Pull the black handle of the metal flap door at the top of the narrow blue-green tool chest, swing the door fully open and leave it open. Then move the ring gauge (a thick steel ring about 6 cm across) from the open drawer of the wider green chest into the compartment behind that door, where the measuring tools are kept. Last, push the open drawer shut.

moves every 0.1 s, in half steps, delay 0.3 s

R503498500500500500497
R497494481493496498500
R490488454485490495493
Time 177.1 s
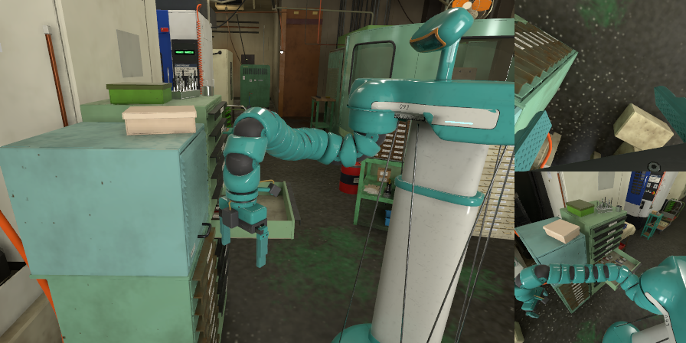C519 R495603397500600500570500429110e517545447

R481486432477486491500
R480486420471484491495
R480488420467482492500
R481488425465482493495
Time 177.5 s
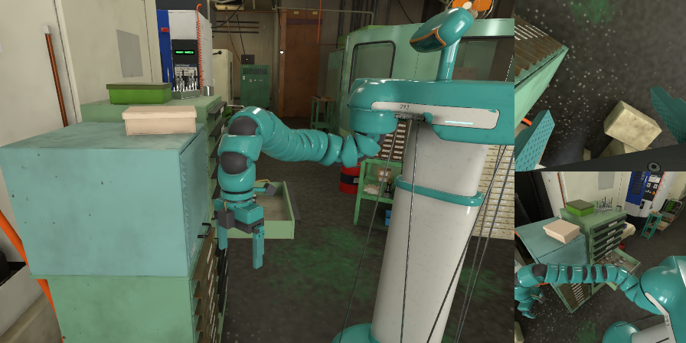C519 R493602391504600493573493432103e515545445

R482490436465482496500
R483490446465482499495
R483494459464484501500
R483500470465484506492e483534530
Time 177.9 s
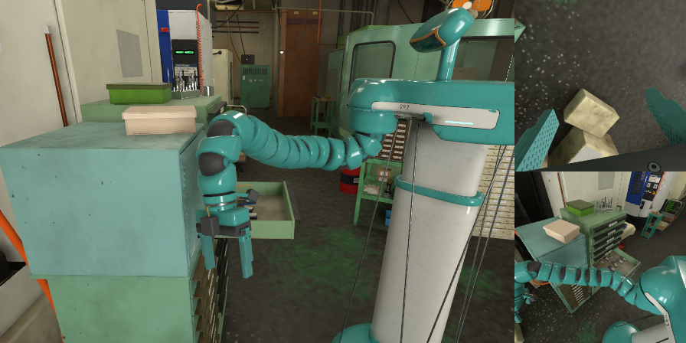C519 R488600375513595472580473446093e508548440

R483518486468484512500
R480530504471488522493
R476542518478494529500e523586546
R469548529487500534494
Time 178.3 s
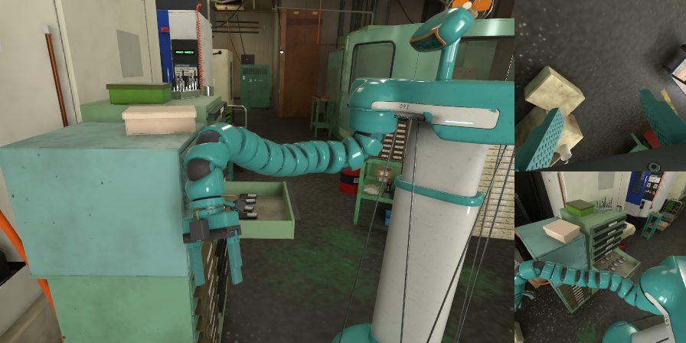C519 R484600367516586451586464465080e504555442

R475546532497502531500e537546531
R481530524502500527500e535540507
R484524519505502522500e538548480
R484524519508504519495e549556461
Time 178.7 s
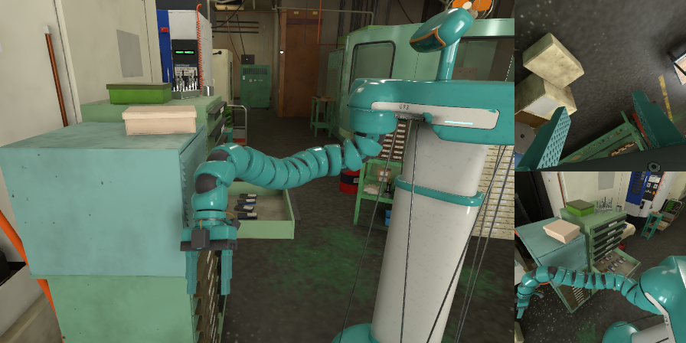C519 R478609371501581442594479472067e508570451

R484530524514506522500e563556444
R483536533518506527495e573554435
R484536540523508530500e581546431
R489536546526510530495e581544429
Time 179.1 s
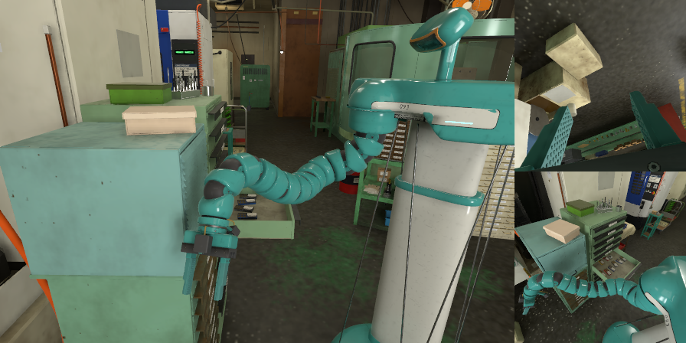C519 R474615376487583446595495470062e518580448

R496530551526508528500e576546435
R500524555528508526495e570544446
R502520558529510528500
R505516564529510528496
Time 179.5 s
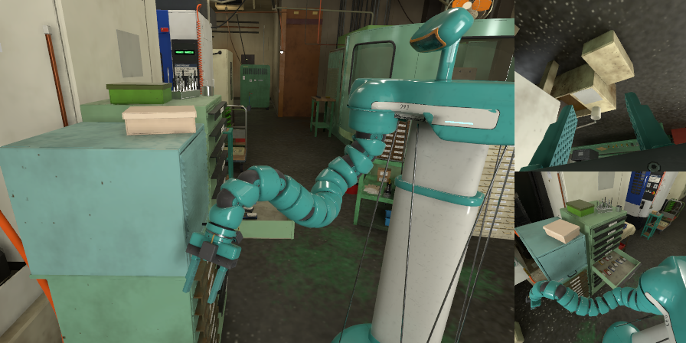C519 R470623385467585459592519466052e534590435

R510512570529510528500
R514508575529510528495
R518504579530510527500
R517500585530510527495
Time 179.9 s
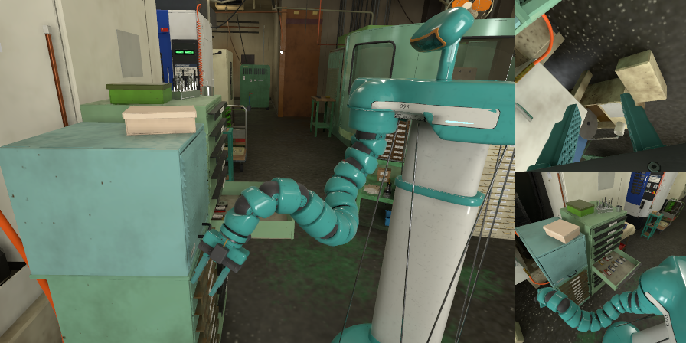C519 R471627399449583478584543467043e549599426

R515498589530510527500
R514494591530510527495e547550512
R512490595530512527500
R509490597530512527496
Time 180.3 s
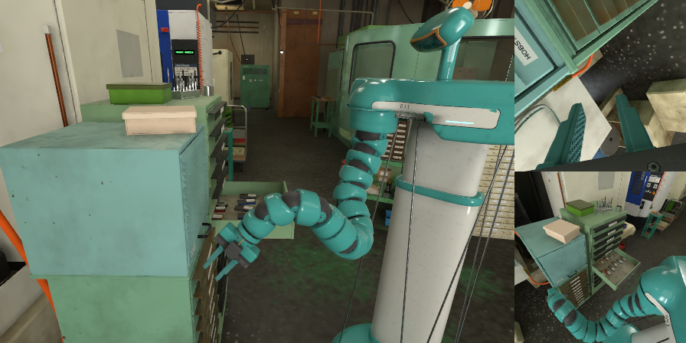C519 R474629416434575498572564473033e562609424

R503484597530512527500
R502486598529512525500
R498486593526512525500
R494486586524510525500
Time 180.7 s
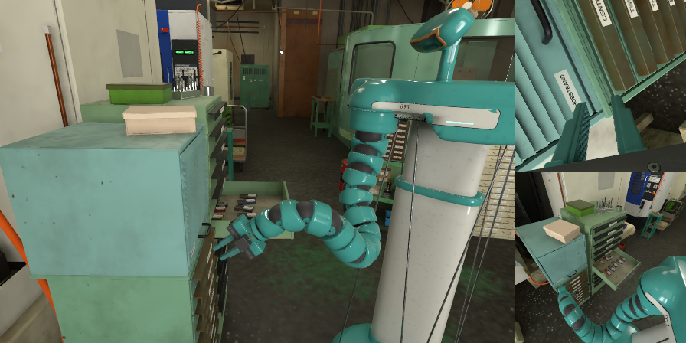C519 R475628437422559518557580484024e570620429

R494488573521510522500e506544544
R495488562517508520500
R497494539510506512500
R500496516
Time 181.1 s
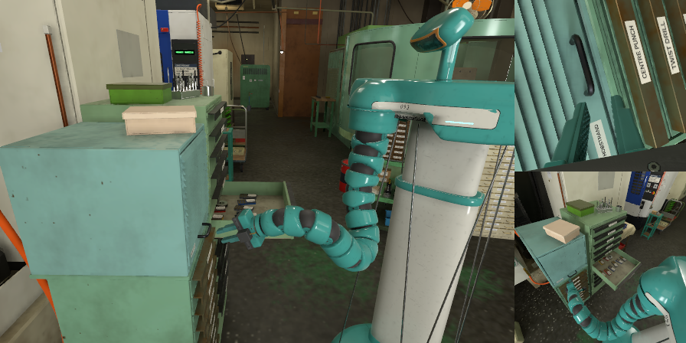C519 R475626456415541534542591495024e573632439

hold
R503496500501500502500
hold
hold
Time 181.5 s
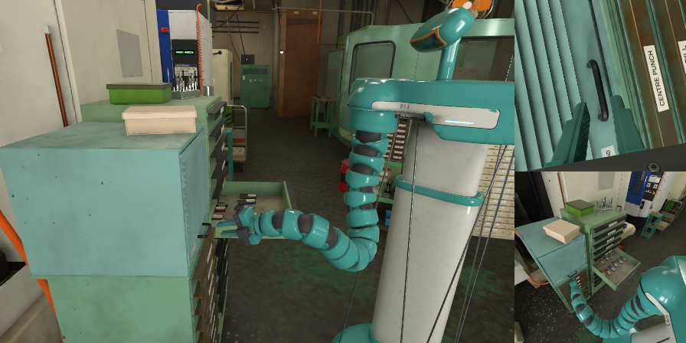C519 R474625463414533539536593500024e573637445

hold
R503496500
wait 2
R482504510501502504500
R459512519501506510500
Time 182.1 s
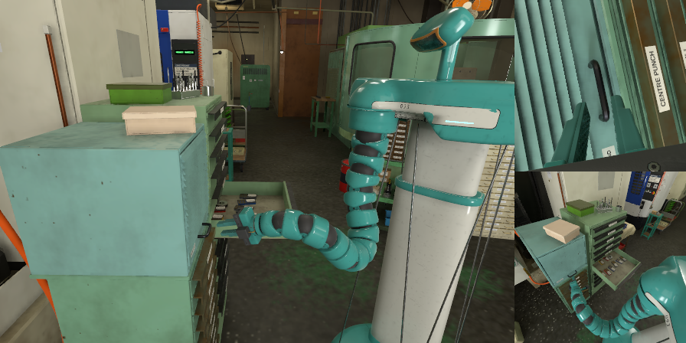C519 R474625464414532539535594500024e573637445

R448518526502506512500
R451518523502506512500
R462512520501504510500
R470510515501502507500
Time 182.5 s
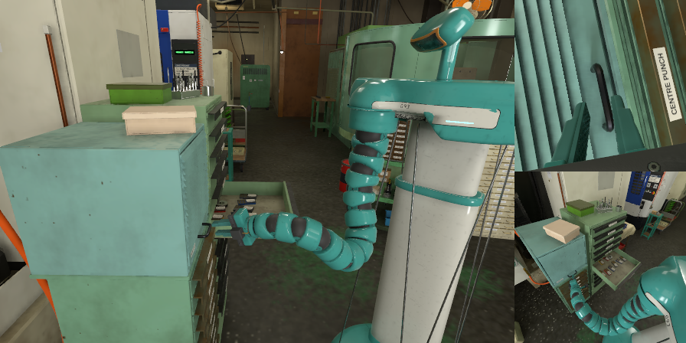C519 R468626466414528542531595500024e570639447

R485506507
hold
hold
R503498500498500501476
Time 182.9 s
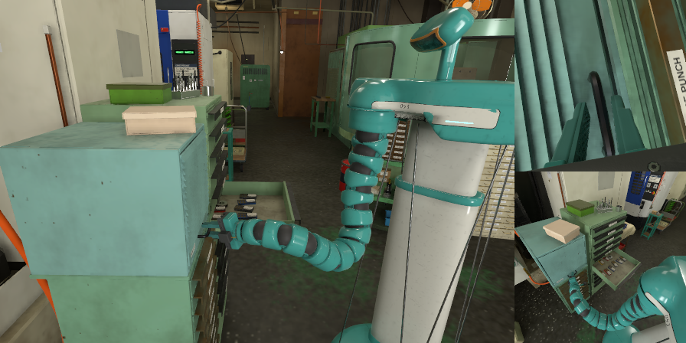C519 R459629470413522545525597500024e563643451

hold
hold
hold
hold
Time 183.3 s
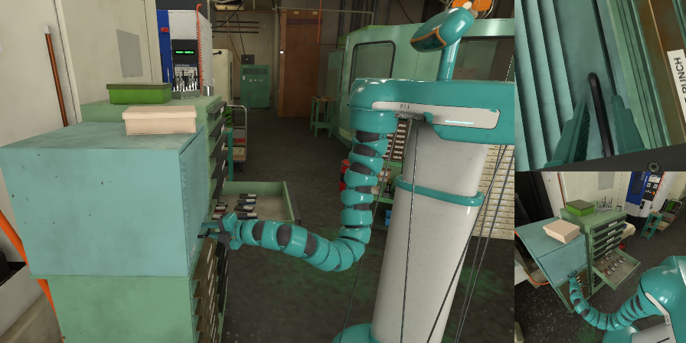C519 R459630470413522545524597500024e562643451

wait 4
R533490498501502504500
R565484500502506509500e552514500
R594474499502508514500e571518503
R607466499502510514500
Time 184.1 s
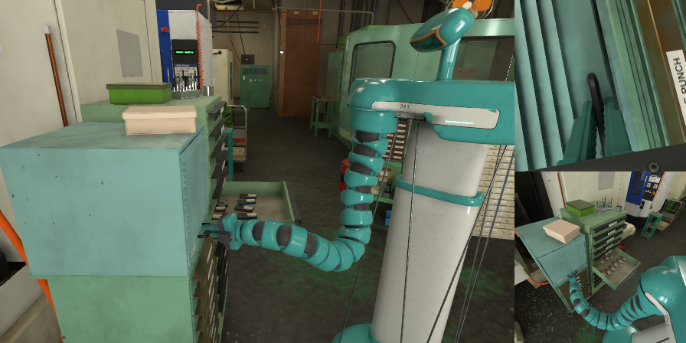C519 R459630470413522545525597500009e562643451

R609456499503512516500
R607448499502514514500
R602440500503516513500
R599434500502518512500
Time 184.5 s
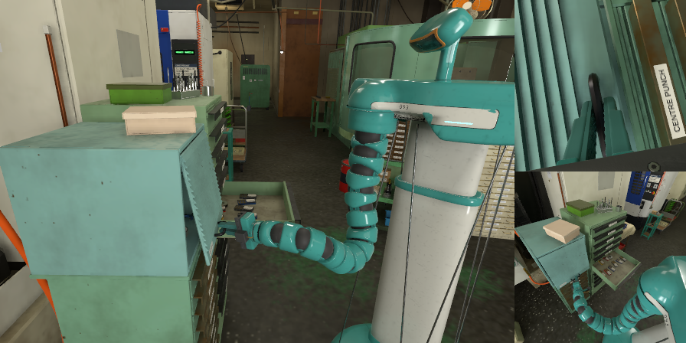C519 R476626470414516548518598500010e576646453

R594426499502520509500e515482471
R588420499501520504500e521468448
R582414498502518499500e523452428
R575410499502516496500e516442423
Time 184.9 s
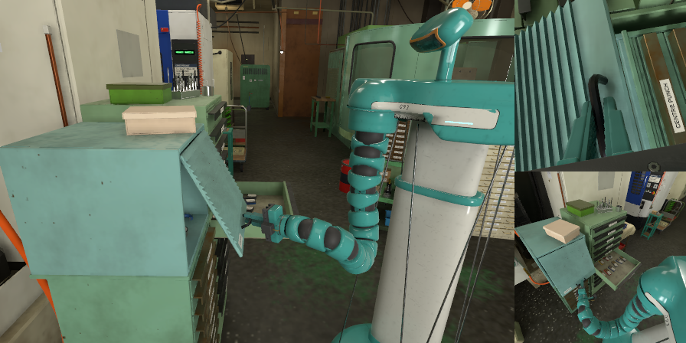C519 R497616470418510557512599500009e585647453

R568404497502514496500e505436425
R561398498502512496500e496426422
R553394497502510493500e495414417
R546392498501508492500e497400416
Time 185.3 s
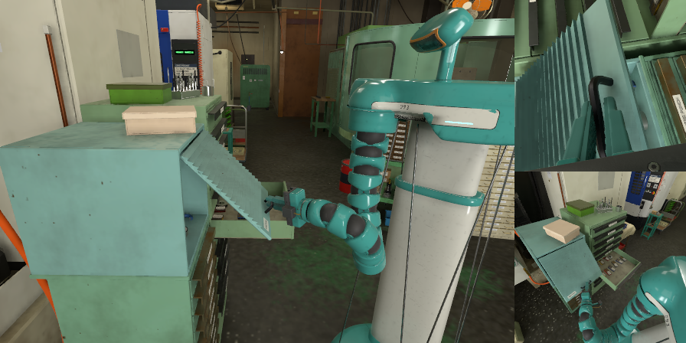C519 R514600471426511566515599500010e591638441

R536390496501506492500e498390418
R529390497501504492500e492384423
R520386496501502492500
R512386495501502492500
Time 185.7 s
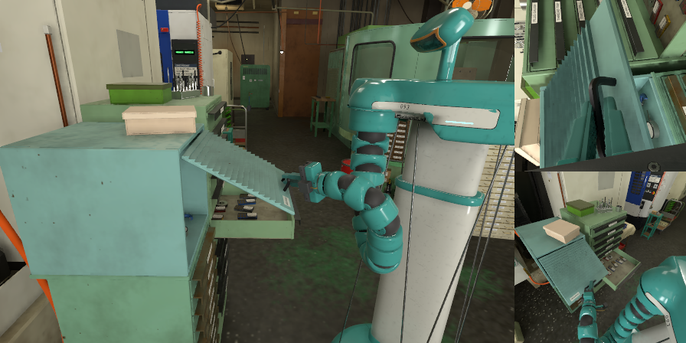C519 R526580471431517571524597500010e593620424

R503388495501502489500
R496388495501500489500
R488388495501500486500
R479390494501500483500
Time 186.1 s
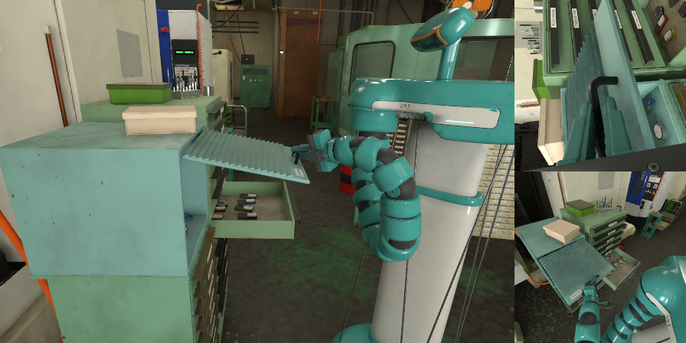C519 R531558471434524572533594500010e592593409

R472390495502500480500
R465394496502500477500
R458398497503502476500
R453406498503502476500
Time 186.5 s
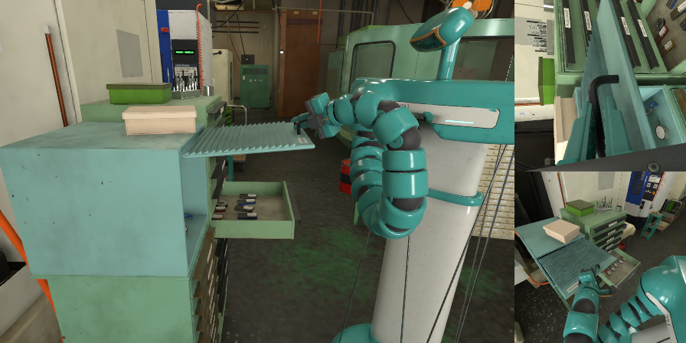C519 R530536471438533572546589499010e585563402

R456422498503502482500
R462440498505502488510
R475464498503502495509
hold
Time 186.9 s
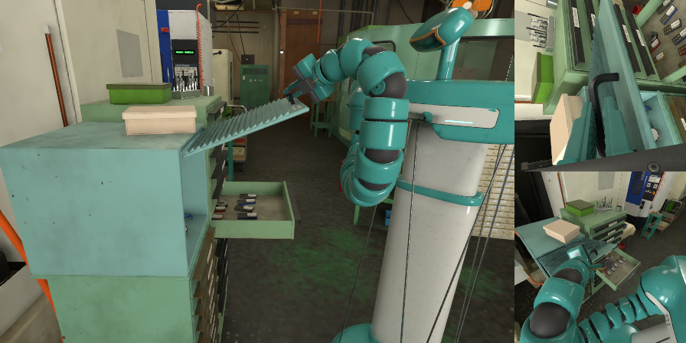C519 R523516470447544572563578499010e567537403

hold
hold
hold
hold
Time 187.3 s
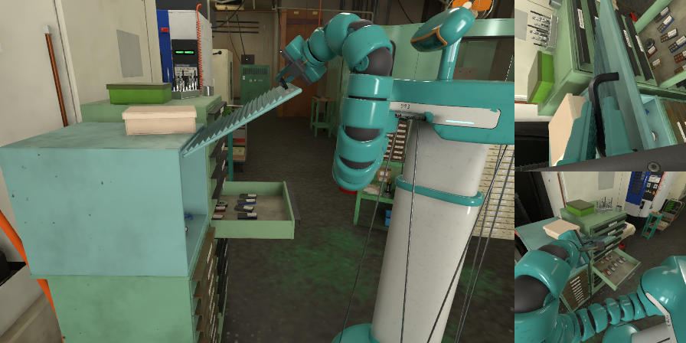C519 R519509470451547573569573499010e559529406

hold
R513482497507498505500
R523470491512494511500
R531464484517492517500
R534462481521494519500
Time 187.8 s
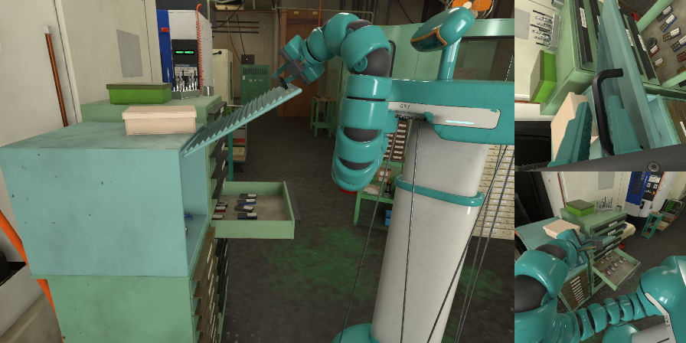C519 R517508470450546573568573500019e558529406

R544468478524494522500
R553490482521494524520
R563514475520496527500
R571536466520498527536
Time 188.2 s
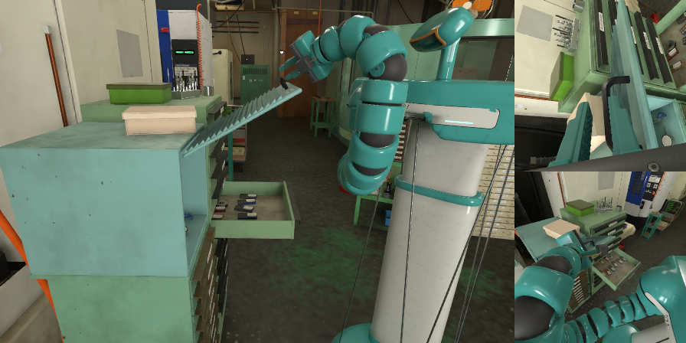C519 R522503468443533575560579510019e568532403

R564556458516500525500
R553570457514502522509
R533580462512502521500
R514590467508502519507
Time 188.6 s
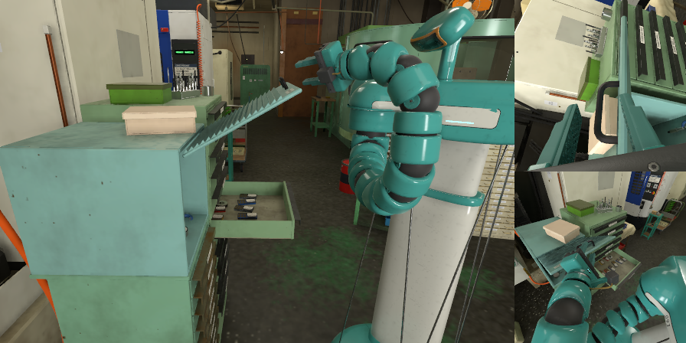C519 R532504463436514576546586523042e588549398

R496596474506500516500
R488596479506500513505
R481594484506500513500e451630541
R477592488506500513500e448624550
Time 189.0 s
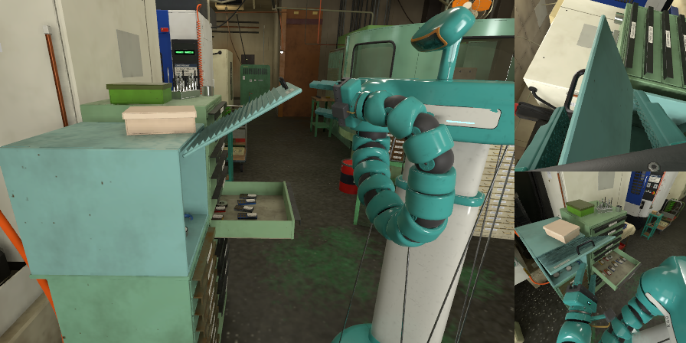C519 R541522454435494576529590532068e598578399

R472590495505498512500e460610558
R470588502503498510500e474598562
R475576505503498510500
R480562507501498507500
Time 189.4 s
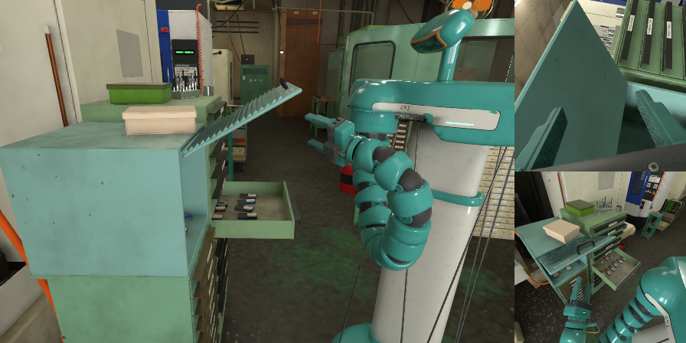C519 R537542450436482575519591538073e591607408

R488536505500498503500
R498512501500500500500
hold
hold
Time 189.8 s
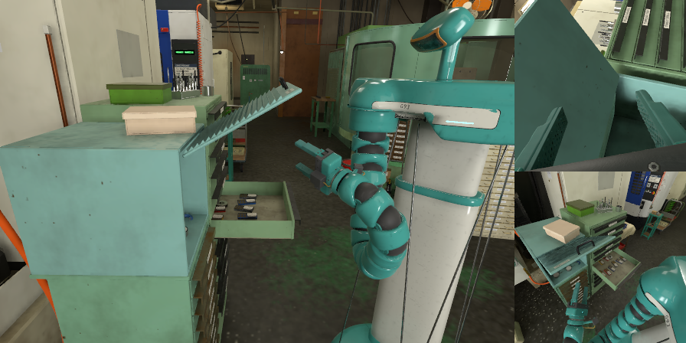C519 R531559451437475573511591541073e586625421

hold
R503496500
R503488500e500490500
R503474500e500476500
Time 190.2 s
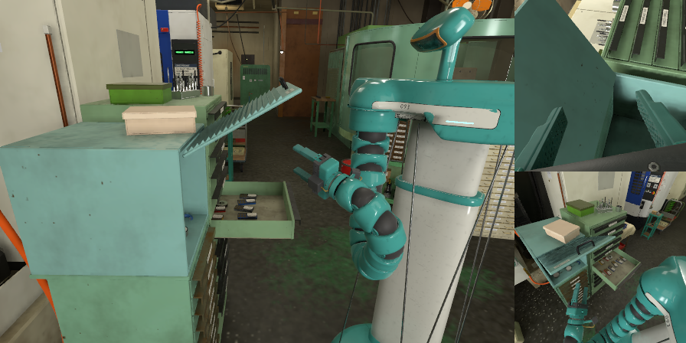C519 R530560451437475573511591541073e586627422

R503466500e500468500
R503470500e500472500
R503484500e500486503
hold
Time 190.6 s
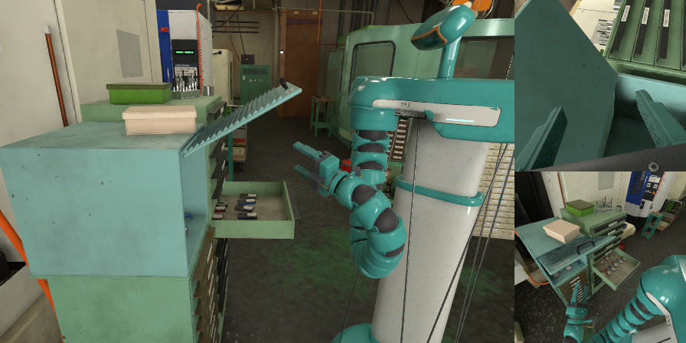C519 R530558451437475573511591541073e586624421

hold
hold
hold
R489528509502500506500
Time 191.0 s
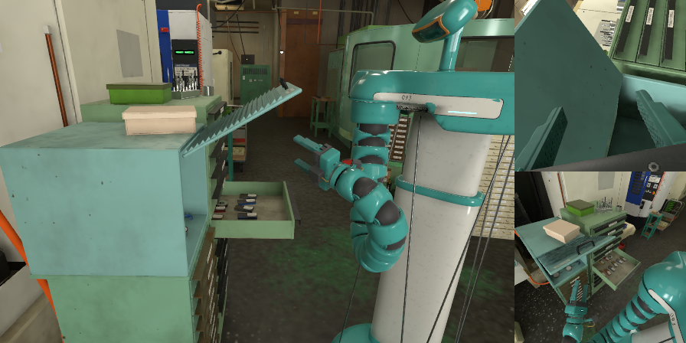C519 R530554451437475573511591541073e586620422

R475562516505498509500
R465584524506498510500
R461590531506496510500e483578588
R459592538505498512500e500572584
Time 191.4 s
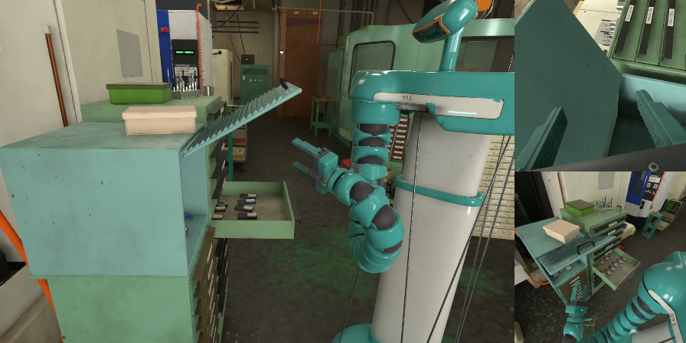C519 R528558452437472573509590542073e585623424

R458590543503498510500e502562582
R458586549504496507500
R456582553504496507500
R455580559504498507500e495544580
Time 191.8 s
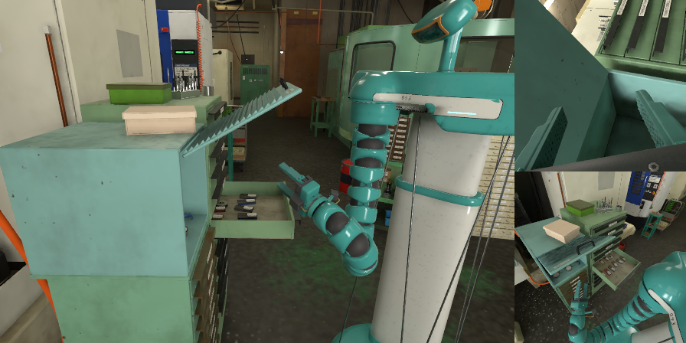C519 R519578459438463570500589546073e581639442

R457576563504500505500e504538570
R459572569503498503500e501532570
R457566573503498503500e493526575
R457560579e490520574
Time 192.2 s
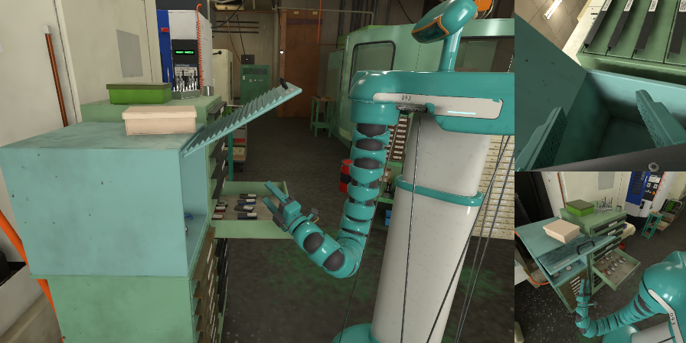C519 R509596471439457567494587550073e579650461

R455554583e489514570
R456548587e490512569
R458542593502500496500e492508567
R459534597501500492500e496502564
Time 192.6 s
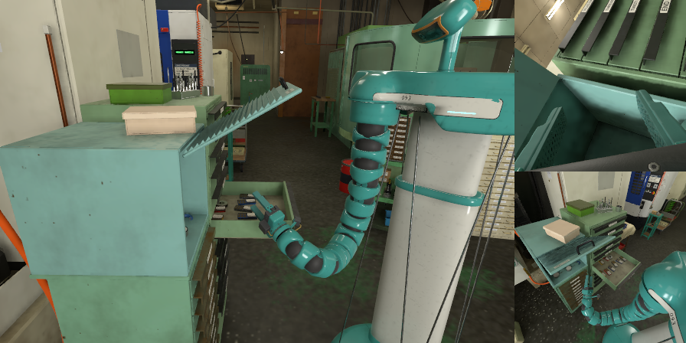C519 R500608485440455566492586551073e578656477

R461524599499500490500e496498561
R465514604498502488500e498494557
R467506607499502483500
R471496608499504477500
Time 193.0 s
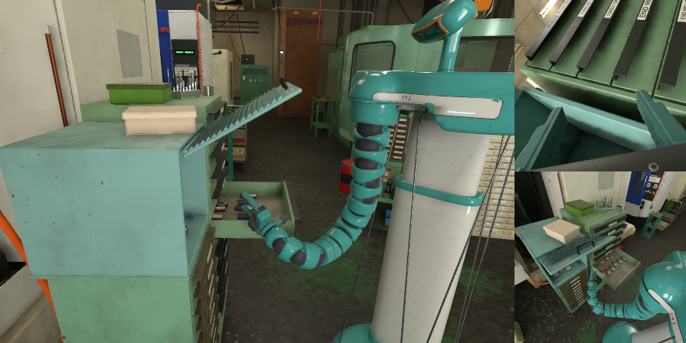C519 R490619508438456566495586551073e576658492

R477490606498504473500
R486482607498504467500
R494478605500504463500e506478516
R502480592502504462500
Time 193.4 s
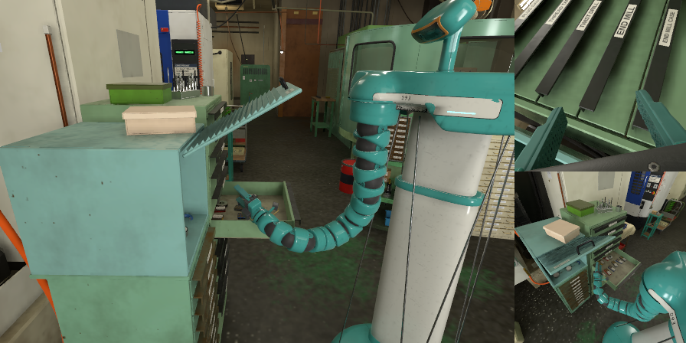C519 R482620531435466568508586550073e575656503

R506488581503504463500
R507500573505500462500
R509510569505498462500
R510522565505498462500
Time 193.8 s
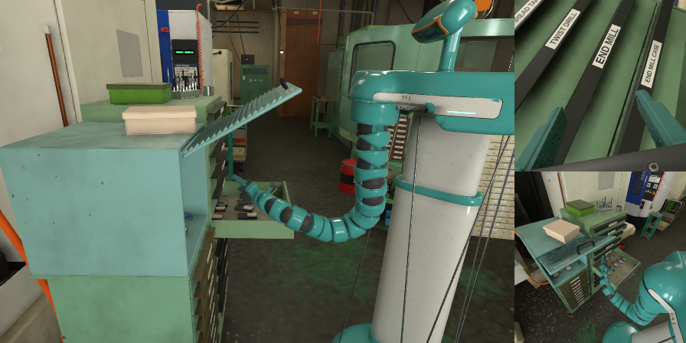C519 R481617552431485571532581549073e576652508

R509536560505498462500
R506544553505498462500
R502550548505498462500
R496554545506498461500
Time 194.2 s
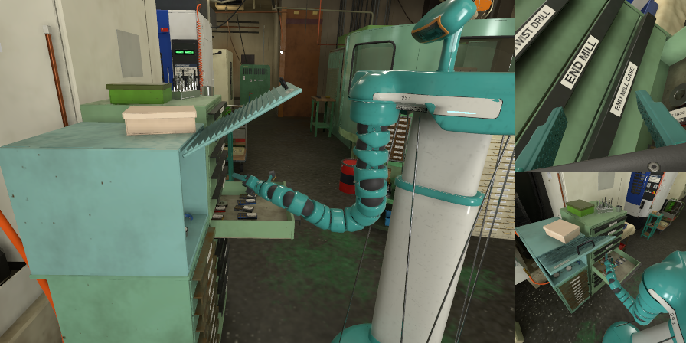C519 R483620566429500571551569551073e577646520

R491558542506498461500e488480544
R487562537503498461500e480482538
R482562534502498462500e470480536
R476560531503498461500e458480531
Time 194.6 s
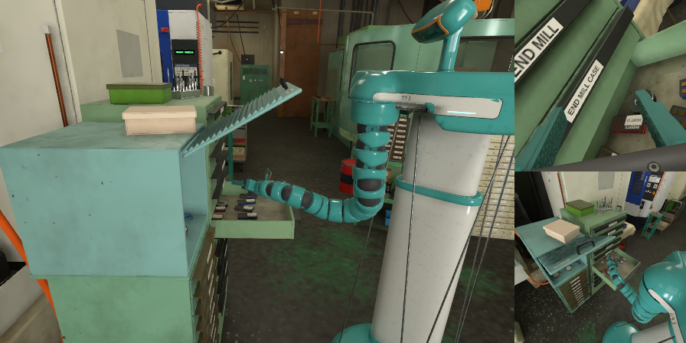C519 R482633578431519570569547555073e579641532

R472560532503498461500
R466556531503498463500
R465554533503500466500
R464546525504500471500
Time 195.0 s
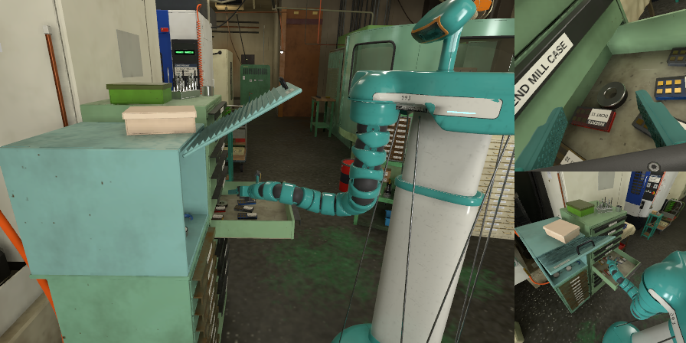C519 R478646586438536570579524557073e573637540

R470538517501500476500
R482522507501500486500
R493504498
R499498496500500500500
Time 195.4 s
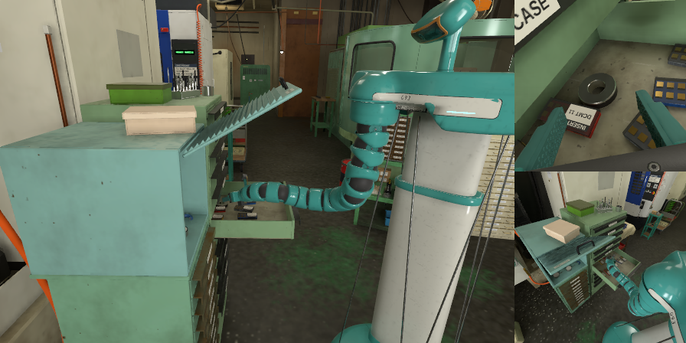C519 R470658594448548571582503557073e560633543

hold
hold
R502498499
hold
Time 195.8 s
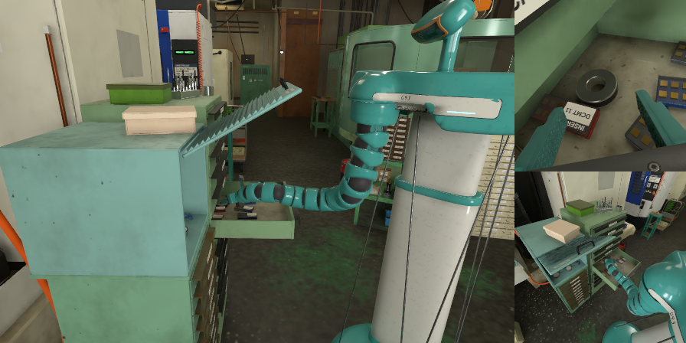C519 R468660594450550571582500557073e556633543

R500498497
hold
R502498499
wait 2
R486510514
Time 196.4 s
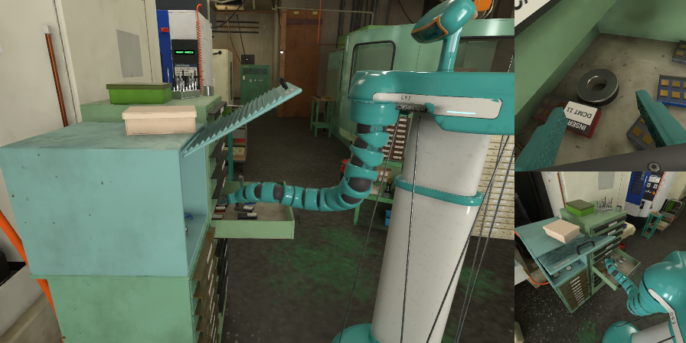C519 R468660594450550571582500557073e556633543

R469520532
R466524537
R470524536
R476522531
R479518525
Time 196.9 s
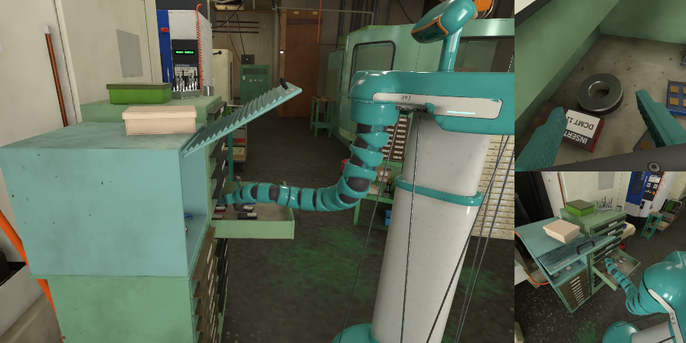C519 R464663599450550571582500557073e552633543

R485516523
R501500502
R500500503
hold
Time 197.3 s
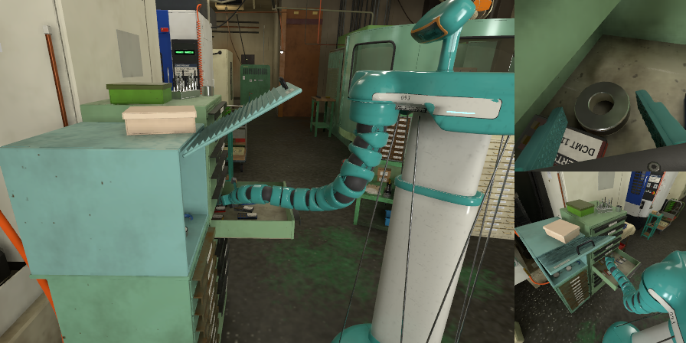C519 R460666604450550571582501557073e546633543

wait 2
R507498499500500500523
R516496500
R518496503
R515496505
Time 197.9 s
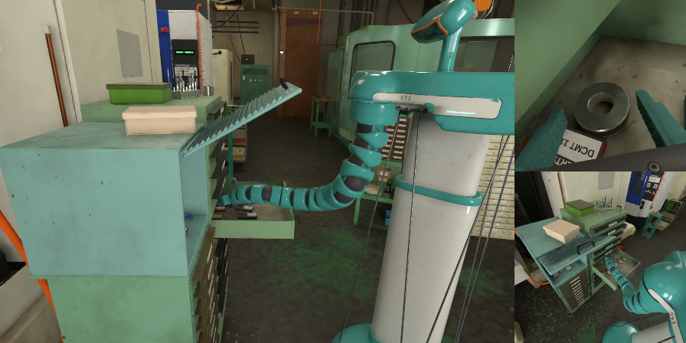C519 R460666604450550571582500557073e545633543

R510498505
hold
hold
hold
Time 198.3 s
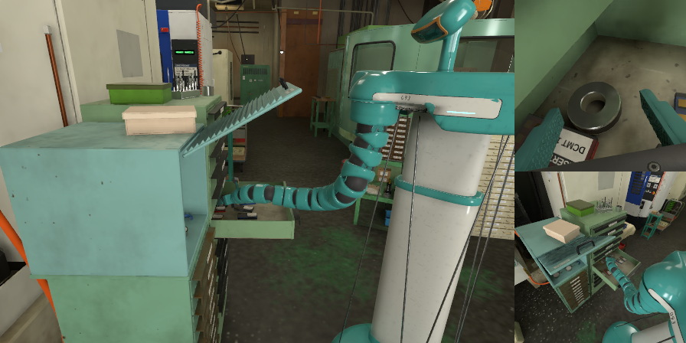C519 R462666605450550571582500557092e548633544

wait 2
R495504510
R487512519
R484512521
R489510518
R494504508500500500500
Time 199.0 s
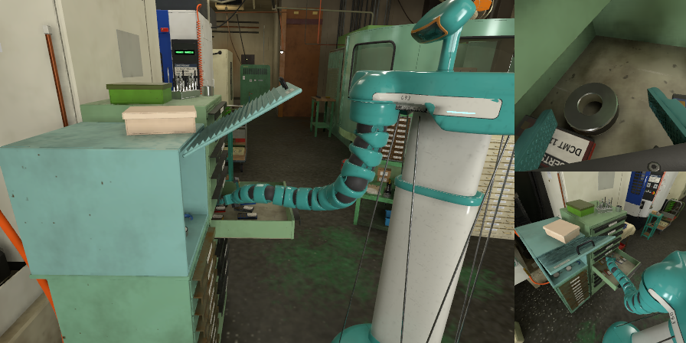C519 R462667606450550571582500557096e548633544

hold
hold
R503498500500500500460
R501498502500500500460
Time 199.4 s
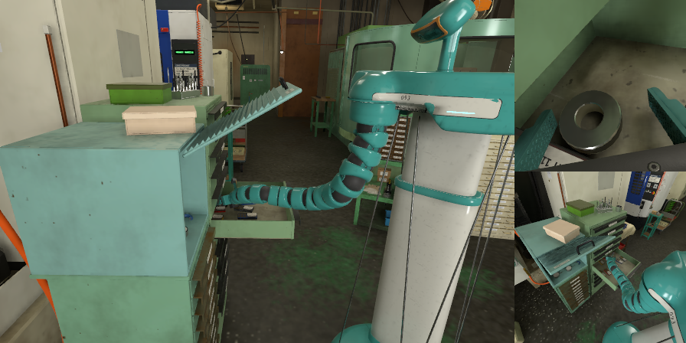C519 R459669610450550571582500557096e543633544

R500498500500500500460
hold
R503498500500500500460
R504498502500500500460
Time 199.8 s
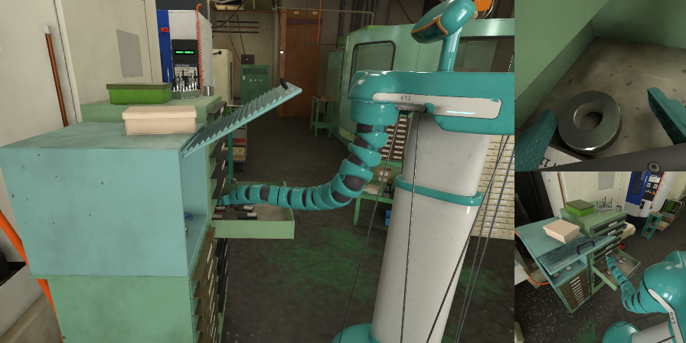C519 R459669610451550571582500557089e543633544

R506496500500502500490
R513486500500502500490
R523474496500500500490
R535460489
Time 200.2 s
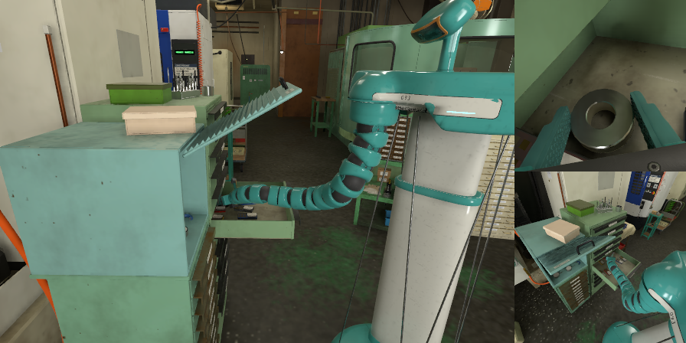C519 R459669610450550571582500557062e543633544

R542452478
R540456464
R530462461
R518478474
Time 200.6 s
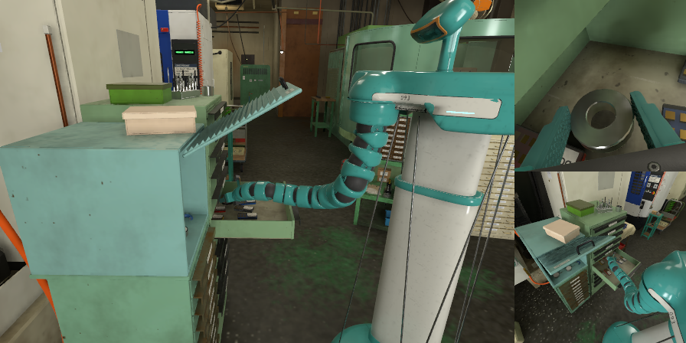C519 R465664608451551571582500557062e549632546

hold
hold
R506472492508494509500e523506502
R515450484513488518500e552508506
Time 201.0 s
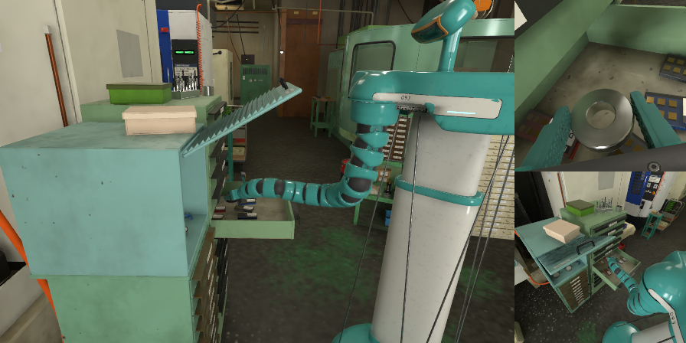C519 R471658602451551571582500557062e558629548

R524438472516482525500
R527438461518480527500
R530436451519482529500
R529428444522484529500
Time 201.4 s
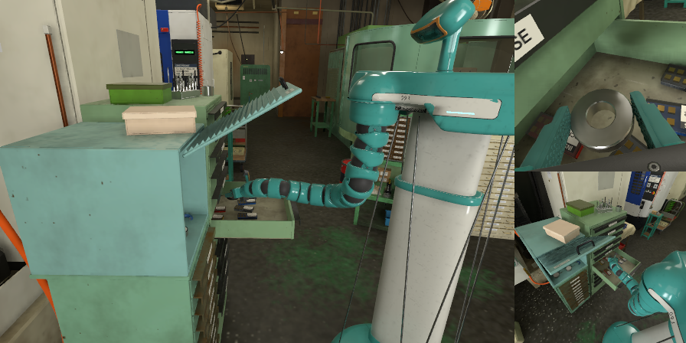C519 R473652600443542571579503561062e563630549

R530422440523488530500e555526469
R528416434523492530500
R524418427523496530500
R518420416522498529500
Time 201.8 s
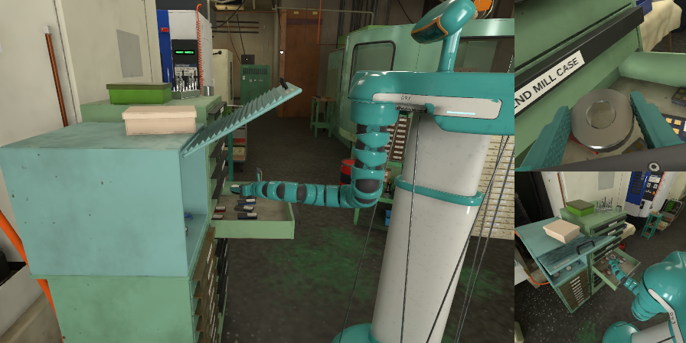C519 R479638588428519567569508572062e579631547

R513436407520500527500
R508450396519500526500
R502466388518500524500e475532455
R499482385517498520500e475544445
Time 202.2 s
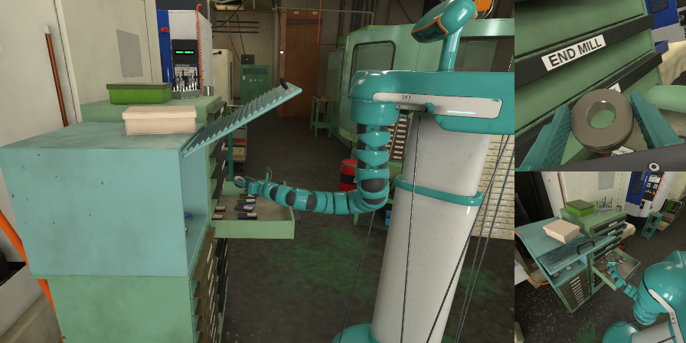C519 R484622573425495566565511575062e586636539

R501498387514496517500e480542449
R502506388513494512500e482528463
R499508388512492508500e478520468
R492508386511492504500
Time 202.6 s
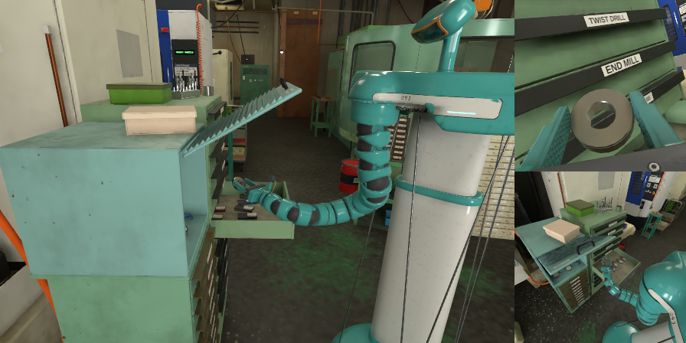C519 R484618550427475564563511577062e583643529

R482502389509494498500
R468496391504494492500
R456488398498496488500
R444480403496496485500e441498411
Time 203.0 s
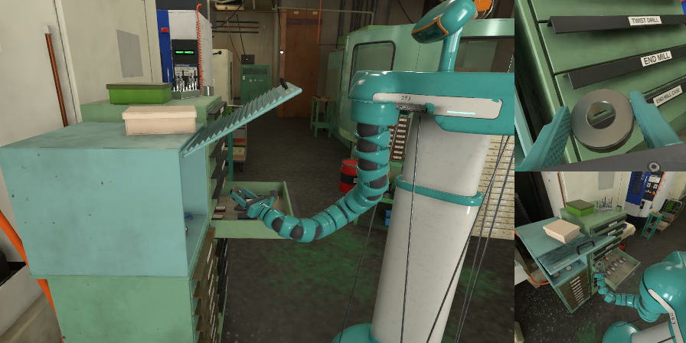C519 R483620526425467558559507581062e578648521

R438474411492496481500
R434472417488498479500
R428474425485498476500
R422478433483496470500
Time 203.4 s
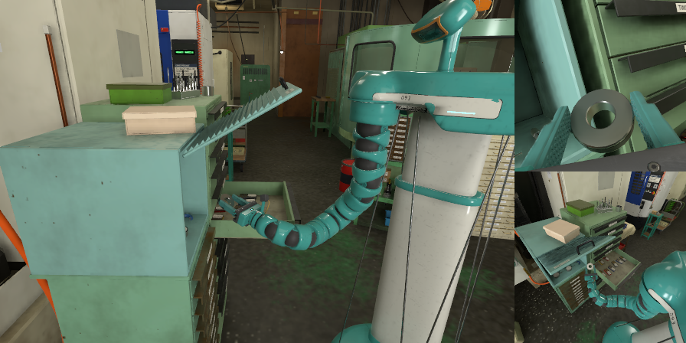C519 R473618506421476557558503582062e566649506

R421482441481494469500
R425488448481494469500
R425494458481496469500
R428498464478496468500
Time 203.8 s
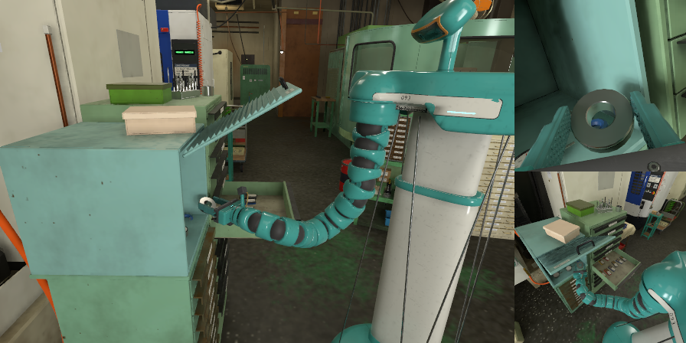C519 R458614492418496558558501582062e551642485

R429502469478494468500
R429506471480492470500
R428514480483490470500
R432520485481488471500
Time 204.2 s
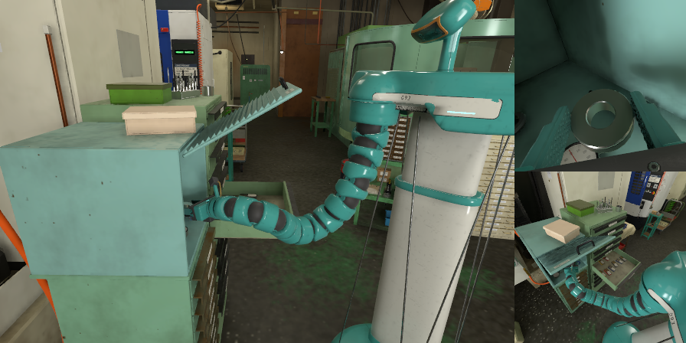C519 R440614481420527553555500583062e534629469

R444536495485486479500
R460548505492484488500
R477550509498486494500
R490542506499492498500
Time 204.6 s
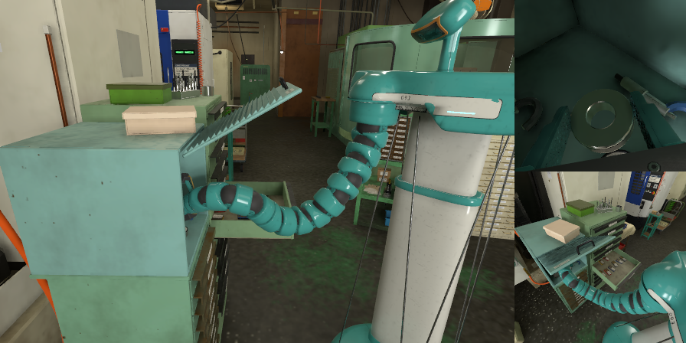C519 R424619477425550543549499587062e519616464

R497528503498496501500
R501522504498498501514
R502510506
hold
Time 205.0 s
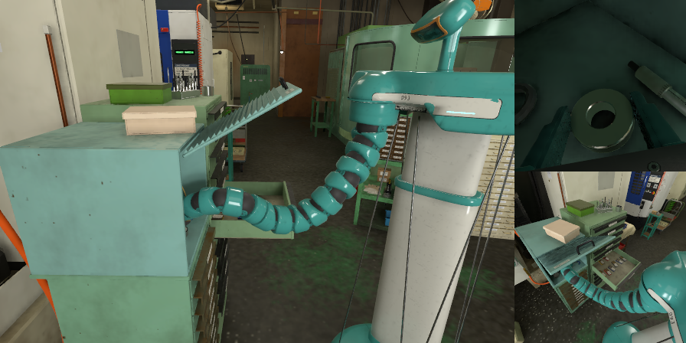C519 R418630477424555535542499591062e516617468

R504500502
hold
hold
hold
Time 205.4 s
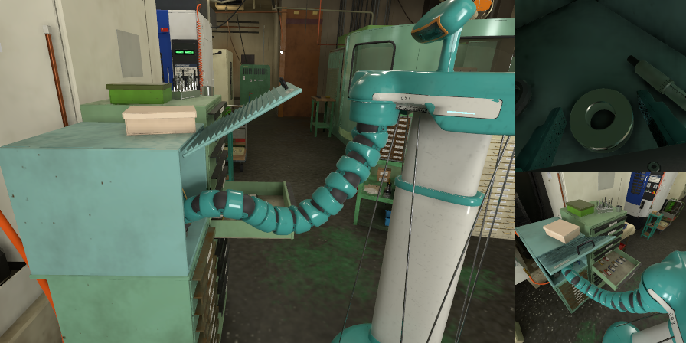C519 R418632478424554534541500591076e517619469

hold
R515478493501502502500
R531458487501504504500
R553448492500506513500e535510483
R570452506501510520500
R586462524502514527500
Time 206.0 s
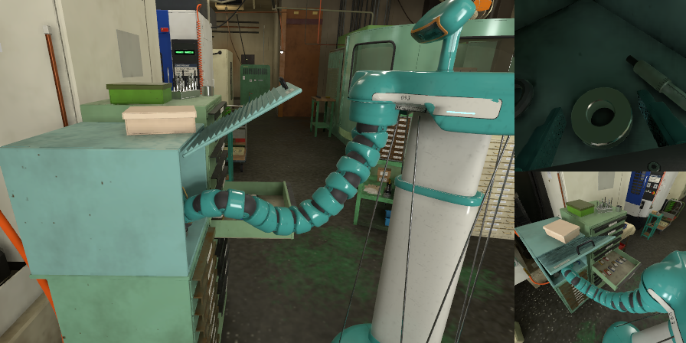C519 R420629477423554535542500591076e517619469

R593472539502518530495
R595482553502520533500
R594486562502522533488e578556539
R592494569502522533500e577554545
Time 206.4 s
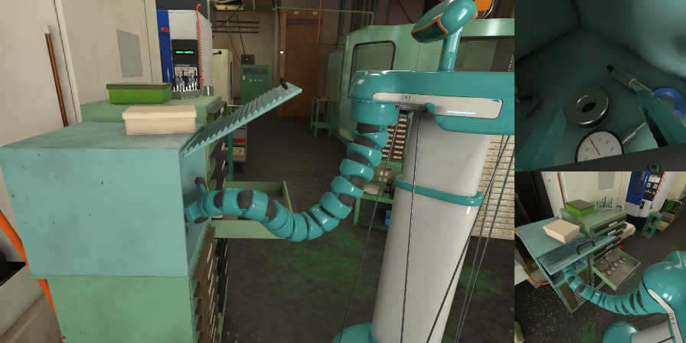C519 R433621478419543540546506588076e528624468

R590500575502524530494e572550551
R586508582502524527500e568544555
R580516585499524524494e566540556
R572524591500522521500e561536556
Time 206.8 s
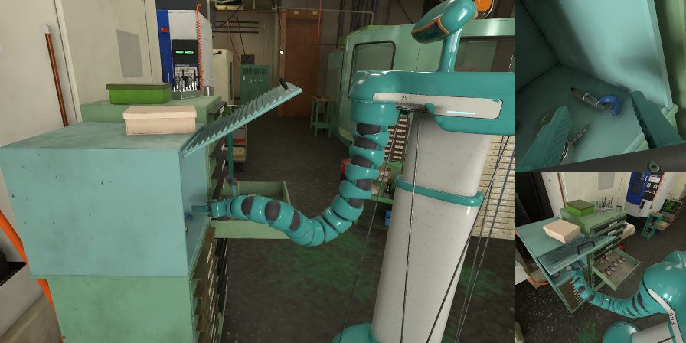C519 R455618492418522553557519580058e545636477

R563530596497522518493
R553532602497522515500
R542526606496522514494
R535524609496520511500
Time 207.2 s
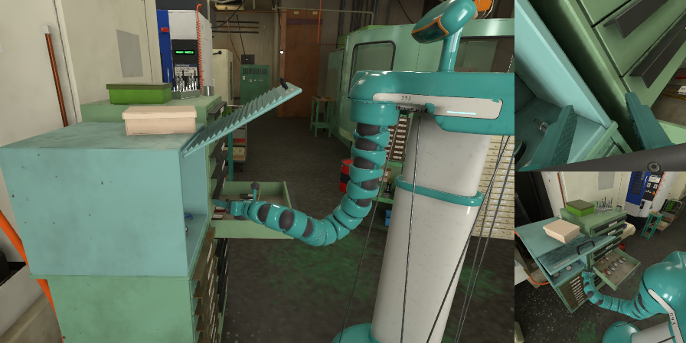C519 R471622510424509565564530571045e559644489

R531520610495518510494e525512536
R529514609492516506500
R532510609491514505495
R534508608491512505500
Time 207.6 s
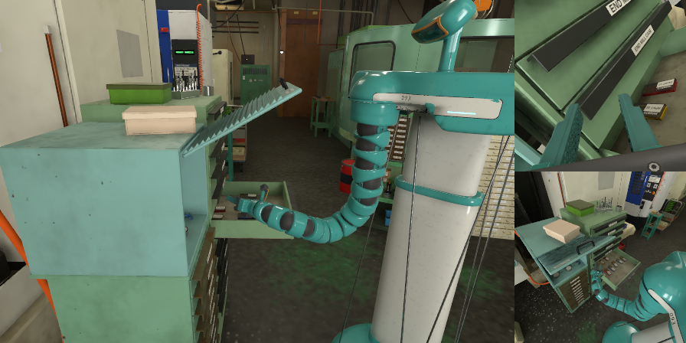C519 R479628533434504575570538560033e568649501

R535506606491510505495e522500532
R540506605491508502500e523500530
R543506603491506502495e524498532
R543508603490506501500
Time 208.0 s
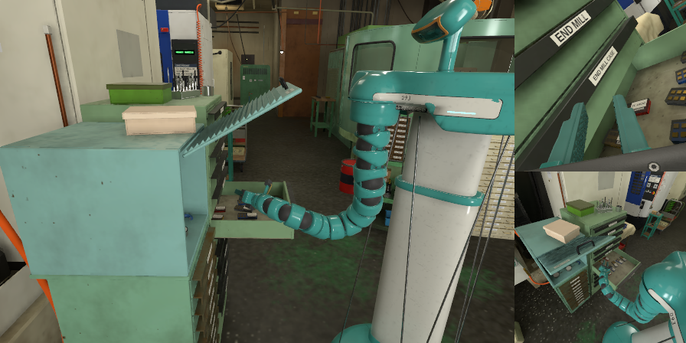C519 R485631556441507581574545550023e572649509

R541508601490504501496
R543508603490502501500
R544506602490502501500e521490553
R549504600489500499500e525486557
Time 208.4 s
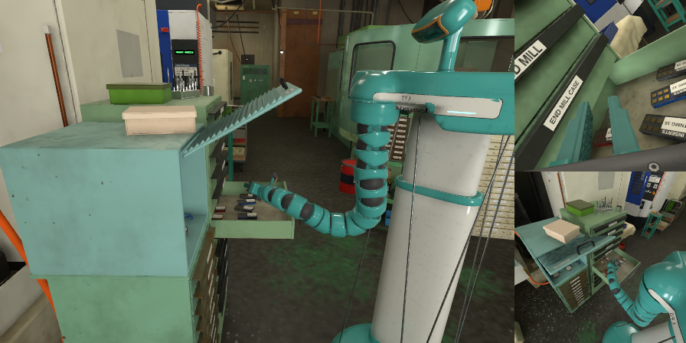C519 R493632579445513583576548543014e577649516

R553504597489500499500e535482562
R559502591489498499500e544476570
R565502586487498498500e553472568
R574500581486498496500e561466566
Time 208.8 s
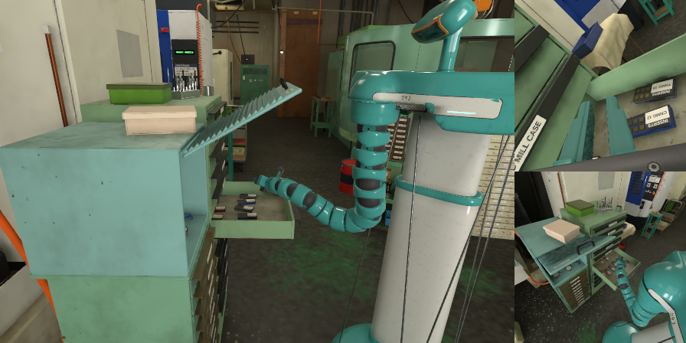C519 R503634601446520582577552538014e583646527

R580498576483498496500e568458565
R587500565482496494500e576454562
R592506556481496493500e581452552
R599512545479496491500e572464536
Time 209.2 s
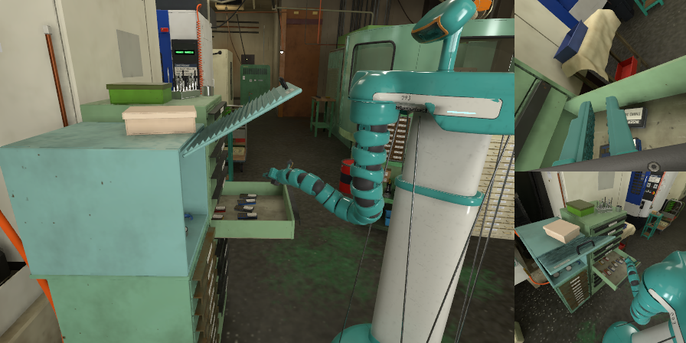C519 R517635619446529579577554534014e594640541

R602514537477494491500e558480525
R603524520475492489500e546496514
R599534508474492488500e542498512
R582550491476492487500e532504504
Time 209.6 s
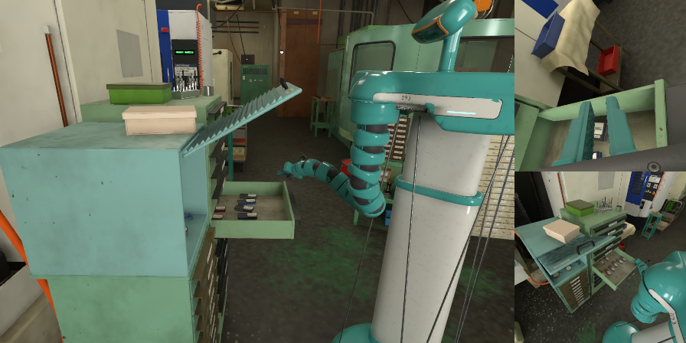C519 R538637632446544572580554528014e610631552

R561570477476490487500e517516496
R539576469478490487500e505520490
R521566472482494489500e501516492
R510540481489496493500
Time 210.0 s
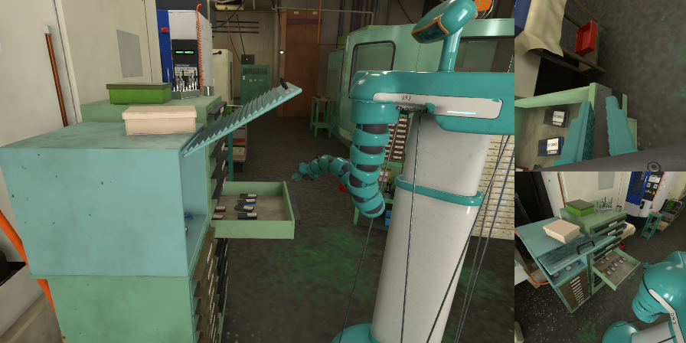C519 R557646632446560559583551523014e620631554

hold
hold
hold
hold
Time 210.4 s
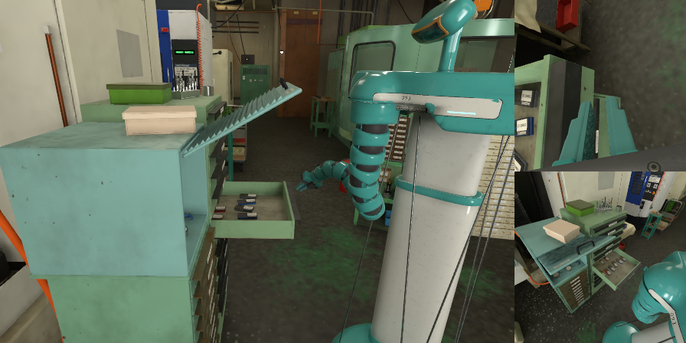C519 R561657628447569550584549522014e621634552

hold
R497498497
hold
hold
hold
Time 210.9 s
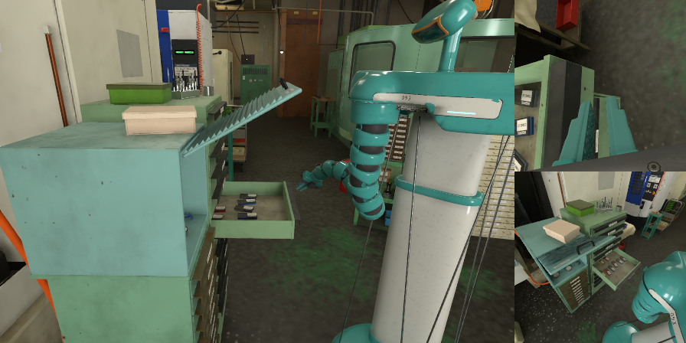C519 R561657628447569550585549522014e621634552

R481500490496500495500e493486514
R460500481492498491500e485474526
R446498480491498492500
R441498487492498494500
R427498491493498495500
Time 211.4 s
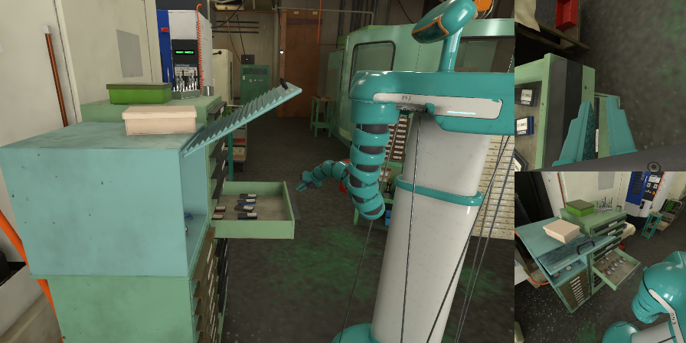C519 R559657627448570549585548521014e621633553

R417498495495498494500
R407498495496498495500
R400498496497496497500
R398496497
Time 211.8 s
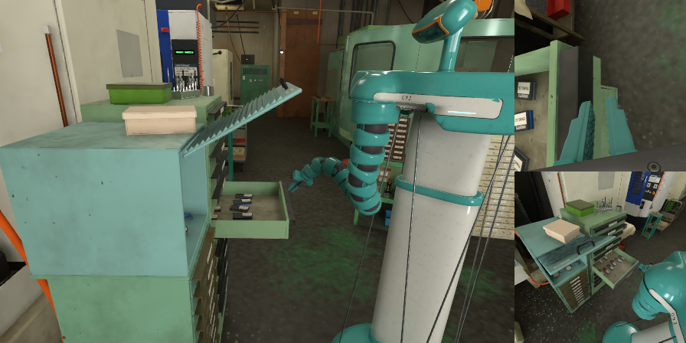C519 R547657625452576544588544519013e612630558

R400496496503498500500
R398496495504498502500
R397498496503496503500
R397498499504496505500
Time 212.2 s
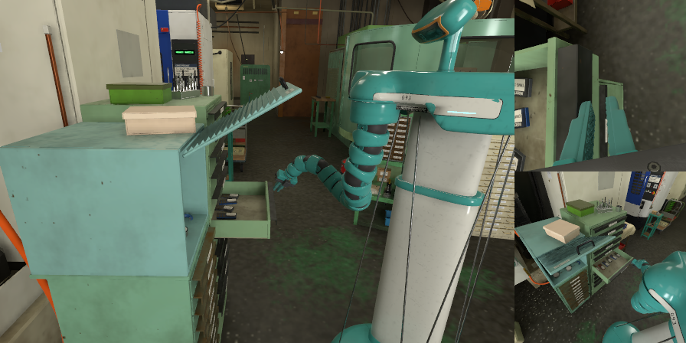C519 R527658625454578542589541520014e596628565

R398496497505498506500
R400498496504498507500e415502493
R398498497503496510500e415502493
R398498497503496510500e420500492
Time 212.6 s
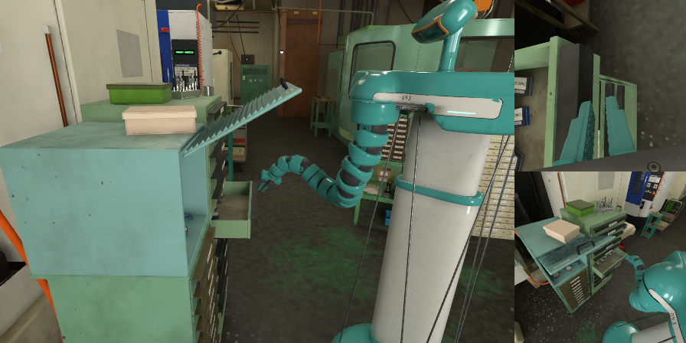C519 R506657625452577543588542523014e578627566

R404498498503498510500
R414498497505498512500
R426496497503498510500
R446498498502498509500
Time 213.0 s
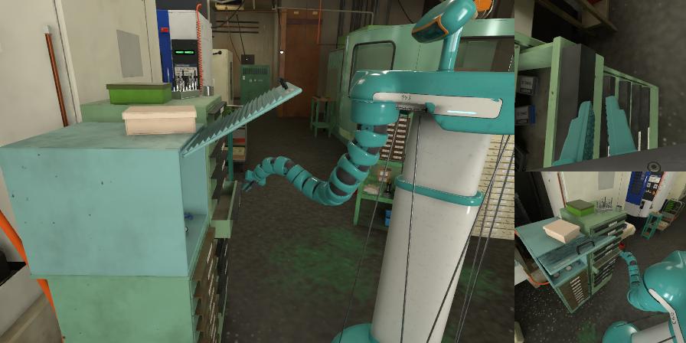C519 R484658626447573544585546525014e561626565

R462498498501498507500
R480498498
hold
hold
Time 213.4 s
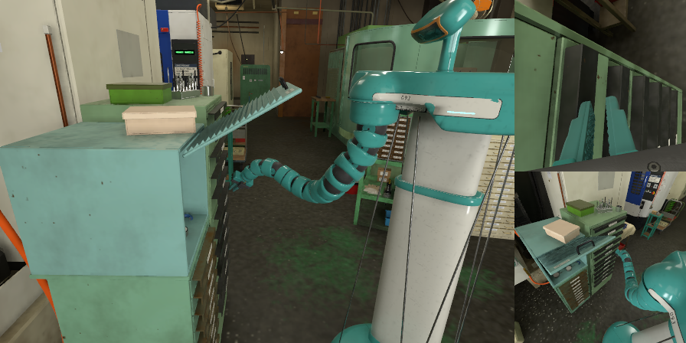C519 R468658626442568544581551527014e549625564

R513496500500500503539
R538492499500500503540
R568486500501500502540
R582478501501500502540
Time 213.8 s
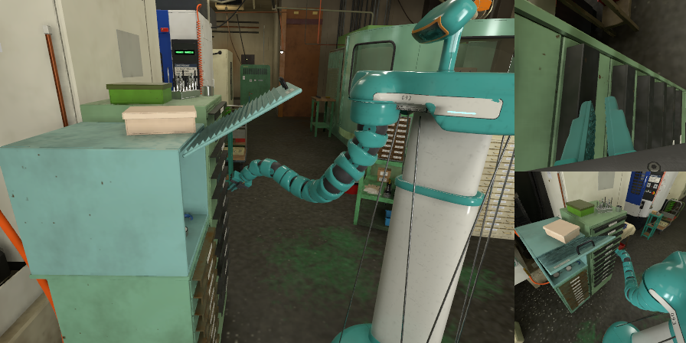C519 R467657626442568544581552527012e548625564

R582476501500500500539
R571474500
R561476501
R551478501
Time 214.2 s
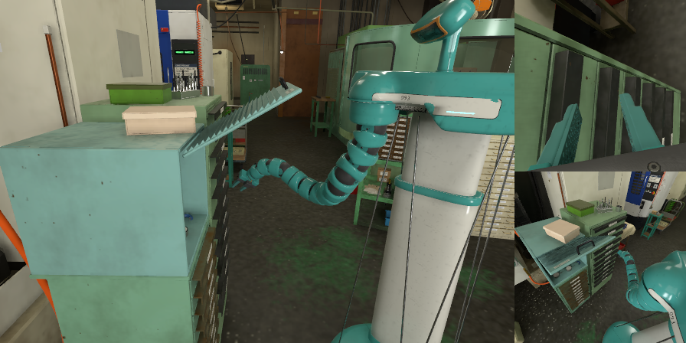C519 R479655625441567545581552528052e560627565

R531486500
hold
hold
hold
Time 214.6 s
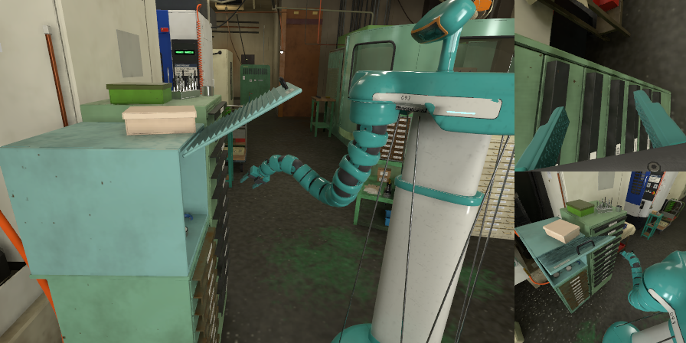C519 R492649625441567545581552528070e572626566

R503498500
hold
hold
hold
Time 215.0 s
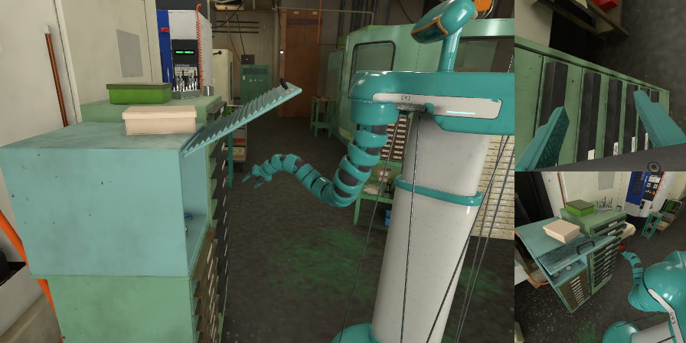C519 R493649625441567545581552528070e573626566

hold
hold
R502498499
hold
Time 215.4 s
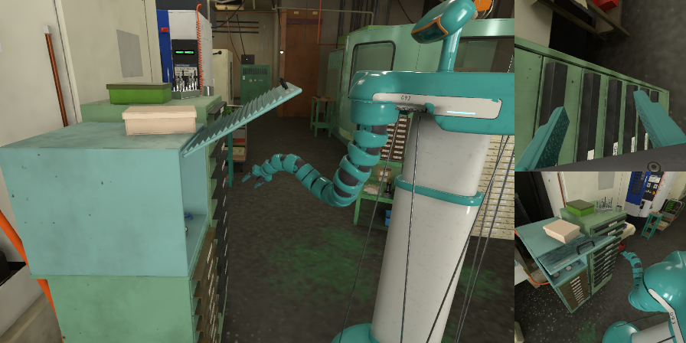C519 R493649625441567545580552528070e573626566

hold
hold
hold
hold
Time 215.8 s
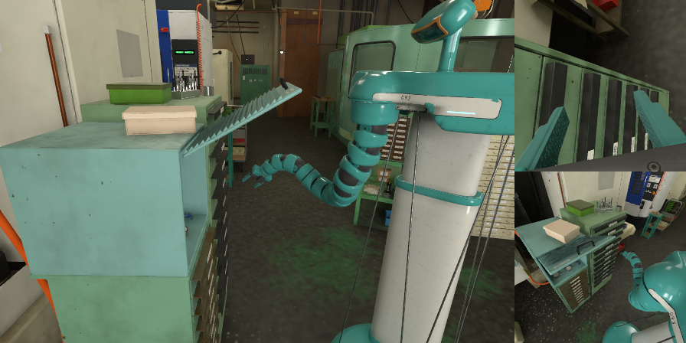C519 R493649625441567545580552528070e574626566

done
